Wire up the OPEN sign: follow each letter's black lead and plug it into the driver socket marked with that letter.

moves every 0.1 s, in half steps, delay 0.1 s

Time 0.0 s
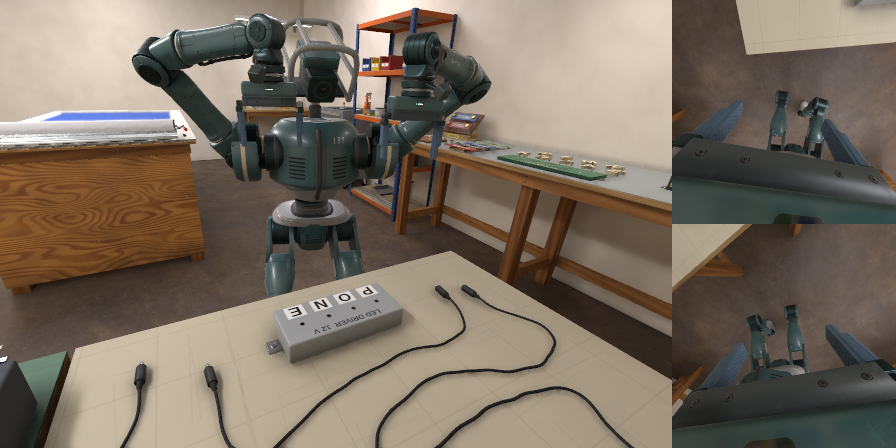C524 R462533431500600500402500483110e393492456 L541540433500600501401500483110e590499488

hold
B502498501
B507494505
B515489510
B522484514
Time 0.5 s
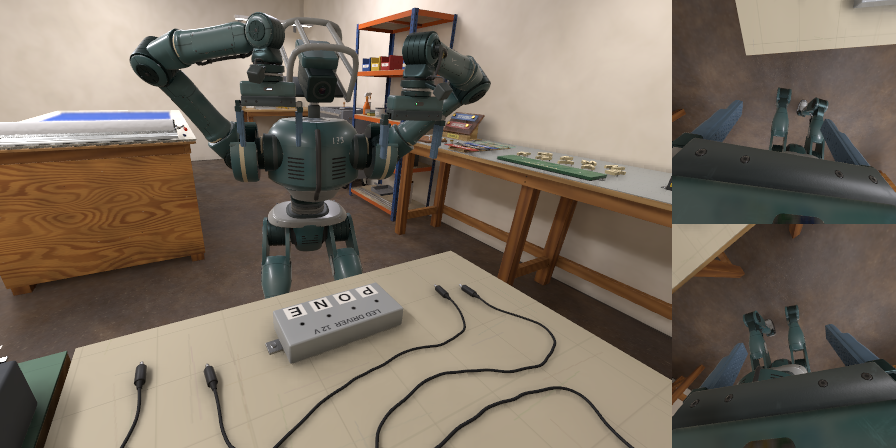C524 R462533427500600499402500481110e393492451 L541540430500600501402500482110e588499486

B529479518
B534475522
B539471525
B542469528
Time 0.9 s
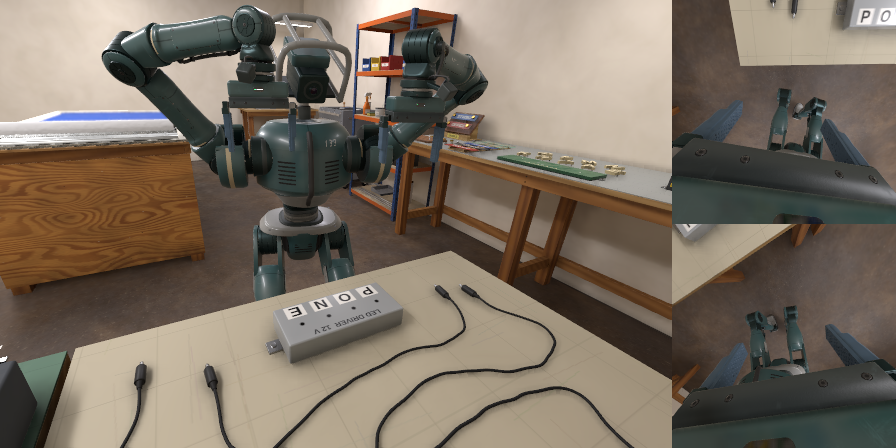C524 R460533409500600500403500475110e389492429 L539540418500600501403500475110e582499477

B545467529
B546466530
B546467530
B544468529
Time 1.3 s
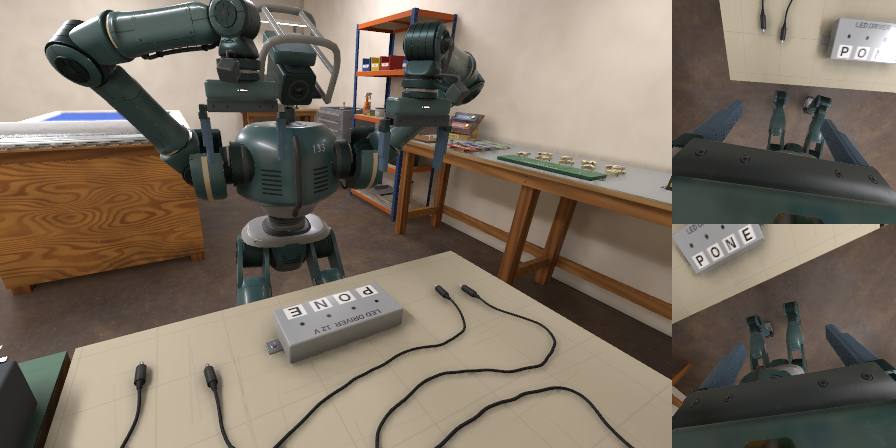C524 R459533385500600500406500466110e387492398 L537540401500600501406500466110e575499464

B542469528
B539471526
B534475522
B529479518
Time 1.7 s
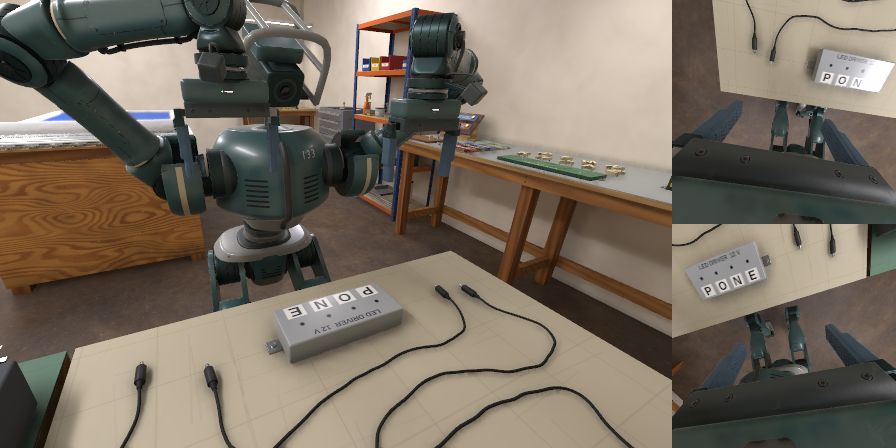C524 R460533364500600500409500459110e387492371 L536540386500600501409501459110e569499452

B522483515
B515488511
B508494506
hold
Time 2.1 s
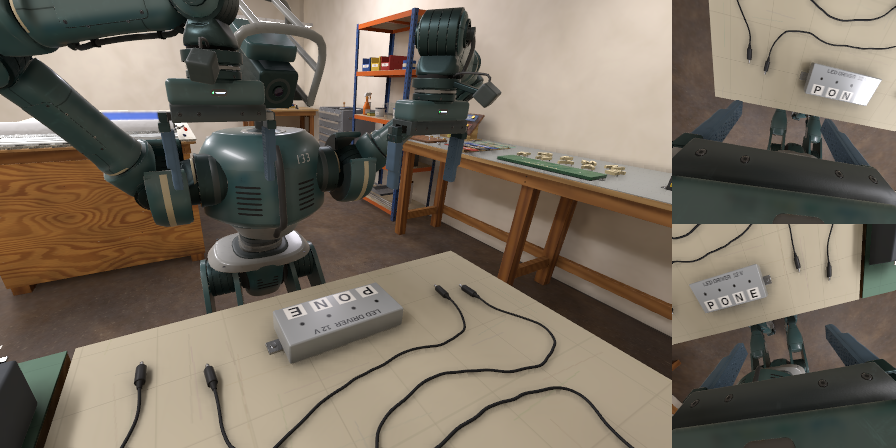C524 R462533355500600500411500455110e388492360 L537540379500600501410501456110e567499447

hold
hold
hold
hold
hold
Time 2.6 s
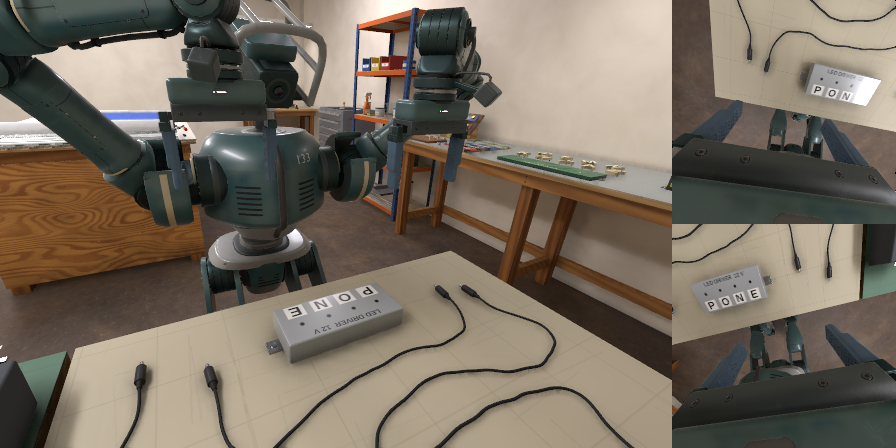C524 R462533355500600500410500455110e388492360 L537540380500600501410500456110e567499447

R500518488507498504460 L507514500507502504460
R498538476514498508460 L514532499515502506460
R497558461523498513460 L522550494522502510460
R496570454528496516465e530536455 L526560494527504513461
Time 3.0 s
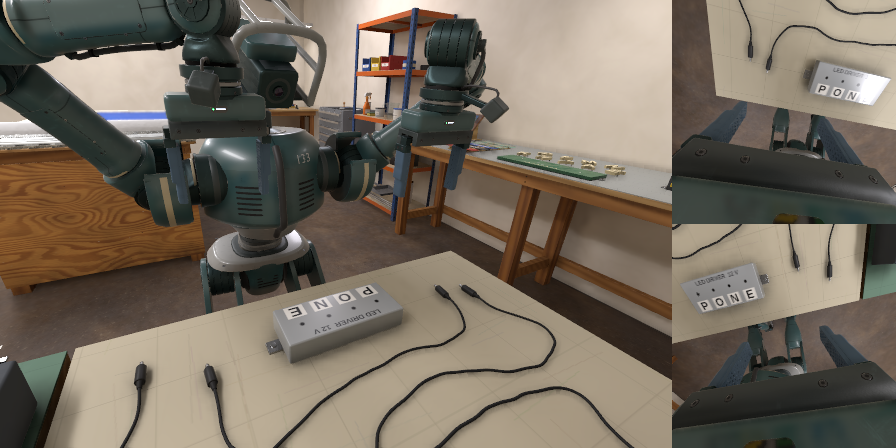C524 R461541350494599510411499454086e391496354 L540547380495599511410501457090e569502443

R498578451530494517500e536538454 L528566495530506512500
R498580451530494517500e541544452 L528568495532506513500
R497580452530496517500e545550454 L525568496532504513500
R497580452530496517500e548554456 L526570494530504512500
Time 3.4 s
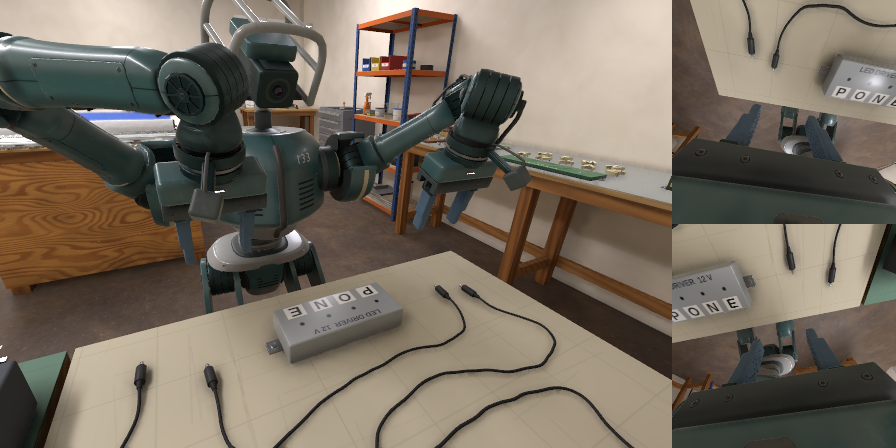C524 R460558339481593533413499451060e400506344 L546562379486593535408501461060e571509432

R496580454530494517500e553558459 L525568496529504514500
R497582457527494518500e558562464 L524568495529506514500
R498580460523496516500e554564471 L521568496528504511500
R499574465521496512500e548562477 L518562497523504508500
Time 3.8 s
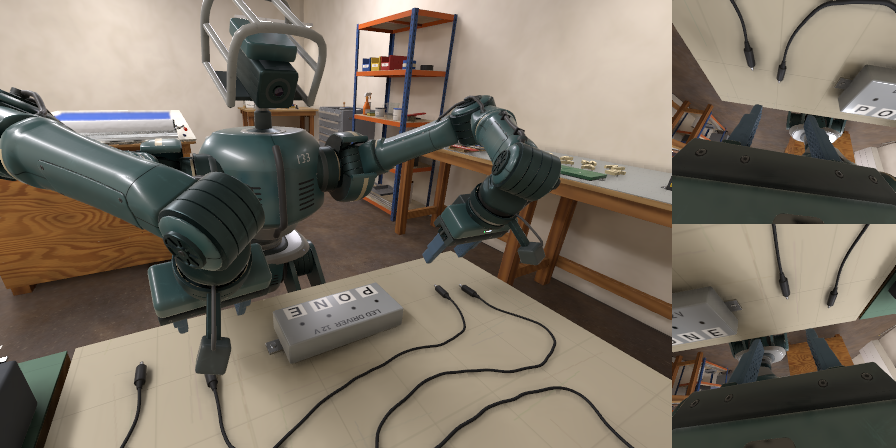C524 R460576329468580551415500447060e412520336 L551577378479580555407500464060e572520421

R499556477e531542486 L513550498513502505500
R498538487502500501500 L507536500
R499518495 L504518500
R499506497
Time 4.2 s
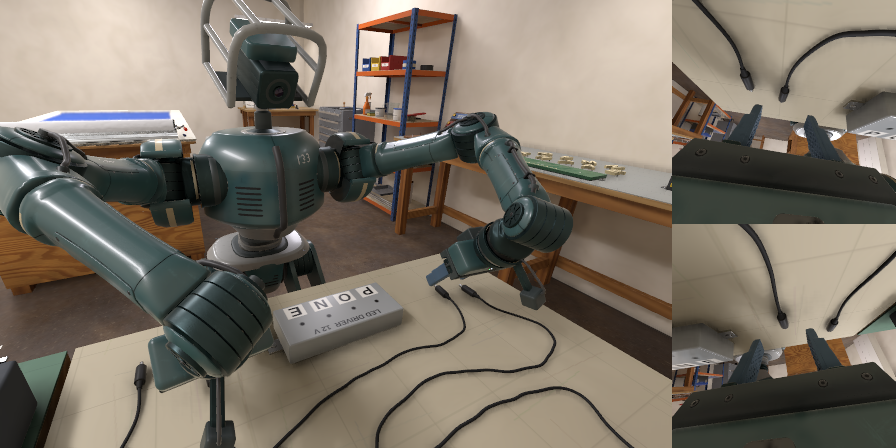C524 R459585326466577555415500447060e416527333 L553585378477576561406500465060e572525417

hold
hold
hold
R497510501500500500472
R496520500
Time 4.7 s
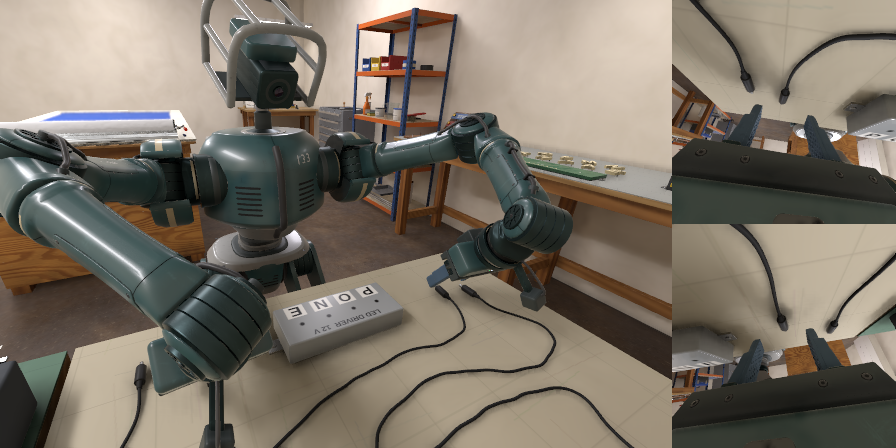C524 R459586326466577554415500447057e415527333 L553585377478577560406500465060e572525417

R497524501
R499522502
R499516502
R498512499
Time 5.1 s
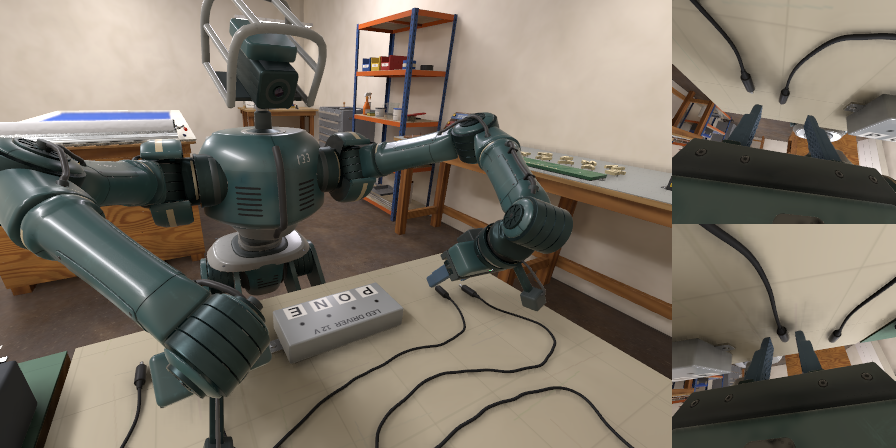C524 R459591326466577554415500447032e415529332 L553585377478577560406500465060e572525417

hold
R500502500
hold
hold
R500500500500498500468
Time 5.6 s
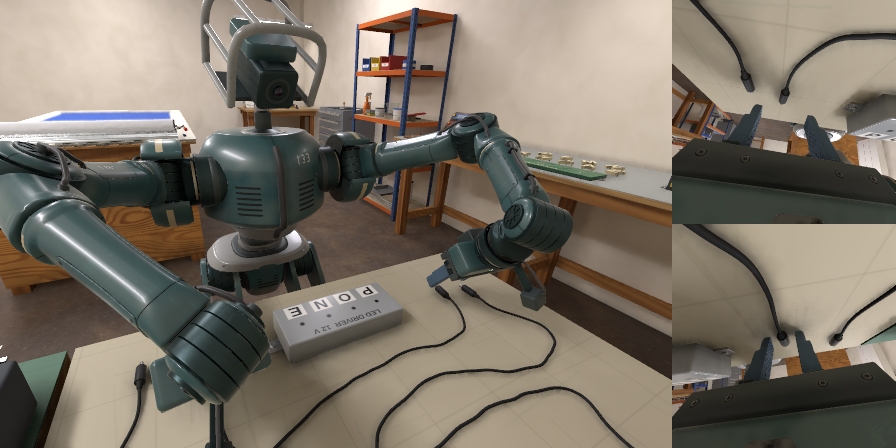C524 R459592326466577554415500447032e415530332 L553585377478577560406500465060e572525417

hold
hold
hold
hold
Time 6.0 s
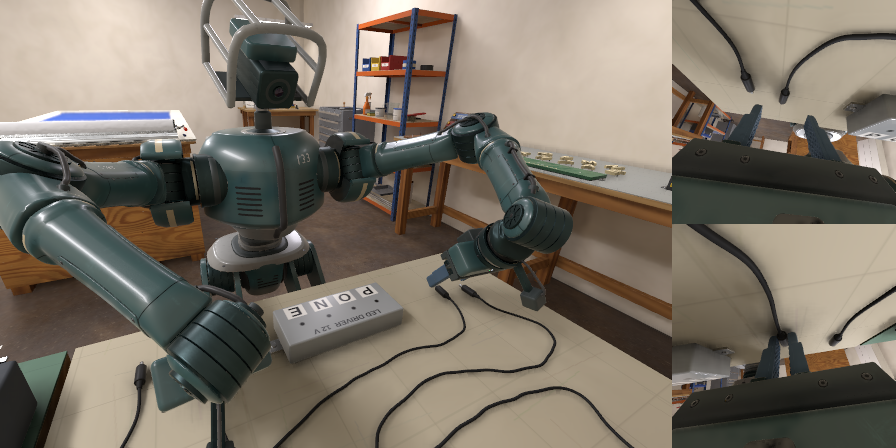C524 R459592326465577554416500446012e415530332 L553585377478577560406500465060e572525417

hold
R500498500
R503484499493502496500
R507468500484502491500
R515458502477502487500e476452514
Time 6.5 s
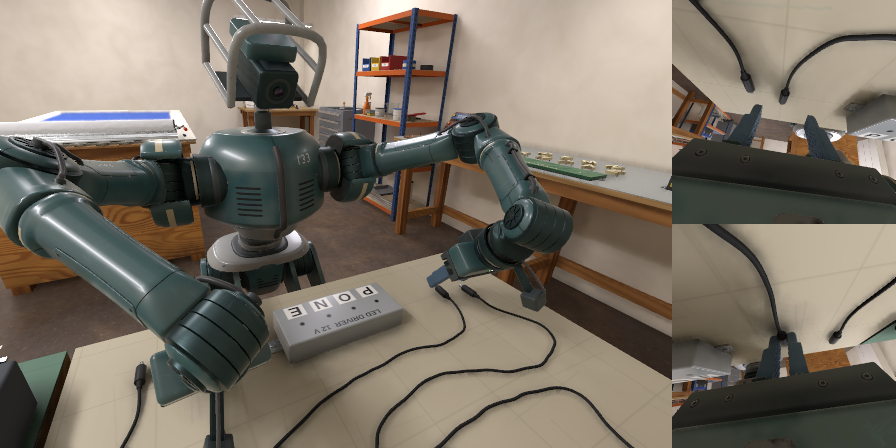C524 R459588326468581550416500446012e413527333 L553585377478577560406500465060e572525417

R525454505472502484500
R533458507471502481500
R536462509471502481500
R540468511470502480500
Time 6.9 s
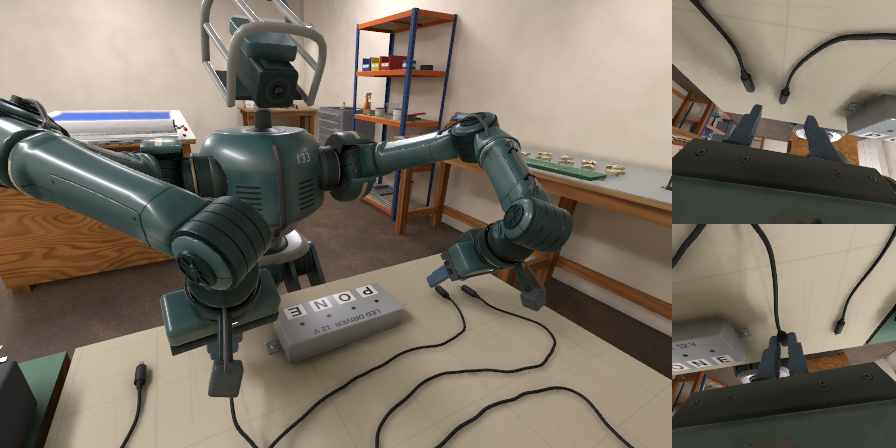C524 R466579327480593531415499448012e408516337 L553585377478577560406500465060e572525417

R545472514470502480500
R546476517470502483500e499462522
R545478519470500483500e502462524
R544482520470502480500e501466523
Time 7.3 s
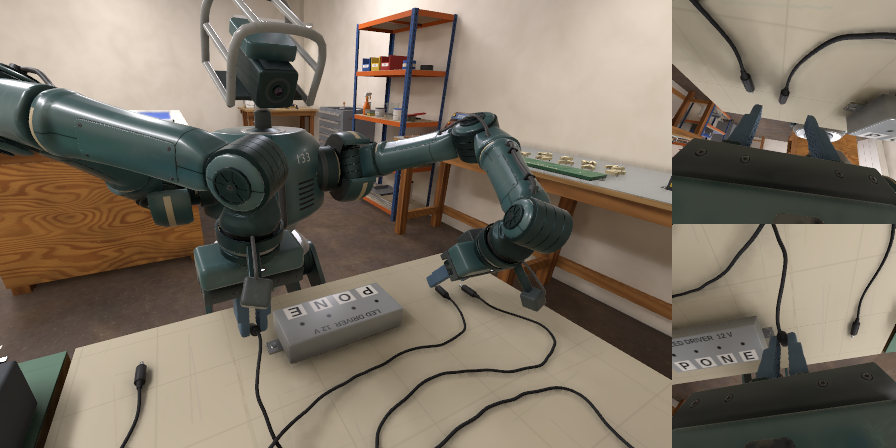C524 R476573331493599508414498449012e407508342 L553585377478577560406500465060e572525417

R544484520470502480500
R543486522470502483500
R543488525470502483500
R542488527470502480500
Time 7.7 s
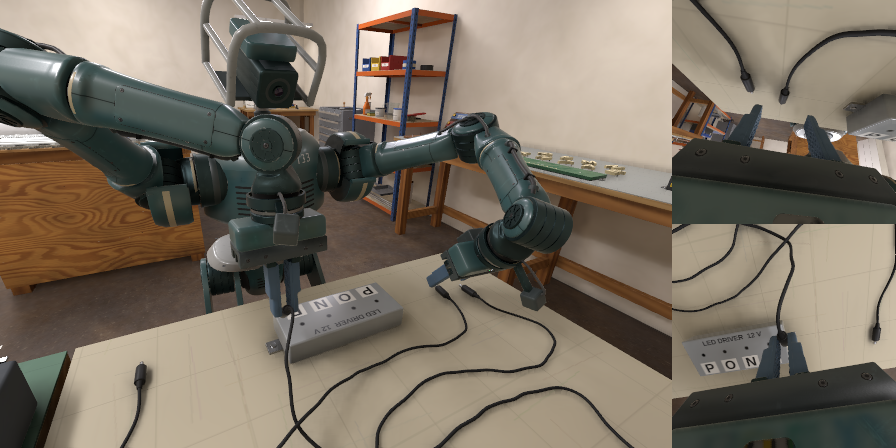C524 R486570335507598484413498451012e409501347 L553585377478577560406500465060e572525417

R541490528470502480500
R540492530469502482500e527460541
R540494530470500483500e535460548
R539496532470500483500e539462548
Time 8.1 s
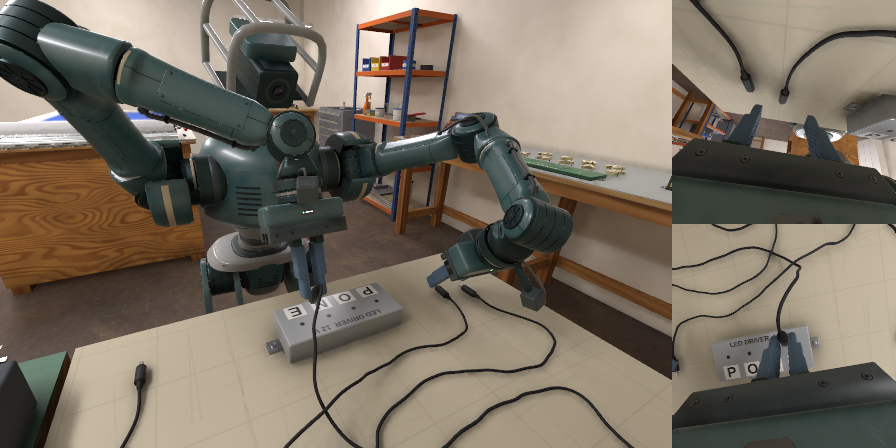C524 R495568342520590460412498452012e415493356 L553585377478577560406500465060e572525417

R538498533471502481500
R537502535471502481500
R535506536470502483500
R531514534472502484500
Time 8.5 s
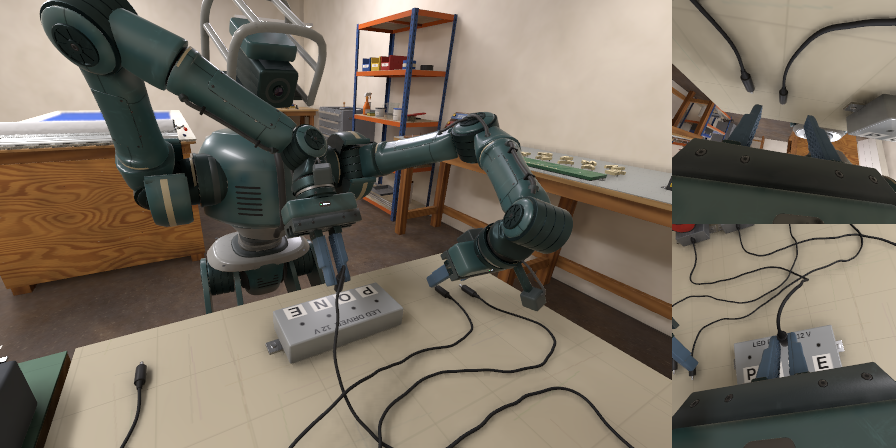C524 R504568349530575441411499454012e427486368 L553585377478577560406500465060e572525417

R526524531477502484500
R516530521485500489500e553502537
R505532507e534508517
R500520500e515508502
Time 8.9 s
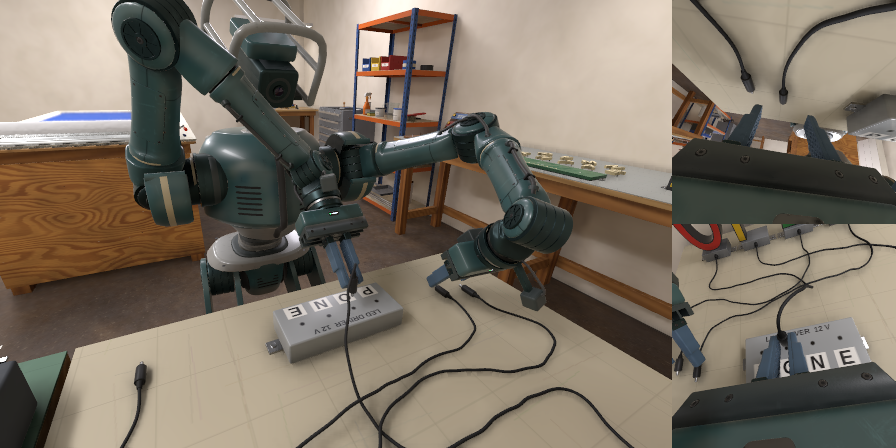C524 R508574354535564432411500454012e439486376 L553585377478577560406500465060e572525417

R500508500
hold
hold
hold
R502506501497500498500e509506496 L500506507500494500472
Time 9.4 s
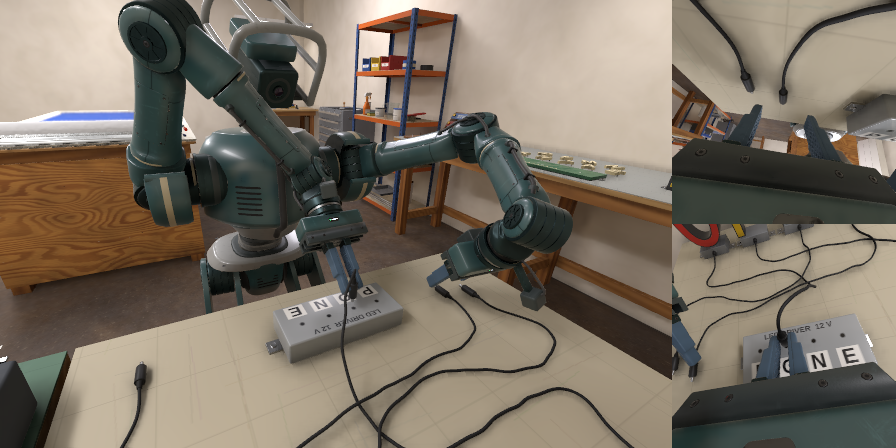C524 R508575354535565432411500454012e439487375 L553585377478577560406500465060e572525417

R504512500494500499500e518514492 L501514514500486500500
R504516500496500500500e517516487 L501524514499482502500
R500516500e512516484 L500530509499480502500
R498518499e511514488 L500532504500486500500
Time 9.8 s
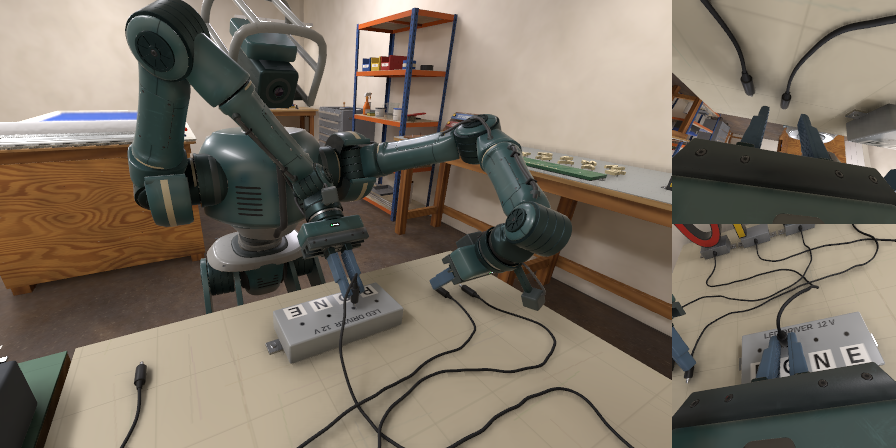C524 R509579354536562430411499454012e442490373 L553590380470577556412500453032e575526421

R500522500 L501528503500494500500
R500522500 L500516500
R500524500 L501506498
hold
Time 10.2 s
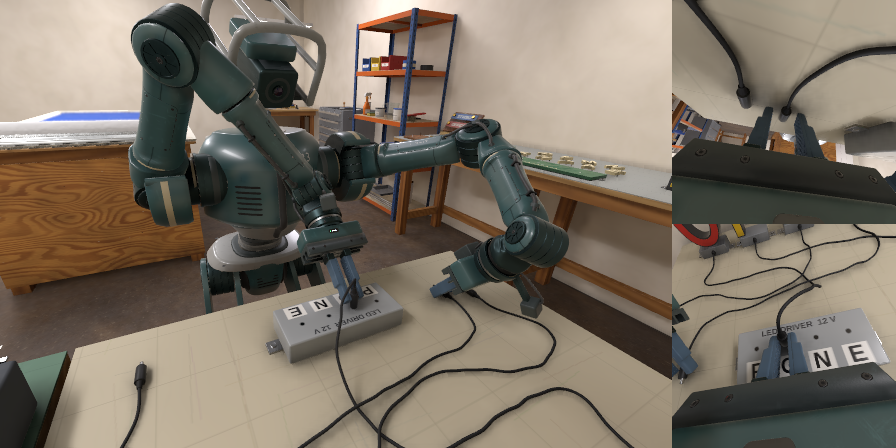C524 R509581354536561429411500454012e445491372 L553594380468577556413500451032e576528421

R500514500503500502500
R500506500
R500500500
R500498500
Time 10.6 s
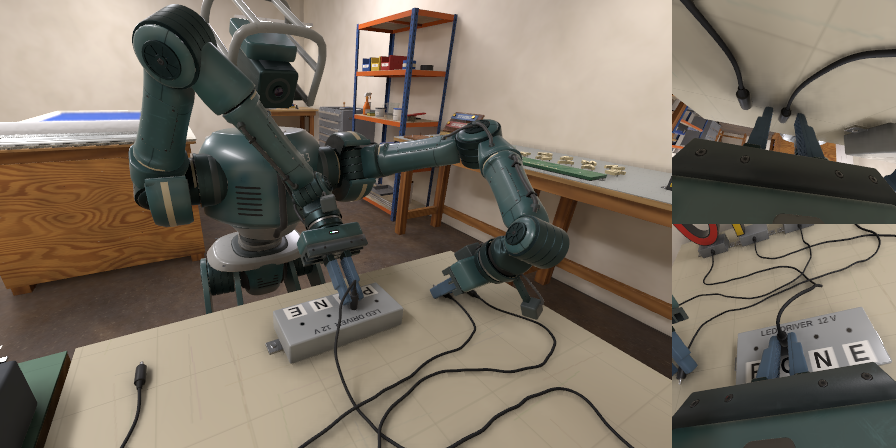C524 R509581354536562430411500454012e444491372 L553594380468577556413500451032e576528421

hold
hold
hold
R500498500500500500520 L500500500500500500468
hold
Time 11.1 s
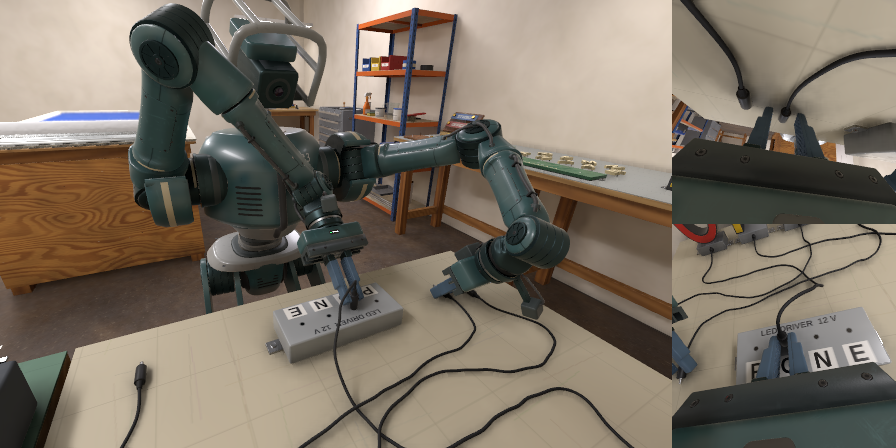C524 R509581354536562430411500454013e444491372 L553594380468577556413500451030e576528421

hold
hold
hold
hold
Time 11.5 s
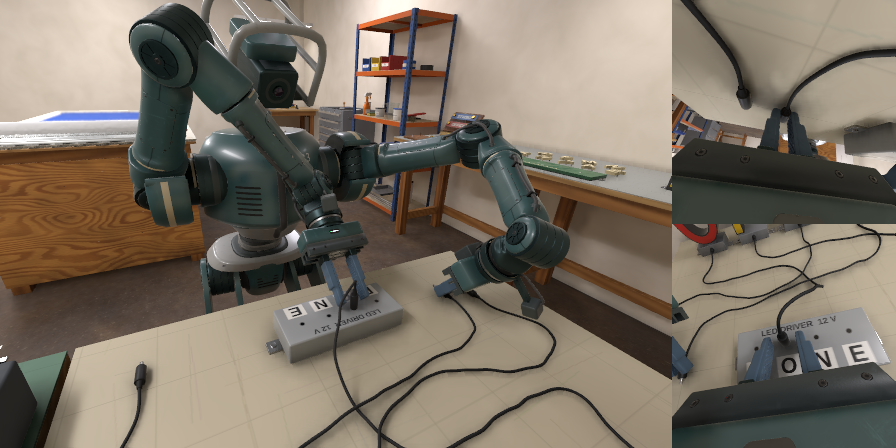C524 R509581354536562430411500454032e444491372 L553594380468577556413500451012e576528421

R497492505503500502500 L500490500497500498500
R492478514510500506500 L498470499490500494500
R489458519517500510500 L493452496481500489500e499458530
R488438521525502512500 L488440489474500485500
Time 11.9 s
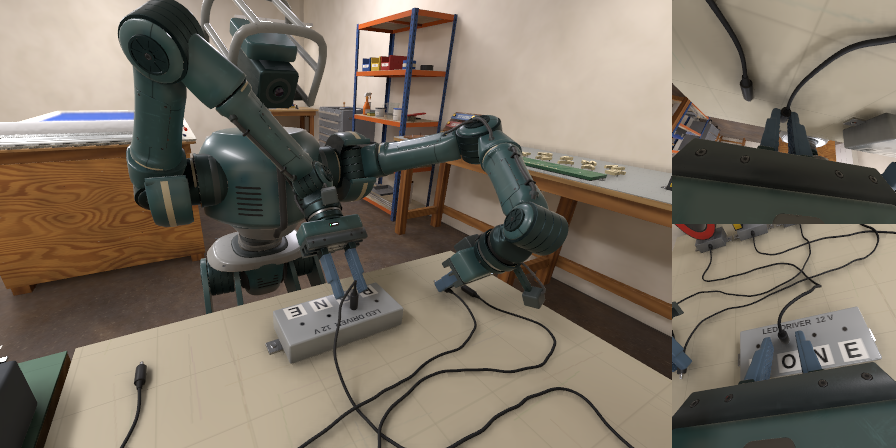C524 R507576357533569435411499454032e438489371 L552588380472582549413500451012e576523425

R485428514531502515500 L483436481470500483500
R476430502532500516500 L477440475470500483500
R462446490532500516500 L468446470470502483500
R447470476532500516500 L463452468468502484500e482460515
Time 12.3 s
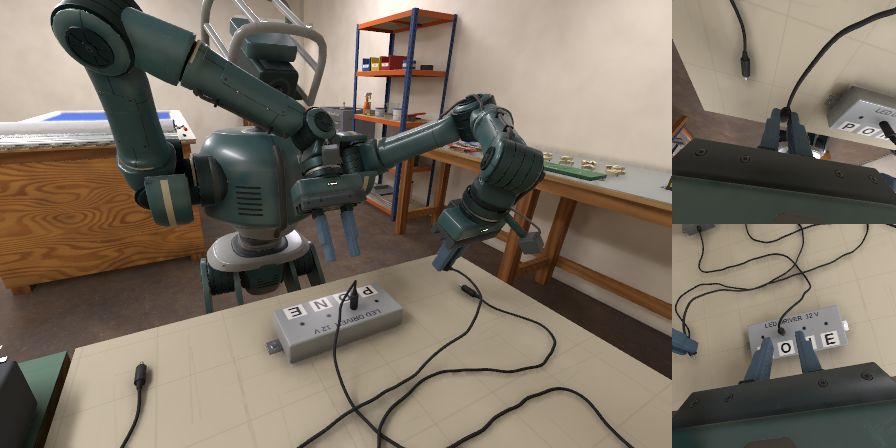C524 R501561358523586454411500455032e422489362 L547575374484594529412500452012e574514431

R435490468532500516500 L459460467468500484500e479460513
R432502466531500518500 L455464465470500483500
R432508466531500518500e444534461 L451468465470500483500
R433510464530500517500e448534466 L450474467468500484500
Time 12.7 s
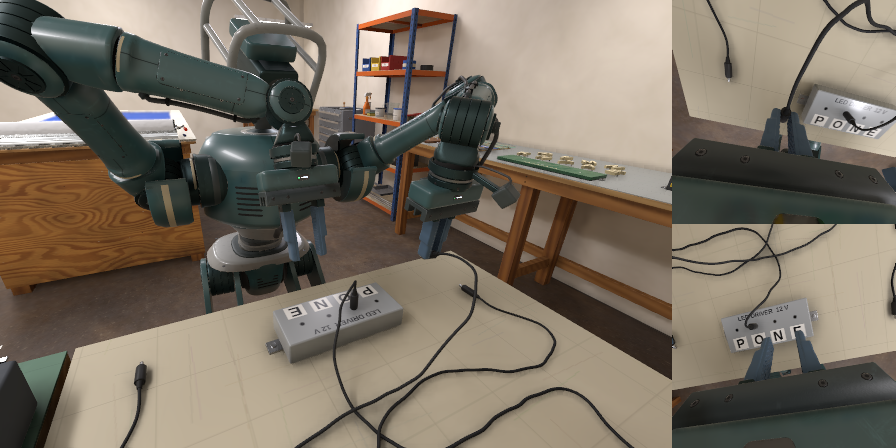C524 R486561351512597478411501455032e407496352 L537566367497600505412500452012e569506433

R433512464530500517500e453536469 L449478469468502484500
R435514465531502518500e459538472 L446480469468502484500
R435518465531502518500e464538475 L444482468469500482500
R433518464531500518500e467538477 L443486470469500482500
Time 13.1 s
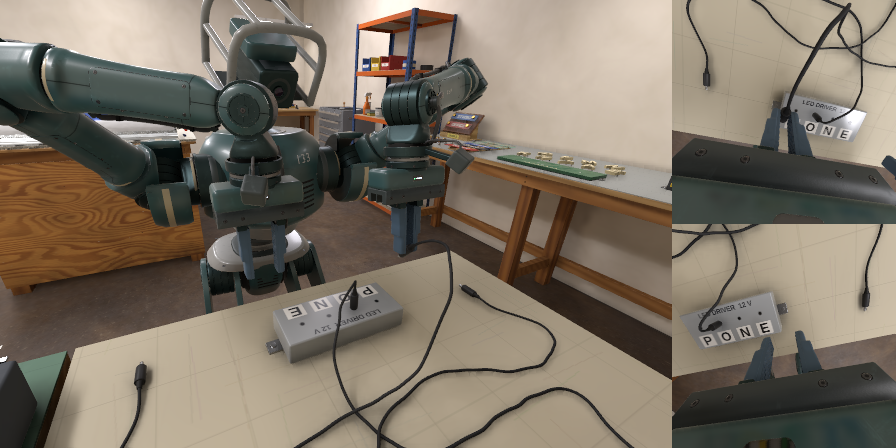C524 R471564343499600502410500456032e397505345 L525562360510598480412499453012e562498433

R433518464531500515500e470536480 L441490473469500485500
R435520465531502515500 L440494475469500485500
R437522464531502518500 L439498477469500482500
R436524463531500518500 L440504480469502482500
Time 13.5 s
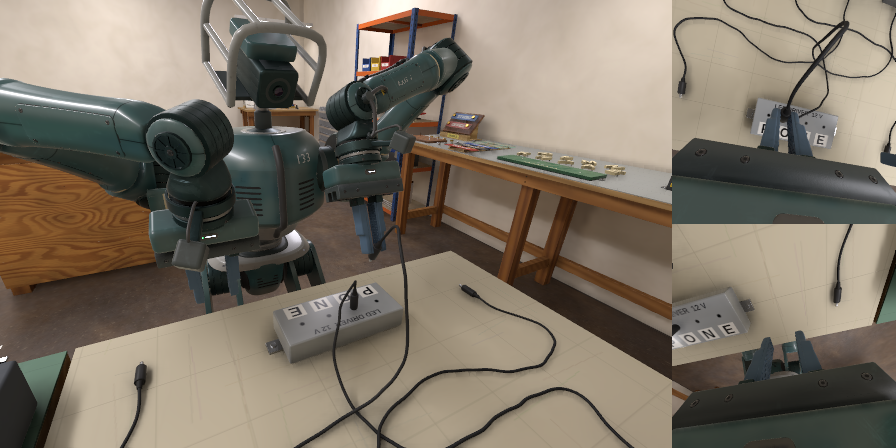C524 R457568335488596527410501456032e391513341 L512560354522588457412499453012e550490430

R436526466530500517500 L444516482468502484500
R436530466530500517500e499530486 L450530487468500484500
R441538466530500517500e503530486 L462544494470500483500e423488465
R444546468528500516500 L476558498474500485500e443508447
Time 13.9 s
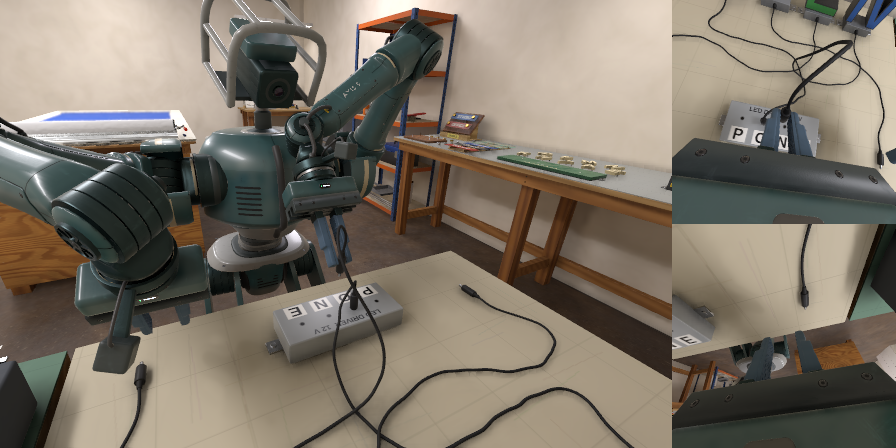C524 R442575328477584549410500456032e390521337 L501567352532572438411500454012e533485424

R458546476521500512500 L489558499483500490500e459518447
R476540486512500507500 L496548500490500497500
R489528496 L499532502
hold
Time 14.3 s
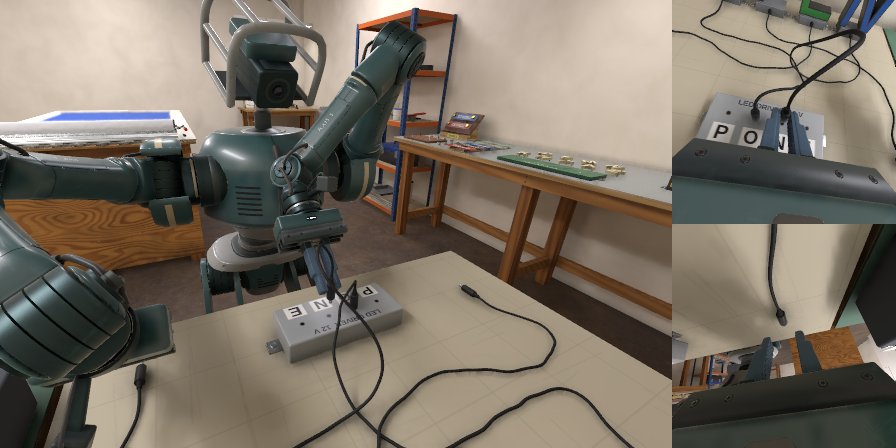C524 R436584325472577558410500457032e391527335 L499577352535564431411500455012e526488415

hold
R500500500500500500500
hold
hold
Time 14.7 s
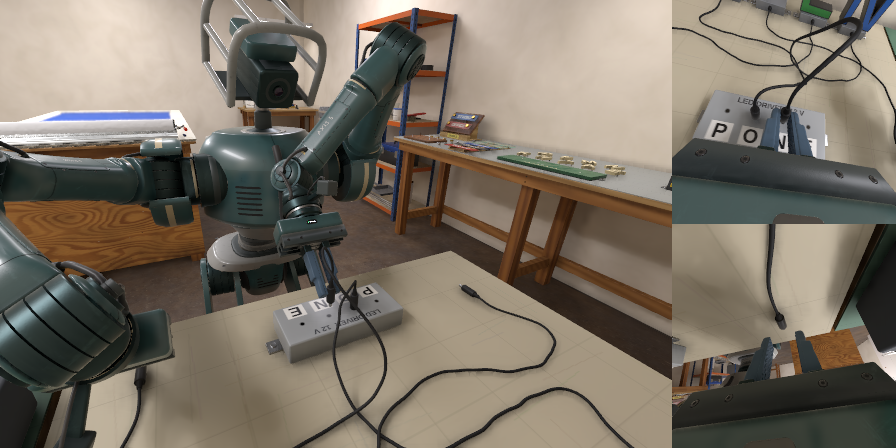C524 R436584325472577558410500457032e391527335 L499577352535564432411500455012e526488414

hold
R498512503 L499508495
R496524507 L496516491501500498500
R497528505 L497518494
R498526503 L499516497
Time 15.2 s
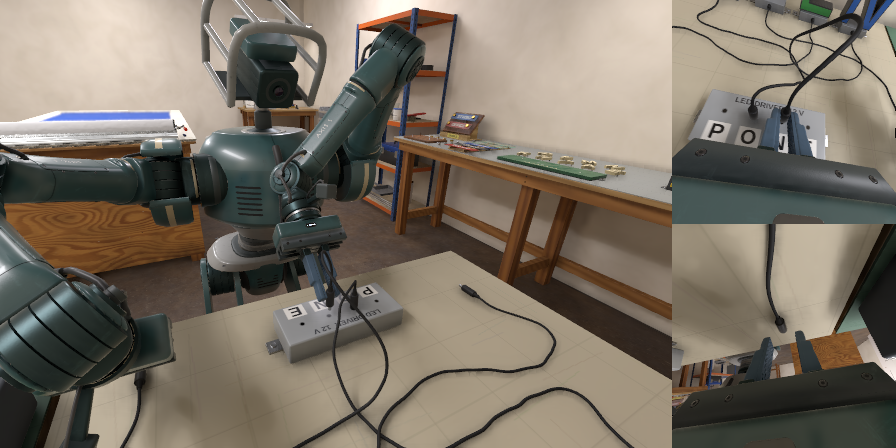C524 R435588325472577558410500457032e390529334 L498580350535564432411500455012e525490412

R498520503 L502520501
R499516502 L500522500
L500522500
L500522500
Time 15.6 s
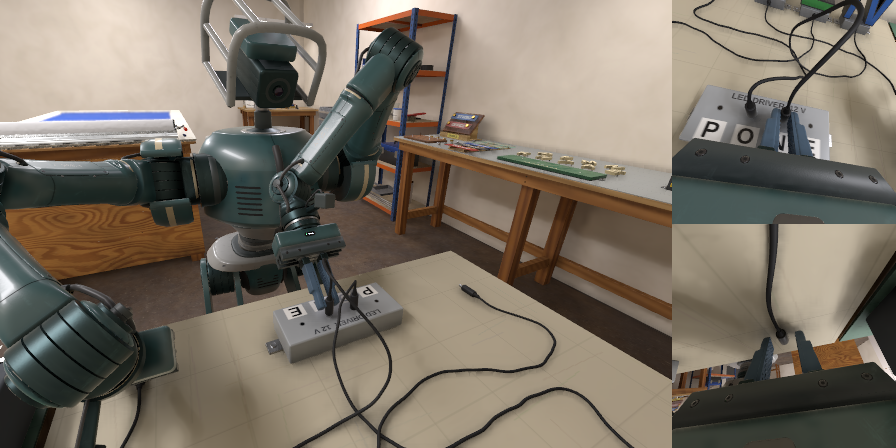C524 R435592326472577558410500457032e390531334 L498583350535564431411500454012e524492409

R501500498
hold
L501506498
L500498500e502494508
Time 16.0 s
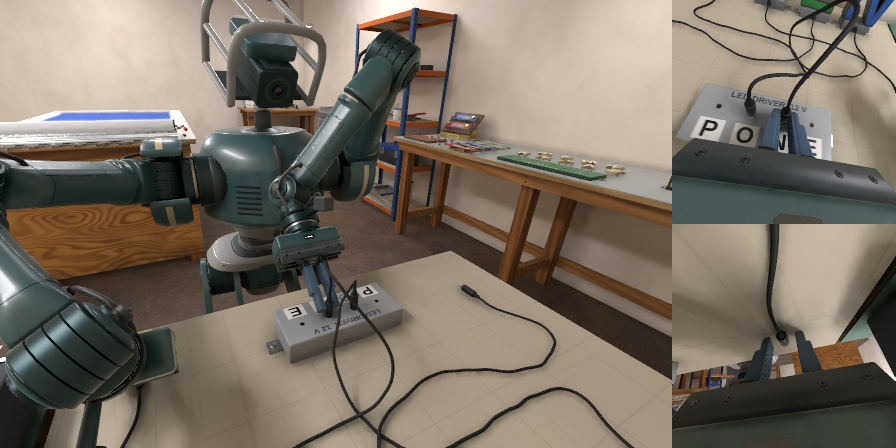C524 R435592326472577558410500457032e390531334 L498583351536563431411500454012e524492409

hold
hold
R500500500
hold
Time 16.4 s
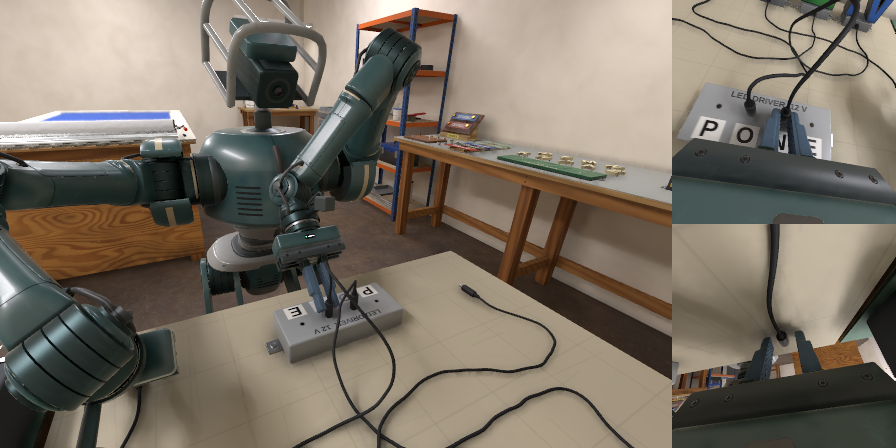C524 R435592326472577558410500457032e390530334 L498583350535565432411500455012e524491410

R500500500500500500468 L500496500500500500520
hold
hold
L500502500
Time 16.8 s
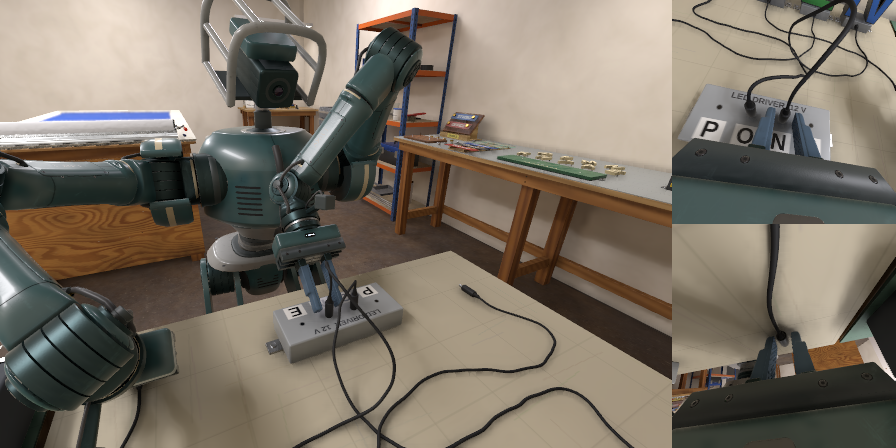C524 R435592326472577558410500457013e390530334 L498583350535565432411500455032e524491410

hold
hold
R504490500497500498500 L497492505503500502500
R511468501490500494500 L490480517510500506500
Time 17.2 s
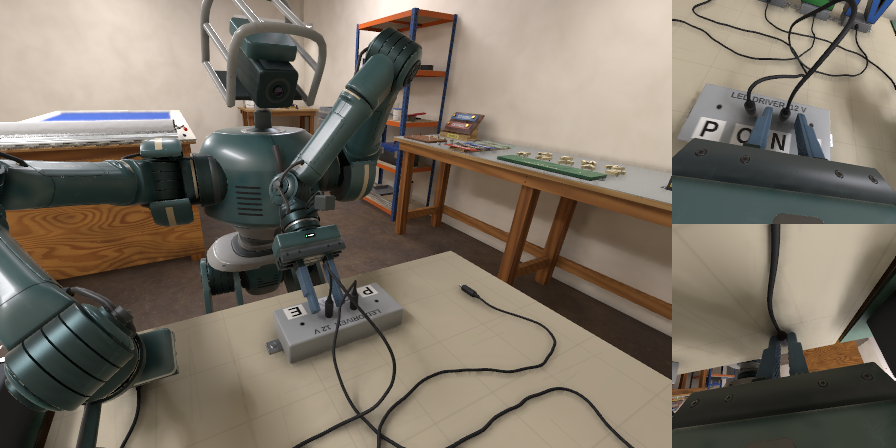C524 R435591326473577557410500457012e390530334 L498582351535565433411500454032e525491411

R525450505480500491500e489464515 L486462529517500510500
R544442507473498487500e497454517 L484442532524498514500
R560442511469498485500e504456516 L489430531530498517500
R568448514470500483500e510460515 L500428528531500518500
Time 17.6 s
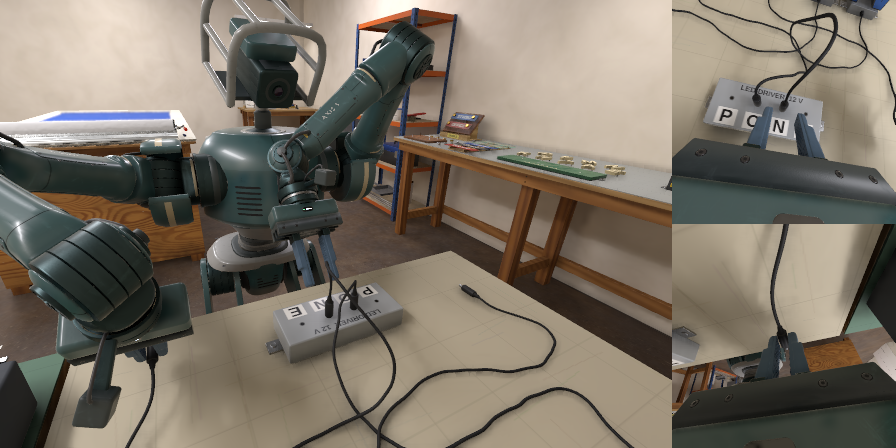C524 R444579327480589541410500456014e389521338 L495570357528579446411500454032e534487420

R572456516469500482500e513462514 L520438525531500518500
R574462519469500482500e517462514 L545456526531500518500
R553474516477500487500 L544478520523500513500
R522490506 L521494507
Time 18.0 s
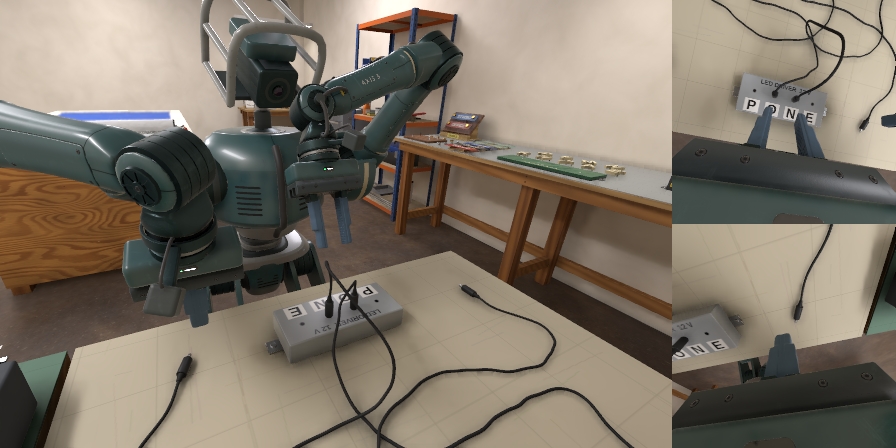C524 R459571331490598520410500455000e392513340 L503560363518592464411499453032e550491428

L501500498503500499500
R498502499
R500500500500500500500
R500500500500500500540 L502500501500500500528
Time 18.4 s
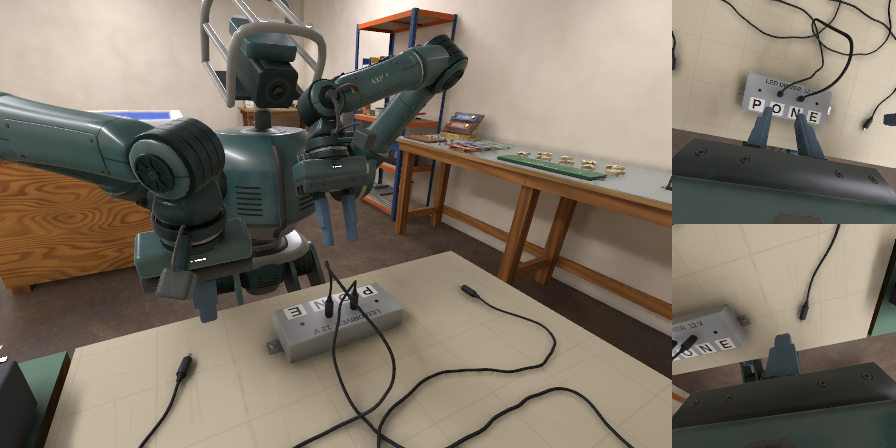C524 R459571331491598519410500456000e393513340 L503560362518592465411499454032e550491427

R492500498506504501540 L513502505507500504500
R484500496511508504540 L531506511514500508500
R478504494518514505540 L549512512521500512500
R472510493523518508540 L562516517526500515500
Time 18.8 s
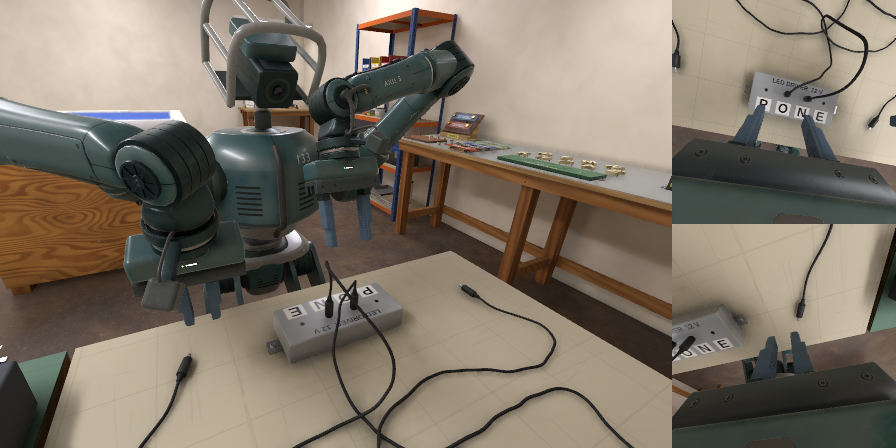C524 R456571330490596528408502461029e391515340 L509562364512596475411499453060e557495429

R472518493526520508500 L567516520530498517500
R475522495526520508500 L567516520531498518500e543538513
R480528495526520510500 L567516520531500515500e535534511
R484530496526520510500 L567518520531500515500e533536507
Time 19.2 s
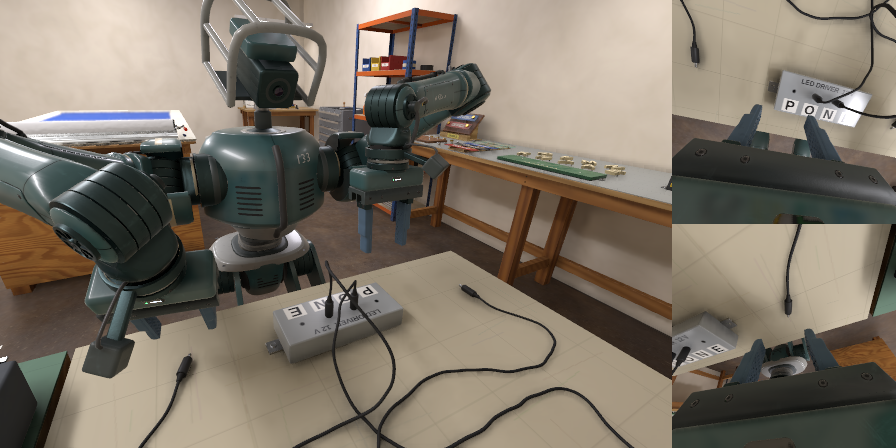C524 R451576329490587548403502477060e390521337 L524565369500600498412499453060e567504432

R489530496524518507500 L567520520530500517500e529538502
R490530497522516506500 L565520519530498517500e523534499
R494528499516512504500 L565520519531498515500
R497526498510508503500 L566524517531500515500
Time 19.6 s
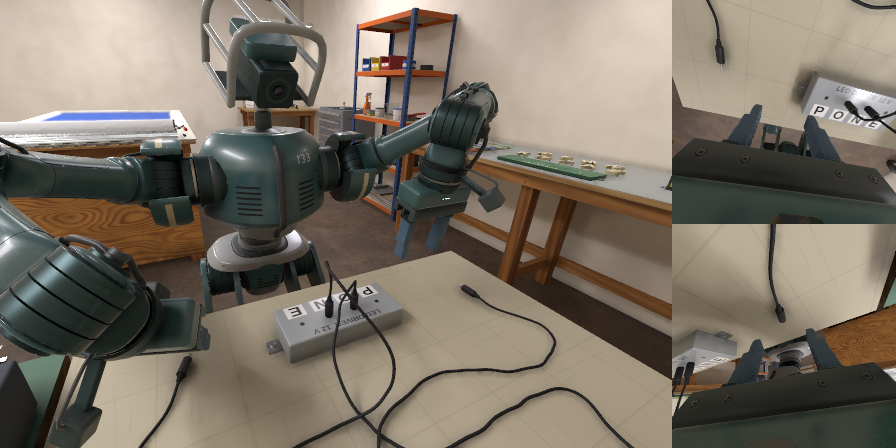C524 R449582328493578563401501489060e391527335 L539570373487597521413499452060e573513432

R498516499 L565526519531500515500
R500506500 L564526518531500515500
L565528516530500517500
L563534515530498517500e503534474
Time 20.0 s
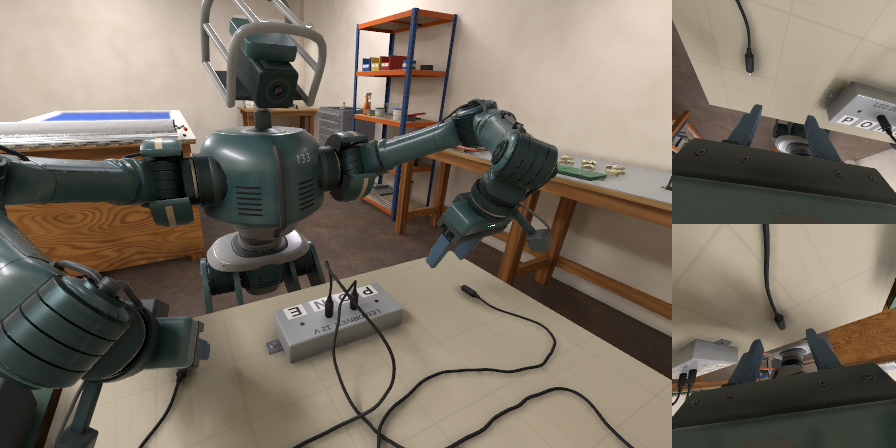C524 R448584328494576564400500490060e391528334 L554576377475587543413499451060e576521428

L560538516527500513500
L556540516520500509500
L543538513511500504500
L528530507
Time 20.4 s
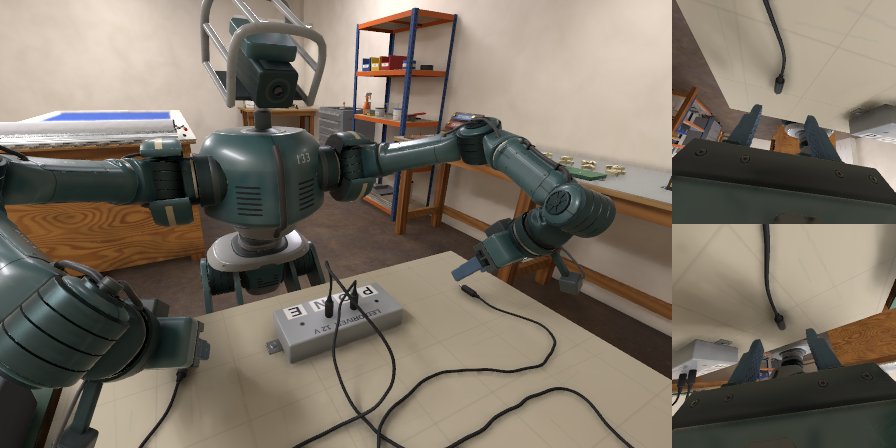C524 R448584328494577564400500490060e391528334 L566584380468576556413500451060e577529423

L512516502
L503506502
hold
hold
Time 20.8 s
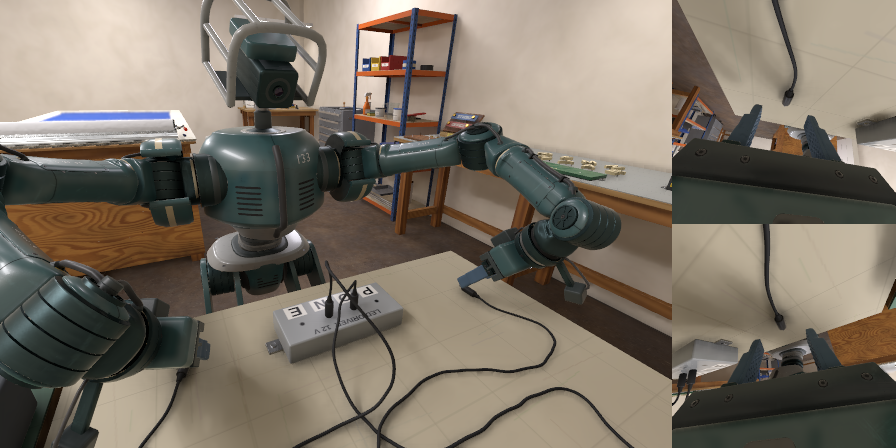C524 R448584328494577564400500490060e391528334 L567586381468577556413500451060e577530423

hold
R500512504500500500472
R502522508
R500526507e504504498
R500524507
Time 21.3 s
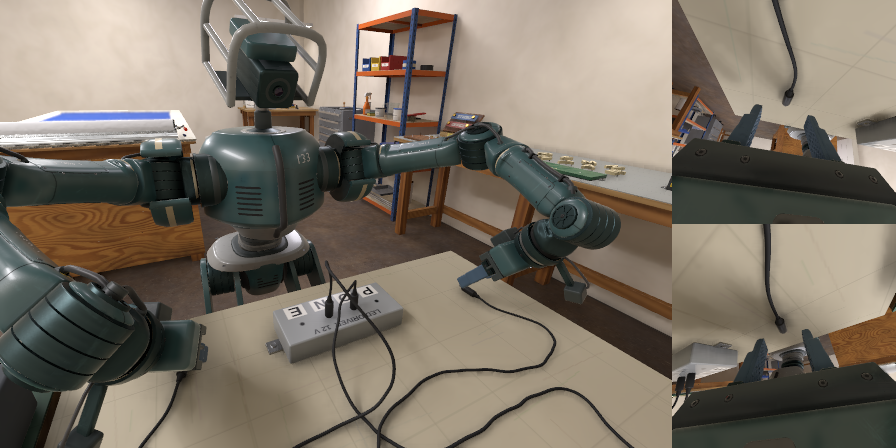C524 R449588329494577564400500490041e391529334 L567586381469577556413500451060e577530423

R501520503
R500516500
hold
hold
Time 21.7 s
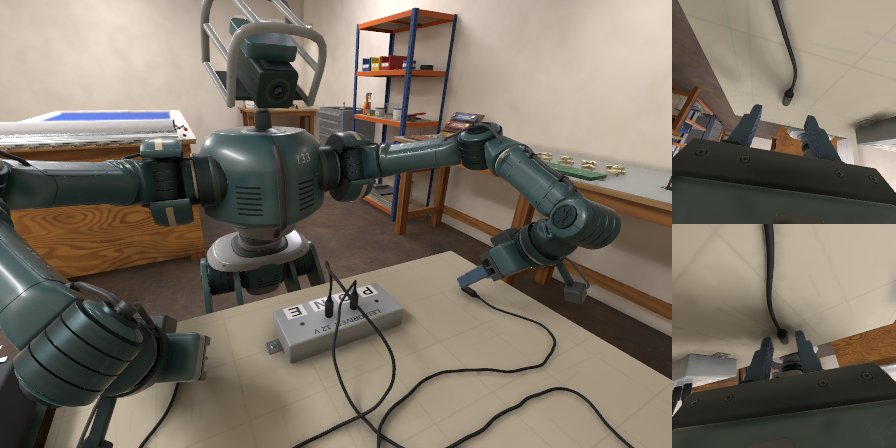C524 R449592330494576564400500490032e391531334 L567586381469577556413500451060e577530423

R500500500
hold
R500500500500500500468
hold
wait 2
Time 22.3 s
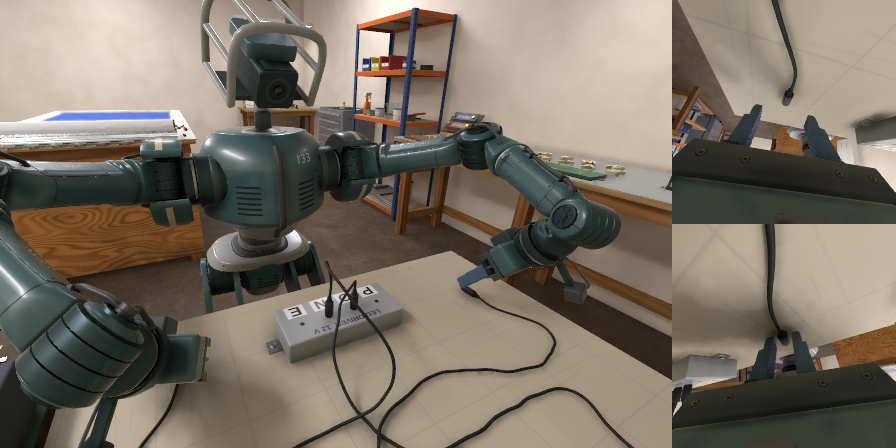C524 R449592330494577564400500490015e391531334 L567586381469577556413500451060e577530423

hold
hold
R500496500
R502478501492498498500
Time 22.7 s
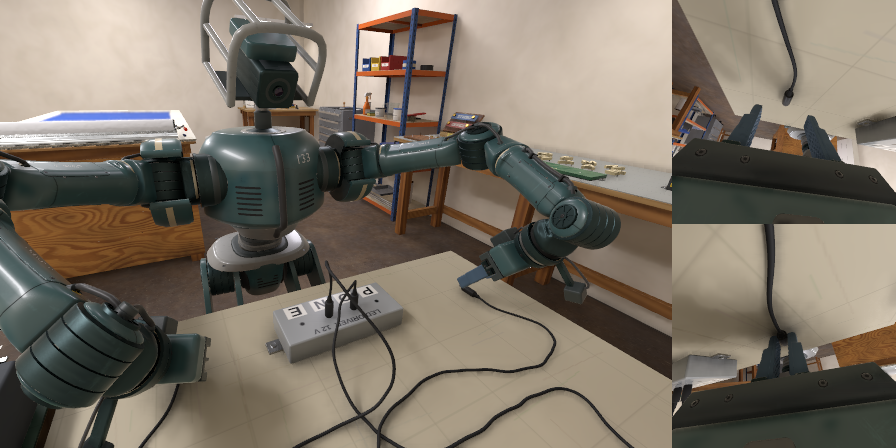C524 R449591330494577564400500490012e391530334 L567586381469577556413500451060e577530423

R509458500482496495500
R521442503474496492500 L500500500
R532438504468494491500e496450519
R544442507467492490500e507448520
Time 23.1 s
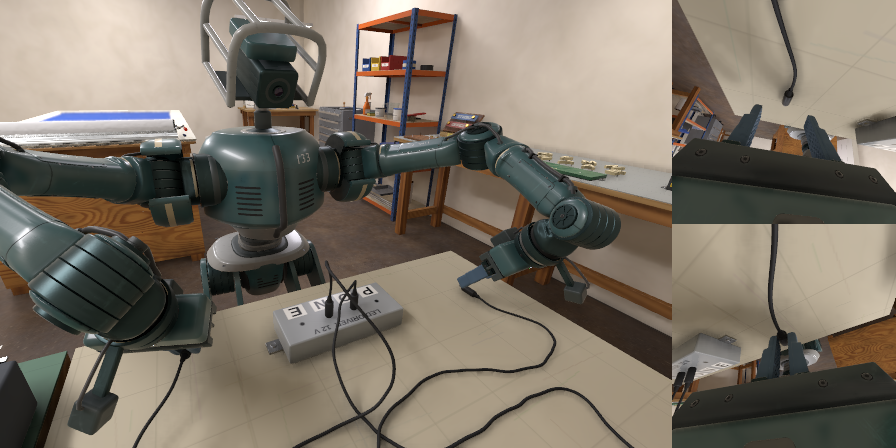C524 R453580330496587548401503486012e389522337 L567586380468577556413500451060e577530423

R556450511467492488500e515454518
R563460515467494488500
R566466517465494489500
R565472519465494489500
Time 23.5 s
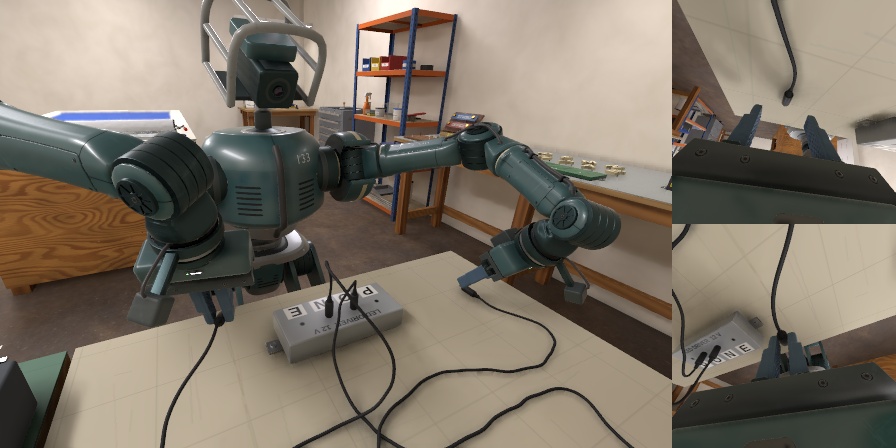C524 R466570333501597524402506480012e394513341 L567586380469577556413500451060e577530423

R566476522466494487500
R567478524467494488500e538458522
R566480526467492488500e542456527
R565482528467492490500
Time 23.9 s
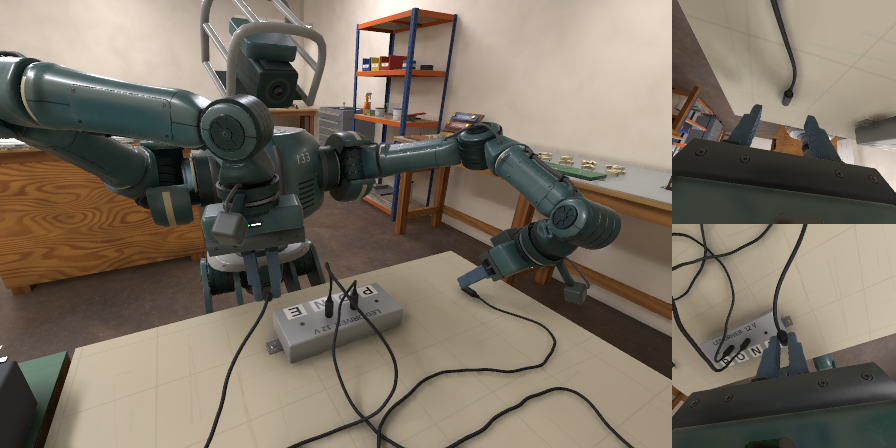C524 R481565338509600498404508473012e402504345 L567586380469577556413500451060e577530423

R565484528465494489500
R566486530466494487500
R565488532467492488500
R564490534467492490500e557460546
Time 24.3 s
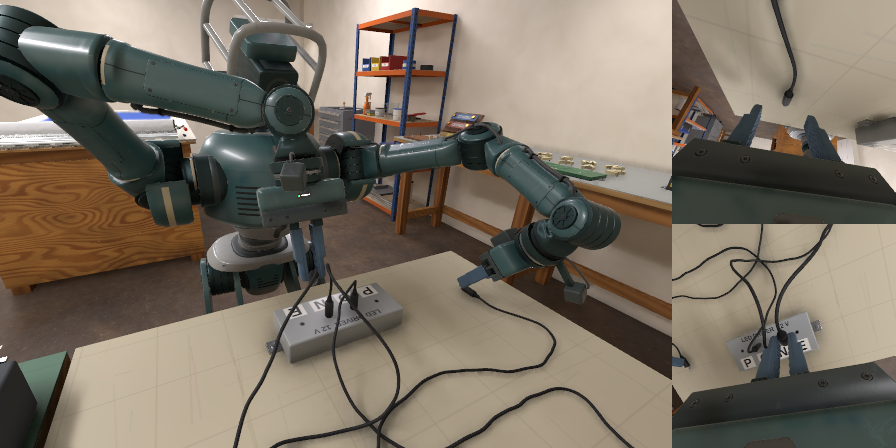C524 R496562344517594472406507466012e414496352 L567586380469577556413500451060e577530423

R563490536465492489500e561460555
R562494540466494487500e561468558
R561500539467494488500e564474562
R556512539467492490500
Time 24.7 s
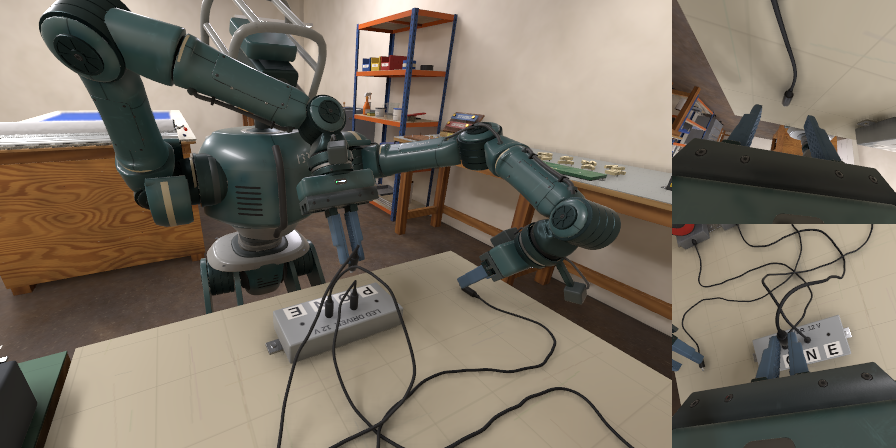C524 R510561353526582449409504460012e428488365 L567587380469577556413500451060e577530423

R550524538467492490500
R534544529471494490500
R519560520475496491500e563514536
R507558511487496495500e546526503
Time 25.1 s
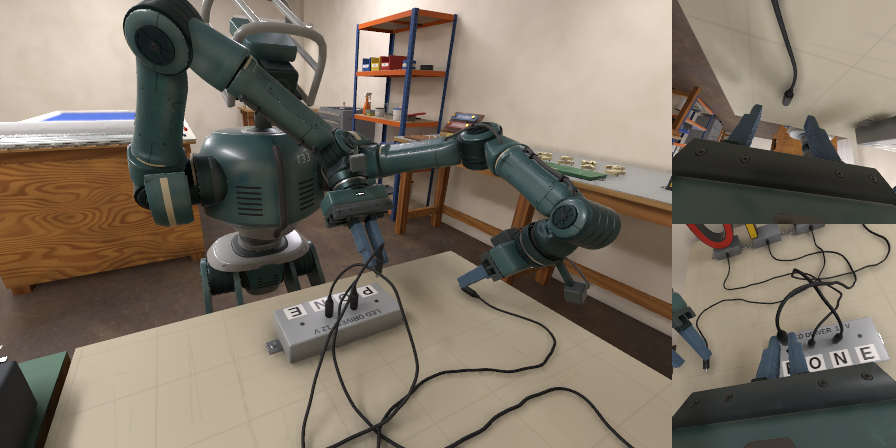C524 R519570359534566433411500455012e444488377 L567586381469577556413500451060e577530423

R501544503497498498500e529522489
R498522499e513512494
hold
hold
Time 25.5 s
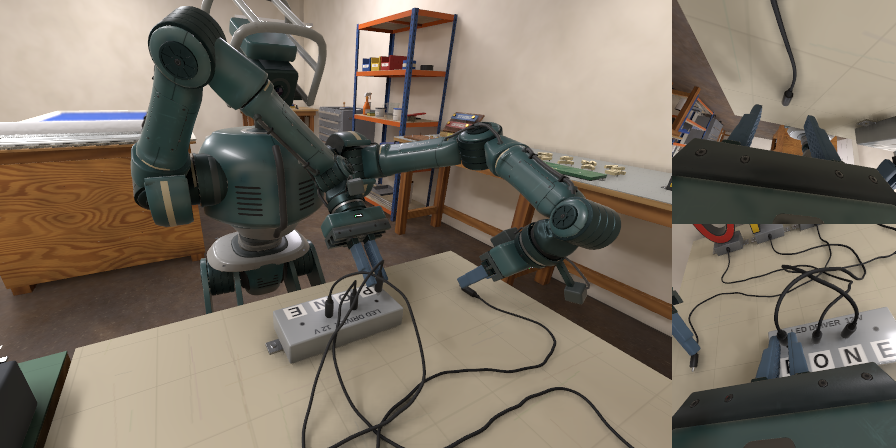C524 R519576360535564432411500454012e447491376 L567587380469577556413500451060e577530423

hold
hold
R500504500496500500500e506506497 L498512503500500500472
R498510499493500500500e511512493 L497524505
R500514500e511514488 L497528505
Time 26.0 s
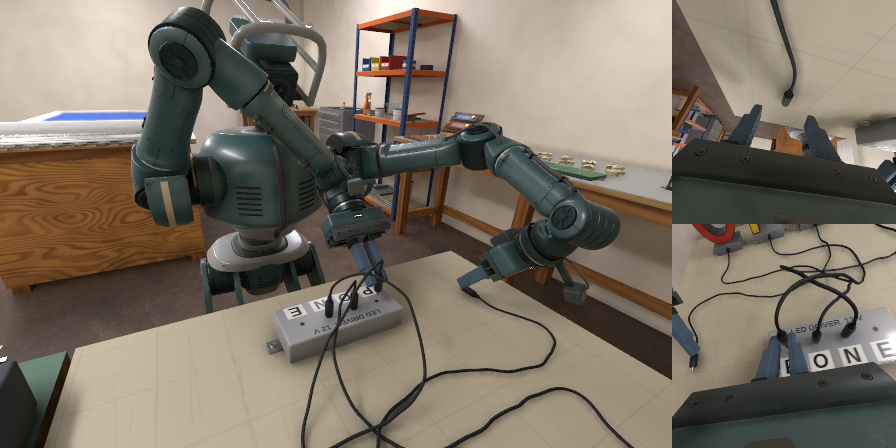C524 R519576359535563431411499454012e449493375 L567588381469577556413500451055e578531424

R500516500e509514484 L498524503500498500500
R500520500e511518481 L499520502
R500522500e511520481 L500516500
R500520500e510520483 L500508500
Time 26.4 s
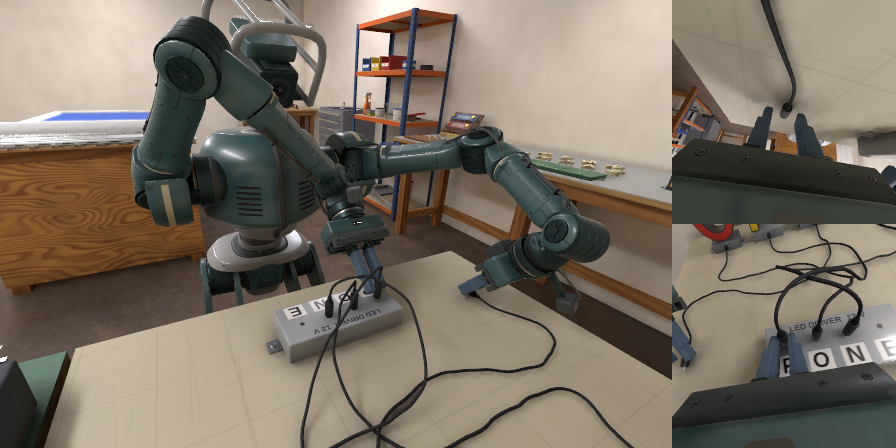C524 R519580359535562430411499454012e451496371 L567593382468577556413500450032e578533424

R500520500e508518482
hold
hold
R500506500
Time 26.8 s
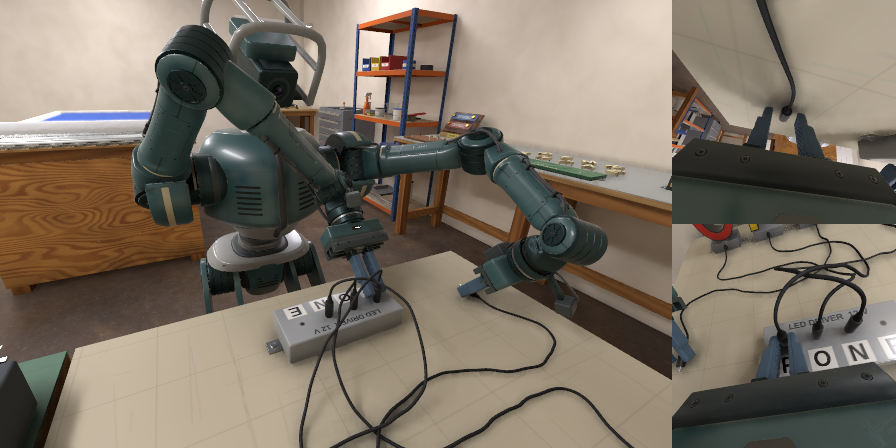C524 R519581359535561429411499455012e452498369 L567594382468577556413500450032e578532424

R500498500
R500496500
hold
hold
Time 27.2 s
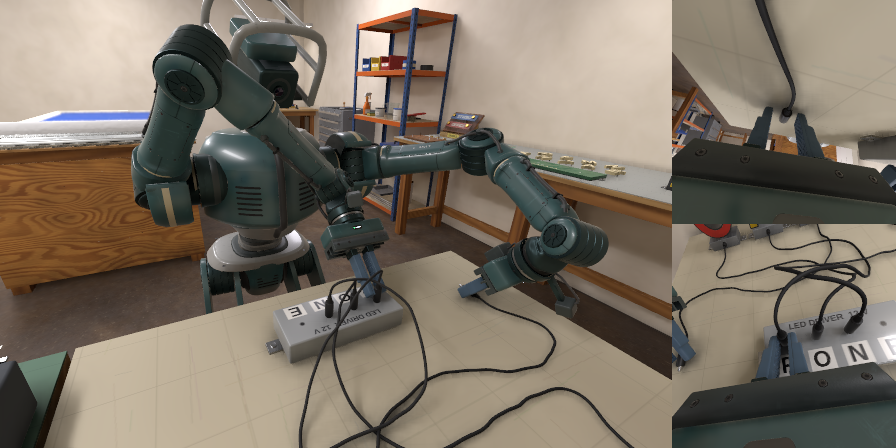C524 R519581359535563430411499454012e451498369 L567594382468577556413500450032e578533424

hold
R500500500500500500500
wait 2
L500502500
R500500500500500500520 L500502500500500500468
hold
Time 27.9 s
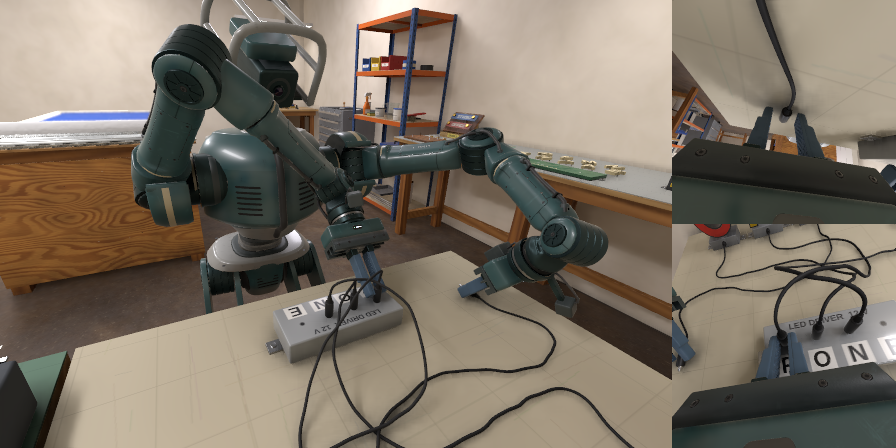C524 R519581359535563430411499454015e451498369 L567594382468577556413500450032e578533424

hold
hold
hold
hold
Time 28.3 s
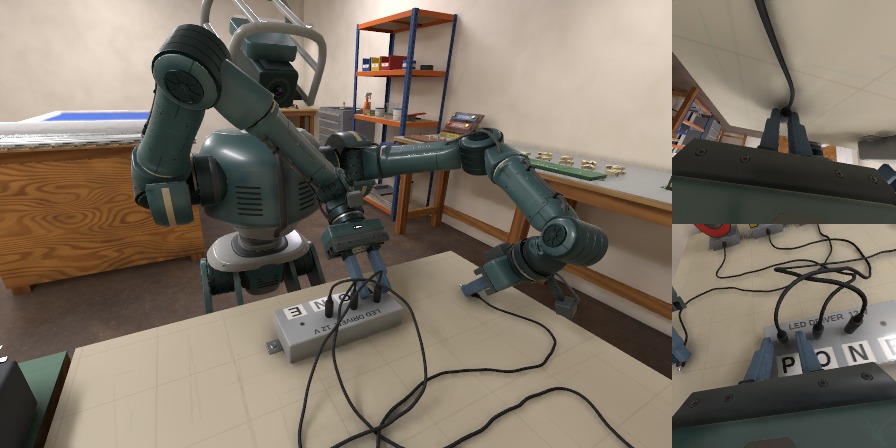C524 R519581359535563430411499454032e451498369 L567594382468577556413500450012e578533424

R499498502 L500498500
R494482510505500503500 L495482497495500497500
R489460519513500505500 L489460491488500493500
R485432522520500509500 L476446482479502488500
R483412518527500513500 L462440469472502484500
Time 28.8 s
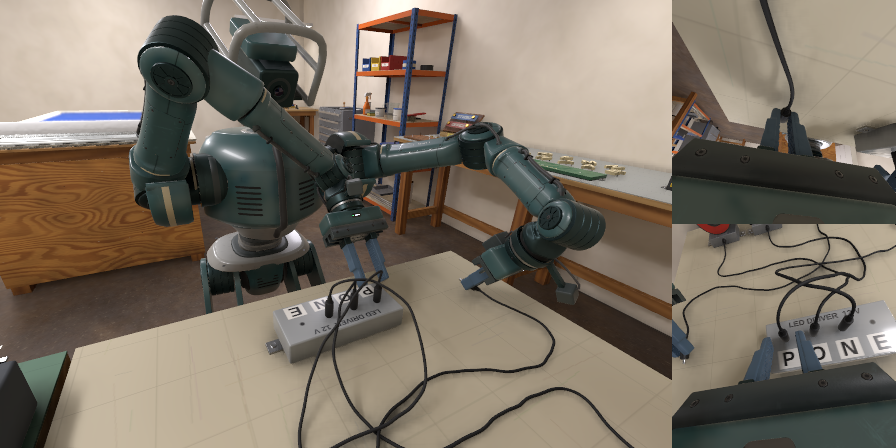C524 R517572363532570436411499454032e444494367 L564587379473583548413500451012e578528427

R465418501531500515500 L450442462469500485500
R441436482532500516500 L445448459468500484500e486454513
R422464467533500519500 L440454459469500482500e482454508
R410486460531500518500 L436458459469500482500e480460502
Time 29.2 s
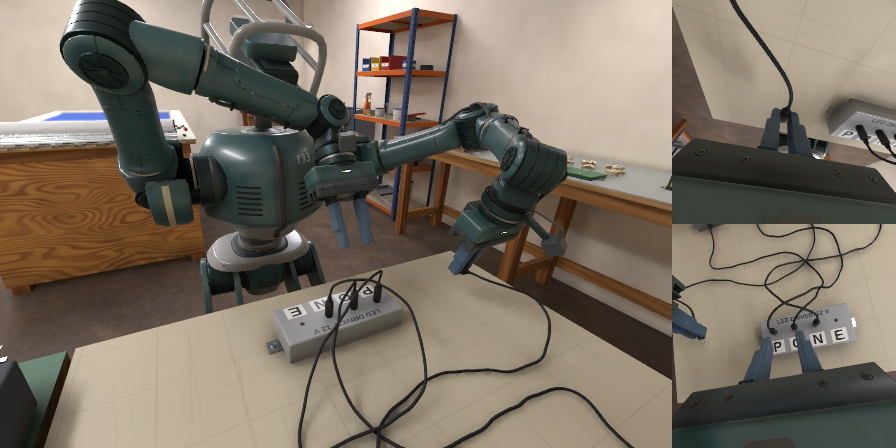C524 R504558360522587457411500454032e425494356 L552575371485595526413500451012e575518430

R406498455531500515500 L433462460468500484500e479464500
R404500454526502515500 L432464461468502484500e476462498
R402502453518502513500 L431468463469502482500
R404502454510500506500 L430470465469500482500
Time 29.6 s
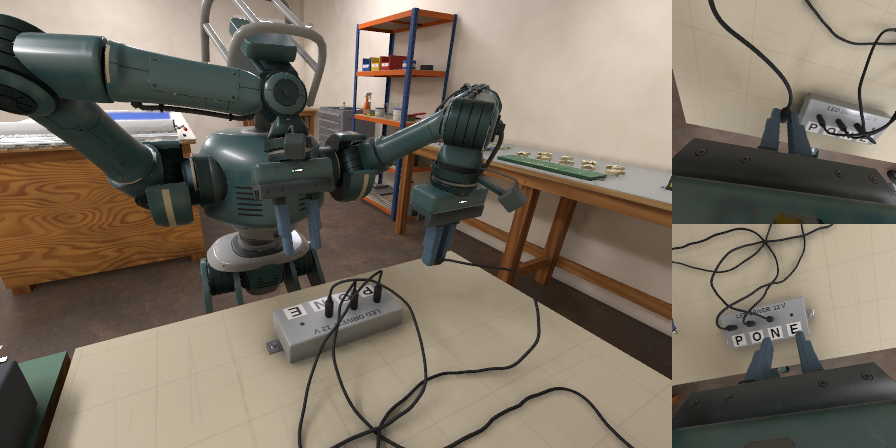C524 R483558351513596475411500454032e403501347 L537567362498600502412499452012e570509429

R402502453e397532494 L428472466468500484500
R402500453e398532506 L427474467468500484500
R404498454e402538511 L427476467469502482500
R404498454e406546515 L426480469469502482500
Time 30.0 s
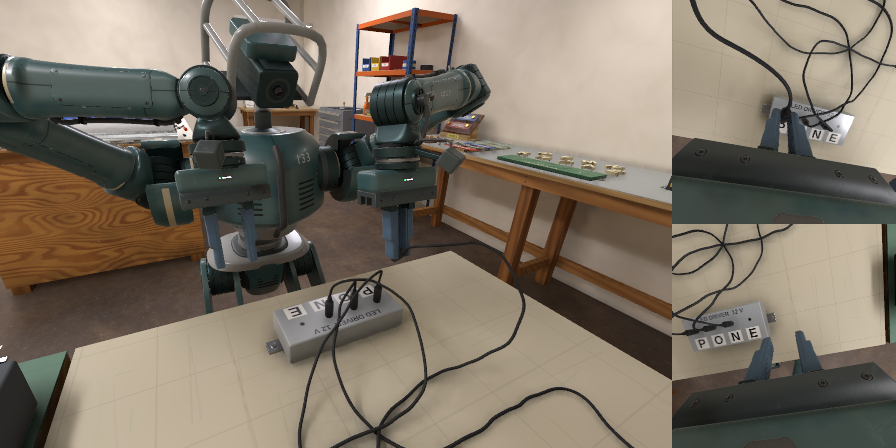C524 R461558341513597477411501454032e379510347 L521561355511597478412499453012e561501426

R407496456e417548520 L425484471468500484500
R414496458e425548522 L424488472468500484500
R430496465 L423494474469502482500
R449496476 L422504476469502482500
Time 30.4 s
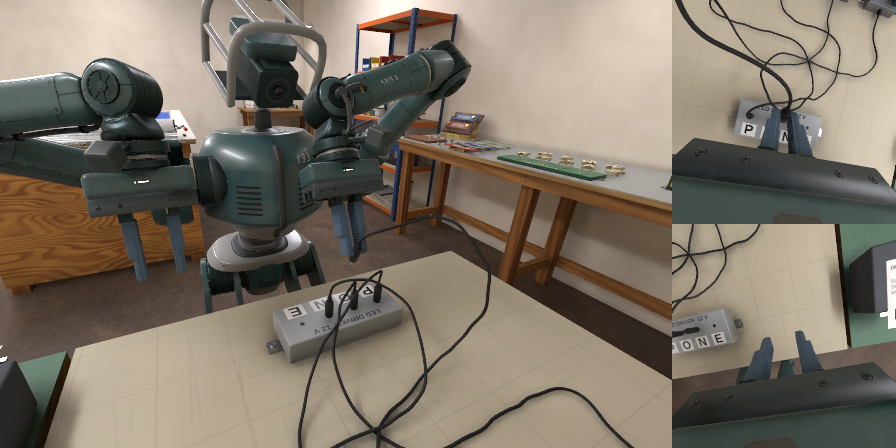C524 R442558332513597478411501454032e362521352 L503558349523586455411500454012e546492421

R473496487 L429522480469500482500
R491498495 L439542486469500482500e403482472
L459560491471500486500e413494471
L479572497476500489500e428508466
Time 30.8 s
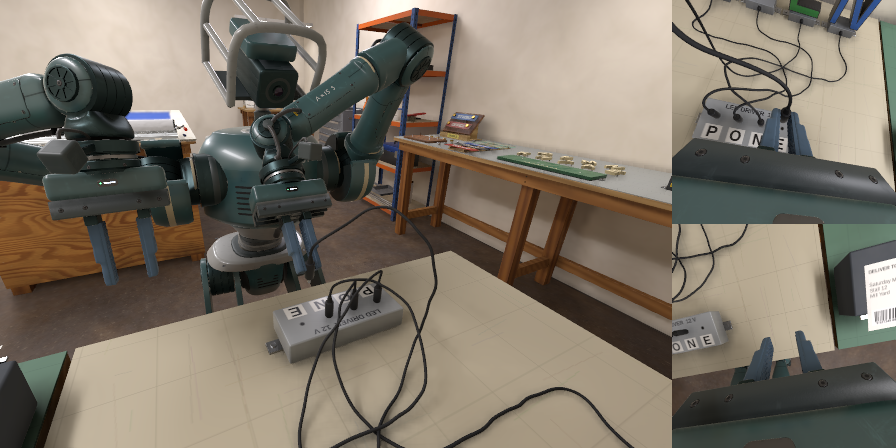C524 R438557331512597477411501454032e360523353 L490567345533569436411500454012e525488414

L491566500487500495500e452514468
L497550501497500498500
L500528500
L500508500500500500500
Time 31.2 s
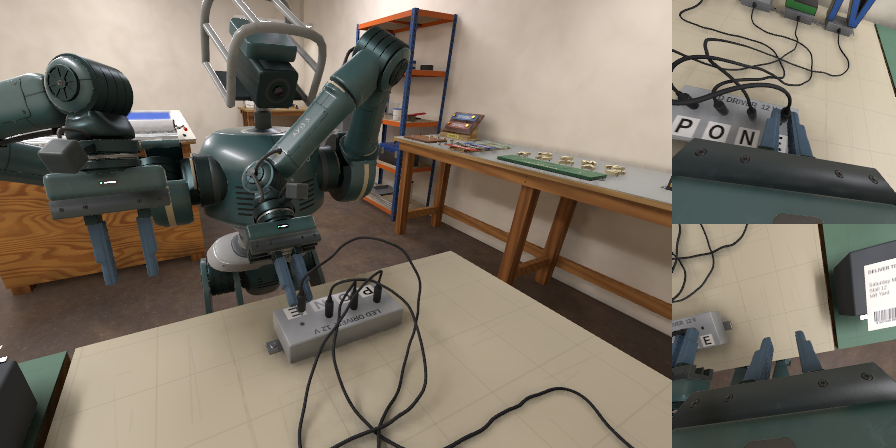C524 R438557331512597477411500454032e360523353 L488578345535565432411500454012e518491408

hold
hold
hold
hold
L503506499
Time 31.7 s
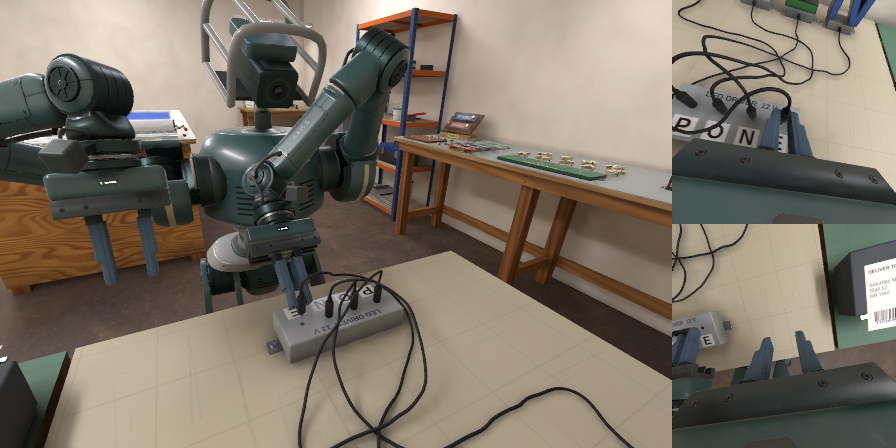C524 R438557331512597477411500454032e360523353 L488578345535565432411500454012e518491408

L503510499
L500514500
L500516500
L500520500
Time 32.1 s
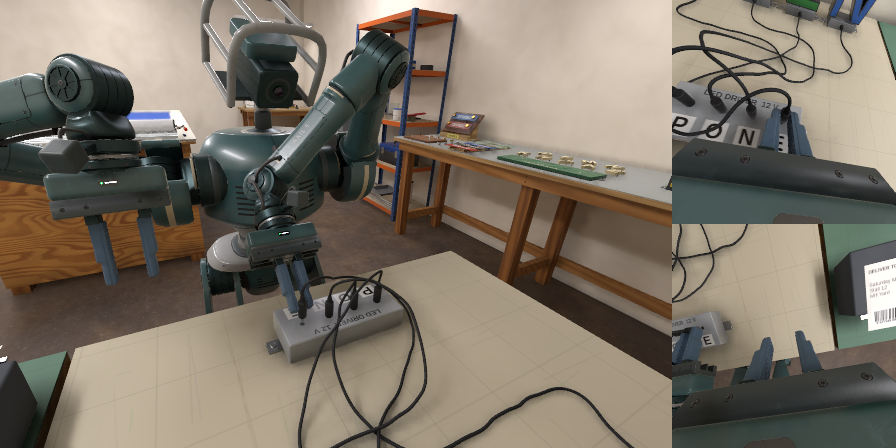C524 R438557331512597477411500454032e360523353 L489581345535564432411500454012e517493407

L500522500
L500522500
L500524500
hold
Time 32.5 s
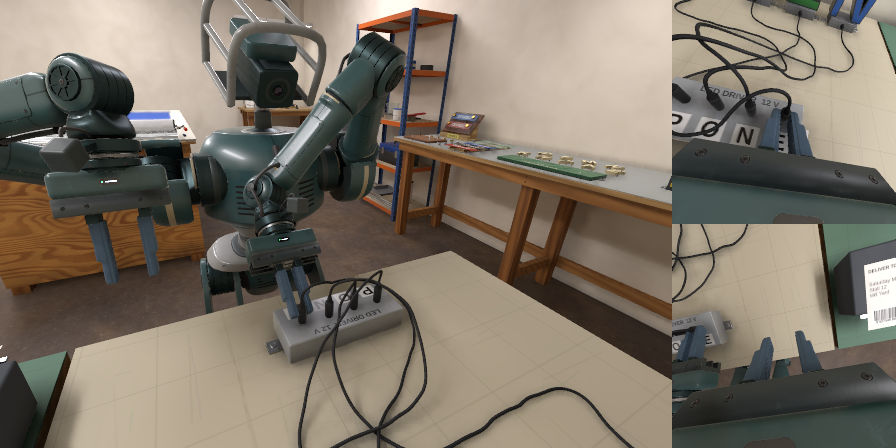C524 R438557331512597477411500454032e360523353 L488583345536563431411500454012e516494405

hold
L500506500
L500498500
L500496500
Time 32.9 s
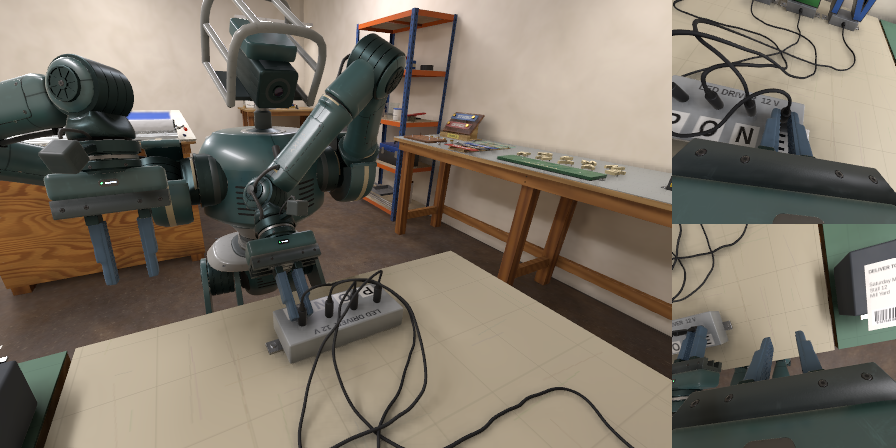C524 R438557331512597477411500454032e360523353 L489583345535564432411500454012e517494405

hold
hold
R500500500
L500500500
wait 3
L500500500500500500520
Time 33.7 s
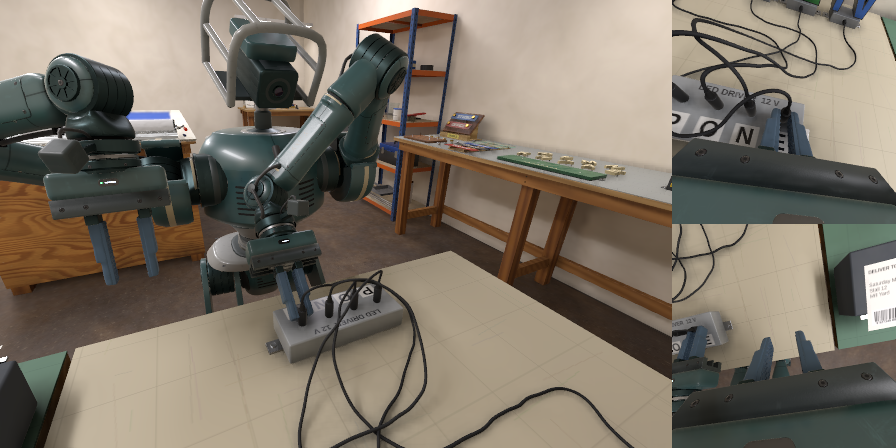C524 R438557331512597477411500454032e360523353 L489583345535565432411500454012e517494405

hold
hold
hold
L499500502
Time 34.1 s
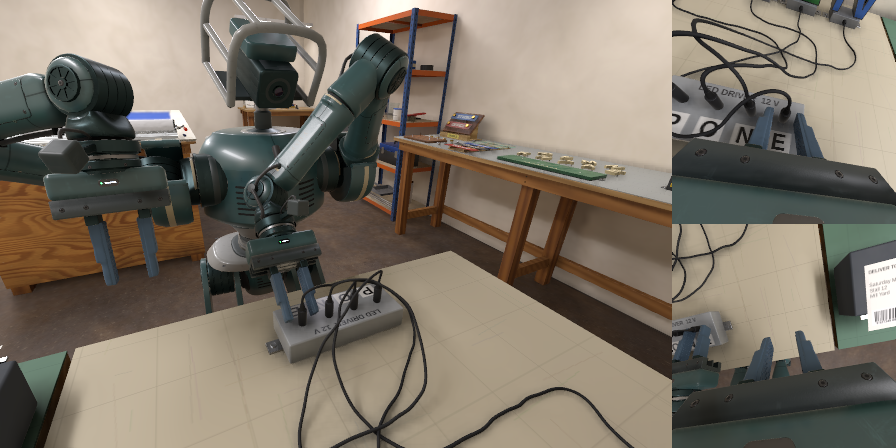C524 R438557331512597477411500454032e360523353 L489583345535565432411500454032e517494405

L495490509503500502500
L491476520509500505500
L487464527516500509500
L485454531523500513500
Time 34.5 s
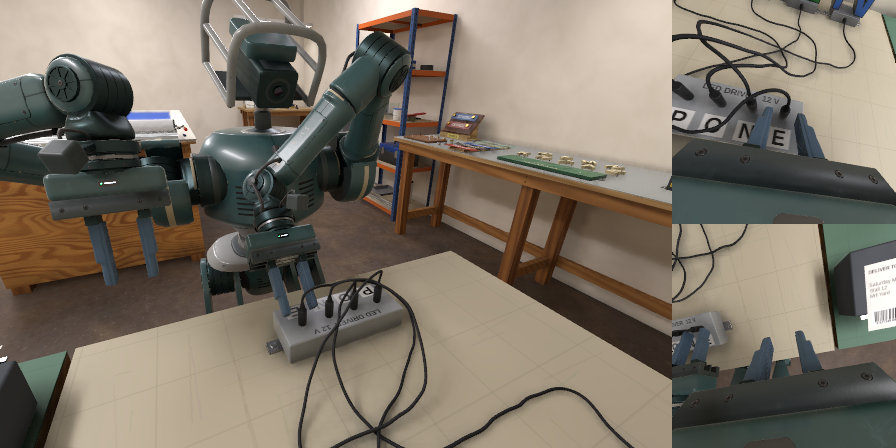C524 R438557331512597477411500454032e360523353 L487580348533569435411500454032e521492409

L484448528529500514500
L486444524529502514500
L488446521526500515500e537498519
L492452518524500514500
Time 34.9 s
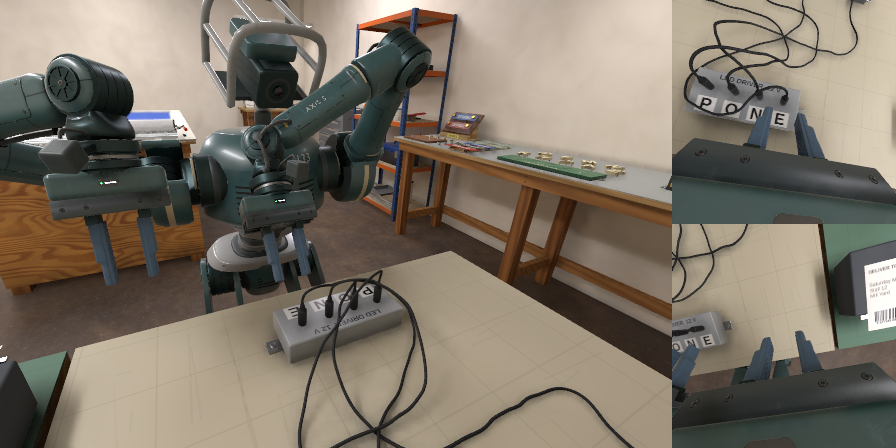C524 R438557331512597477411500454032e360523353 L484568354525583451411500454032e532490414

L492462514520500509500
L495474509513500505500
L498486503505500503500
L500496500502500501500
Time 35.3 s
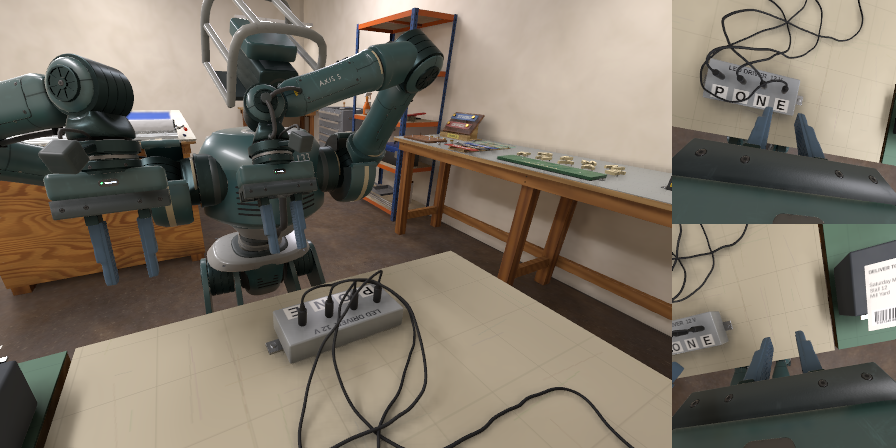C524 R438557331512597477411500454032e360523353 L483560357519591462411500454032e535491414

hold
hold
hold
hold
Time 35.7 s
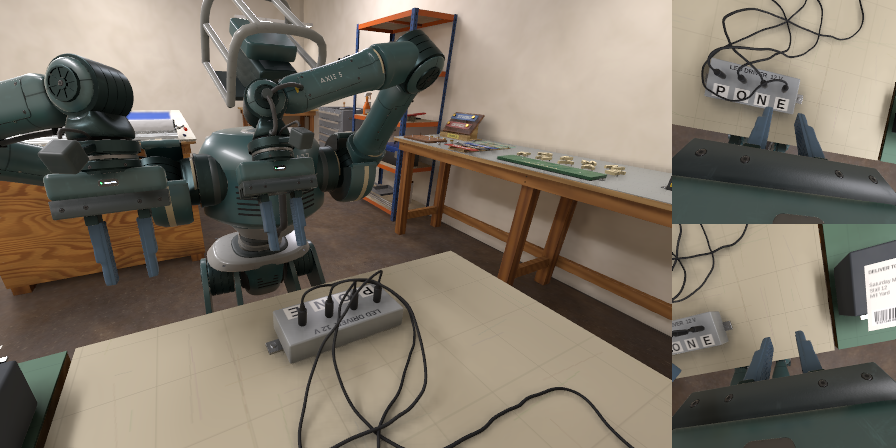C524 R438557331512597477411500454032e360523353 L483560357519591463411500454032e535491414

hold
hold
hold
hold
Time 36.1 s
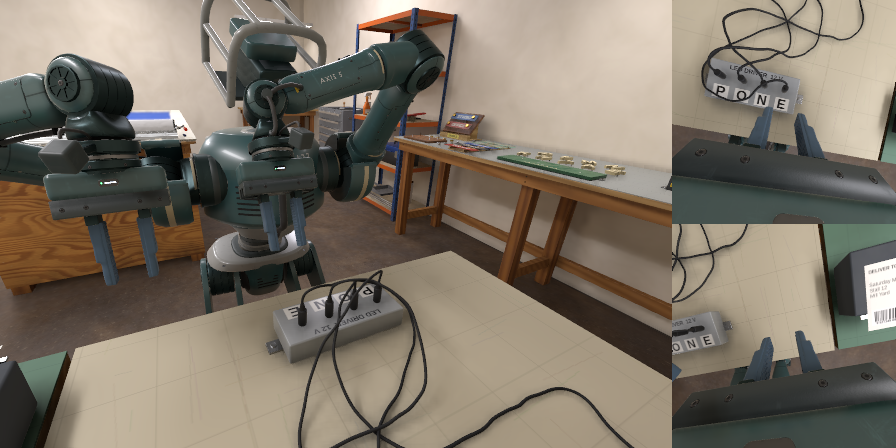C524 R438557331512597477411500454032e360523353 L483560357519591463411500454032e535491414

hold
hold
hold
hold
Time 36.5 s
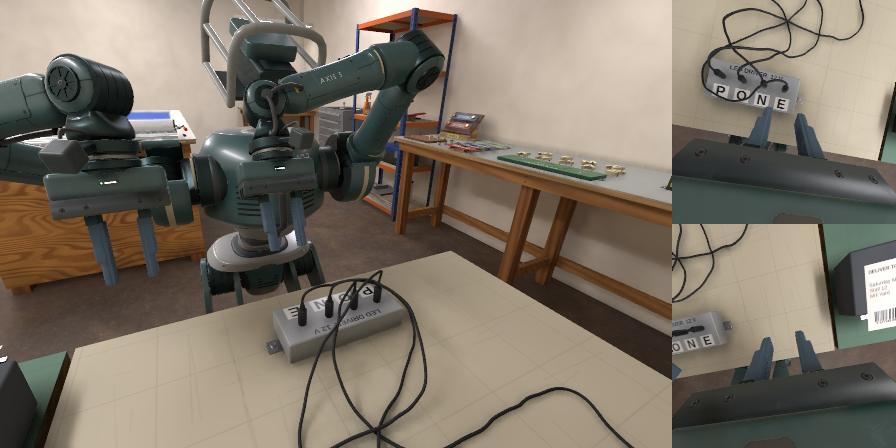C524 R438557331512597477411500454032e360523353 L483560357519591463411500454032e535491414

done
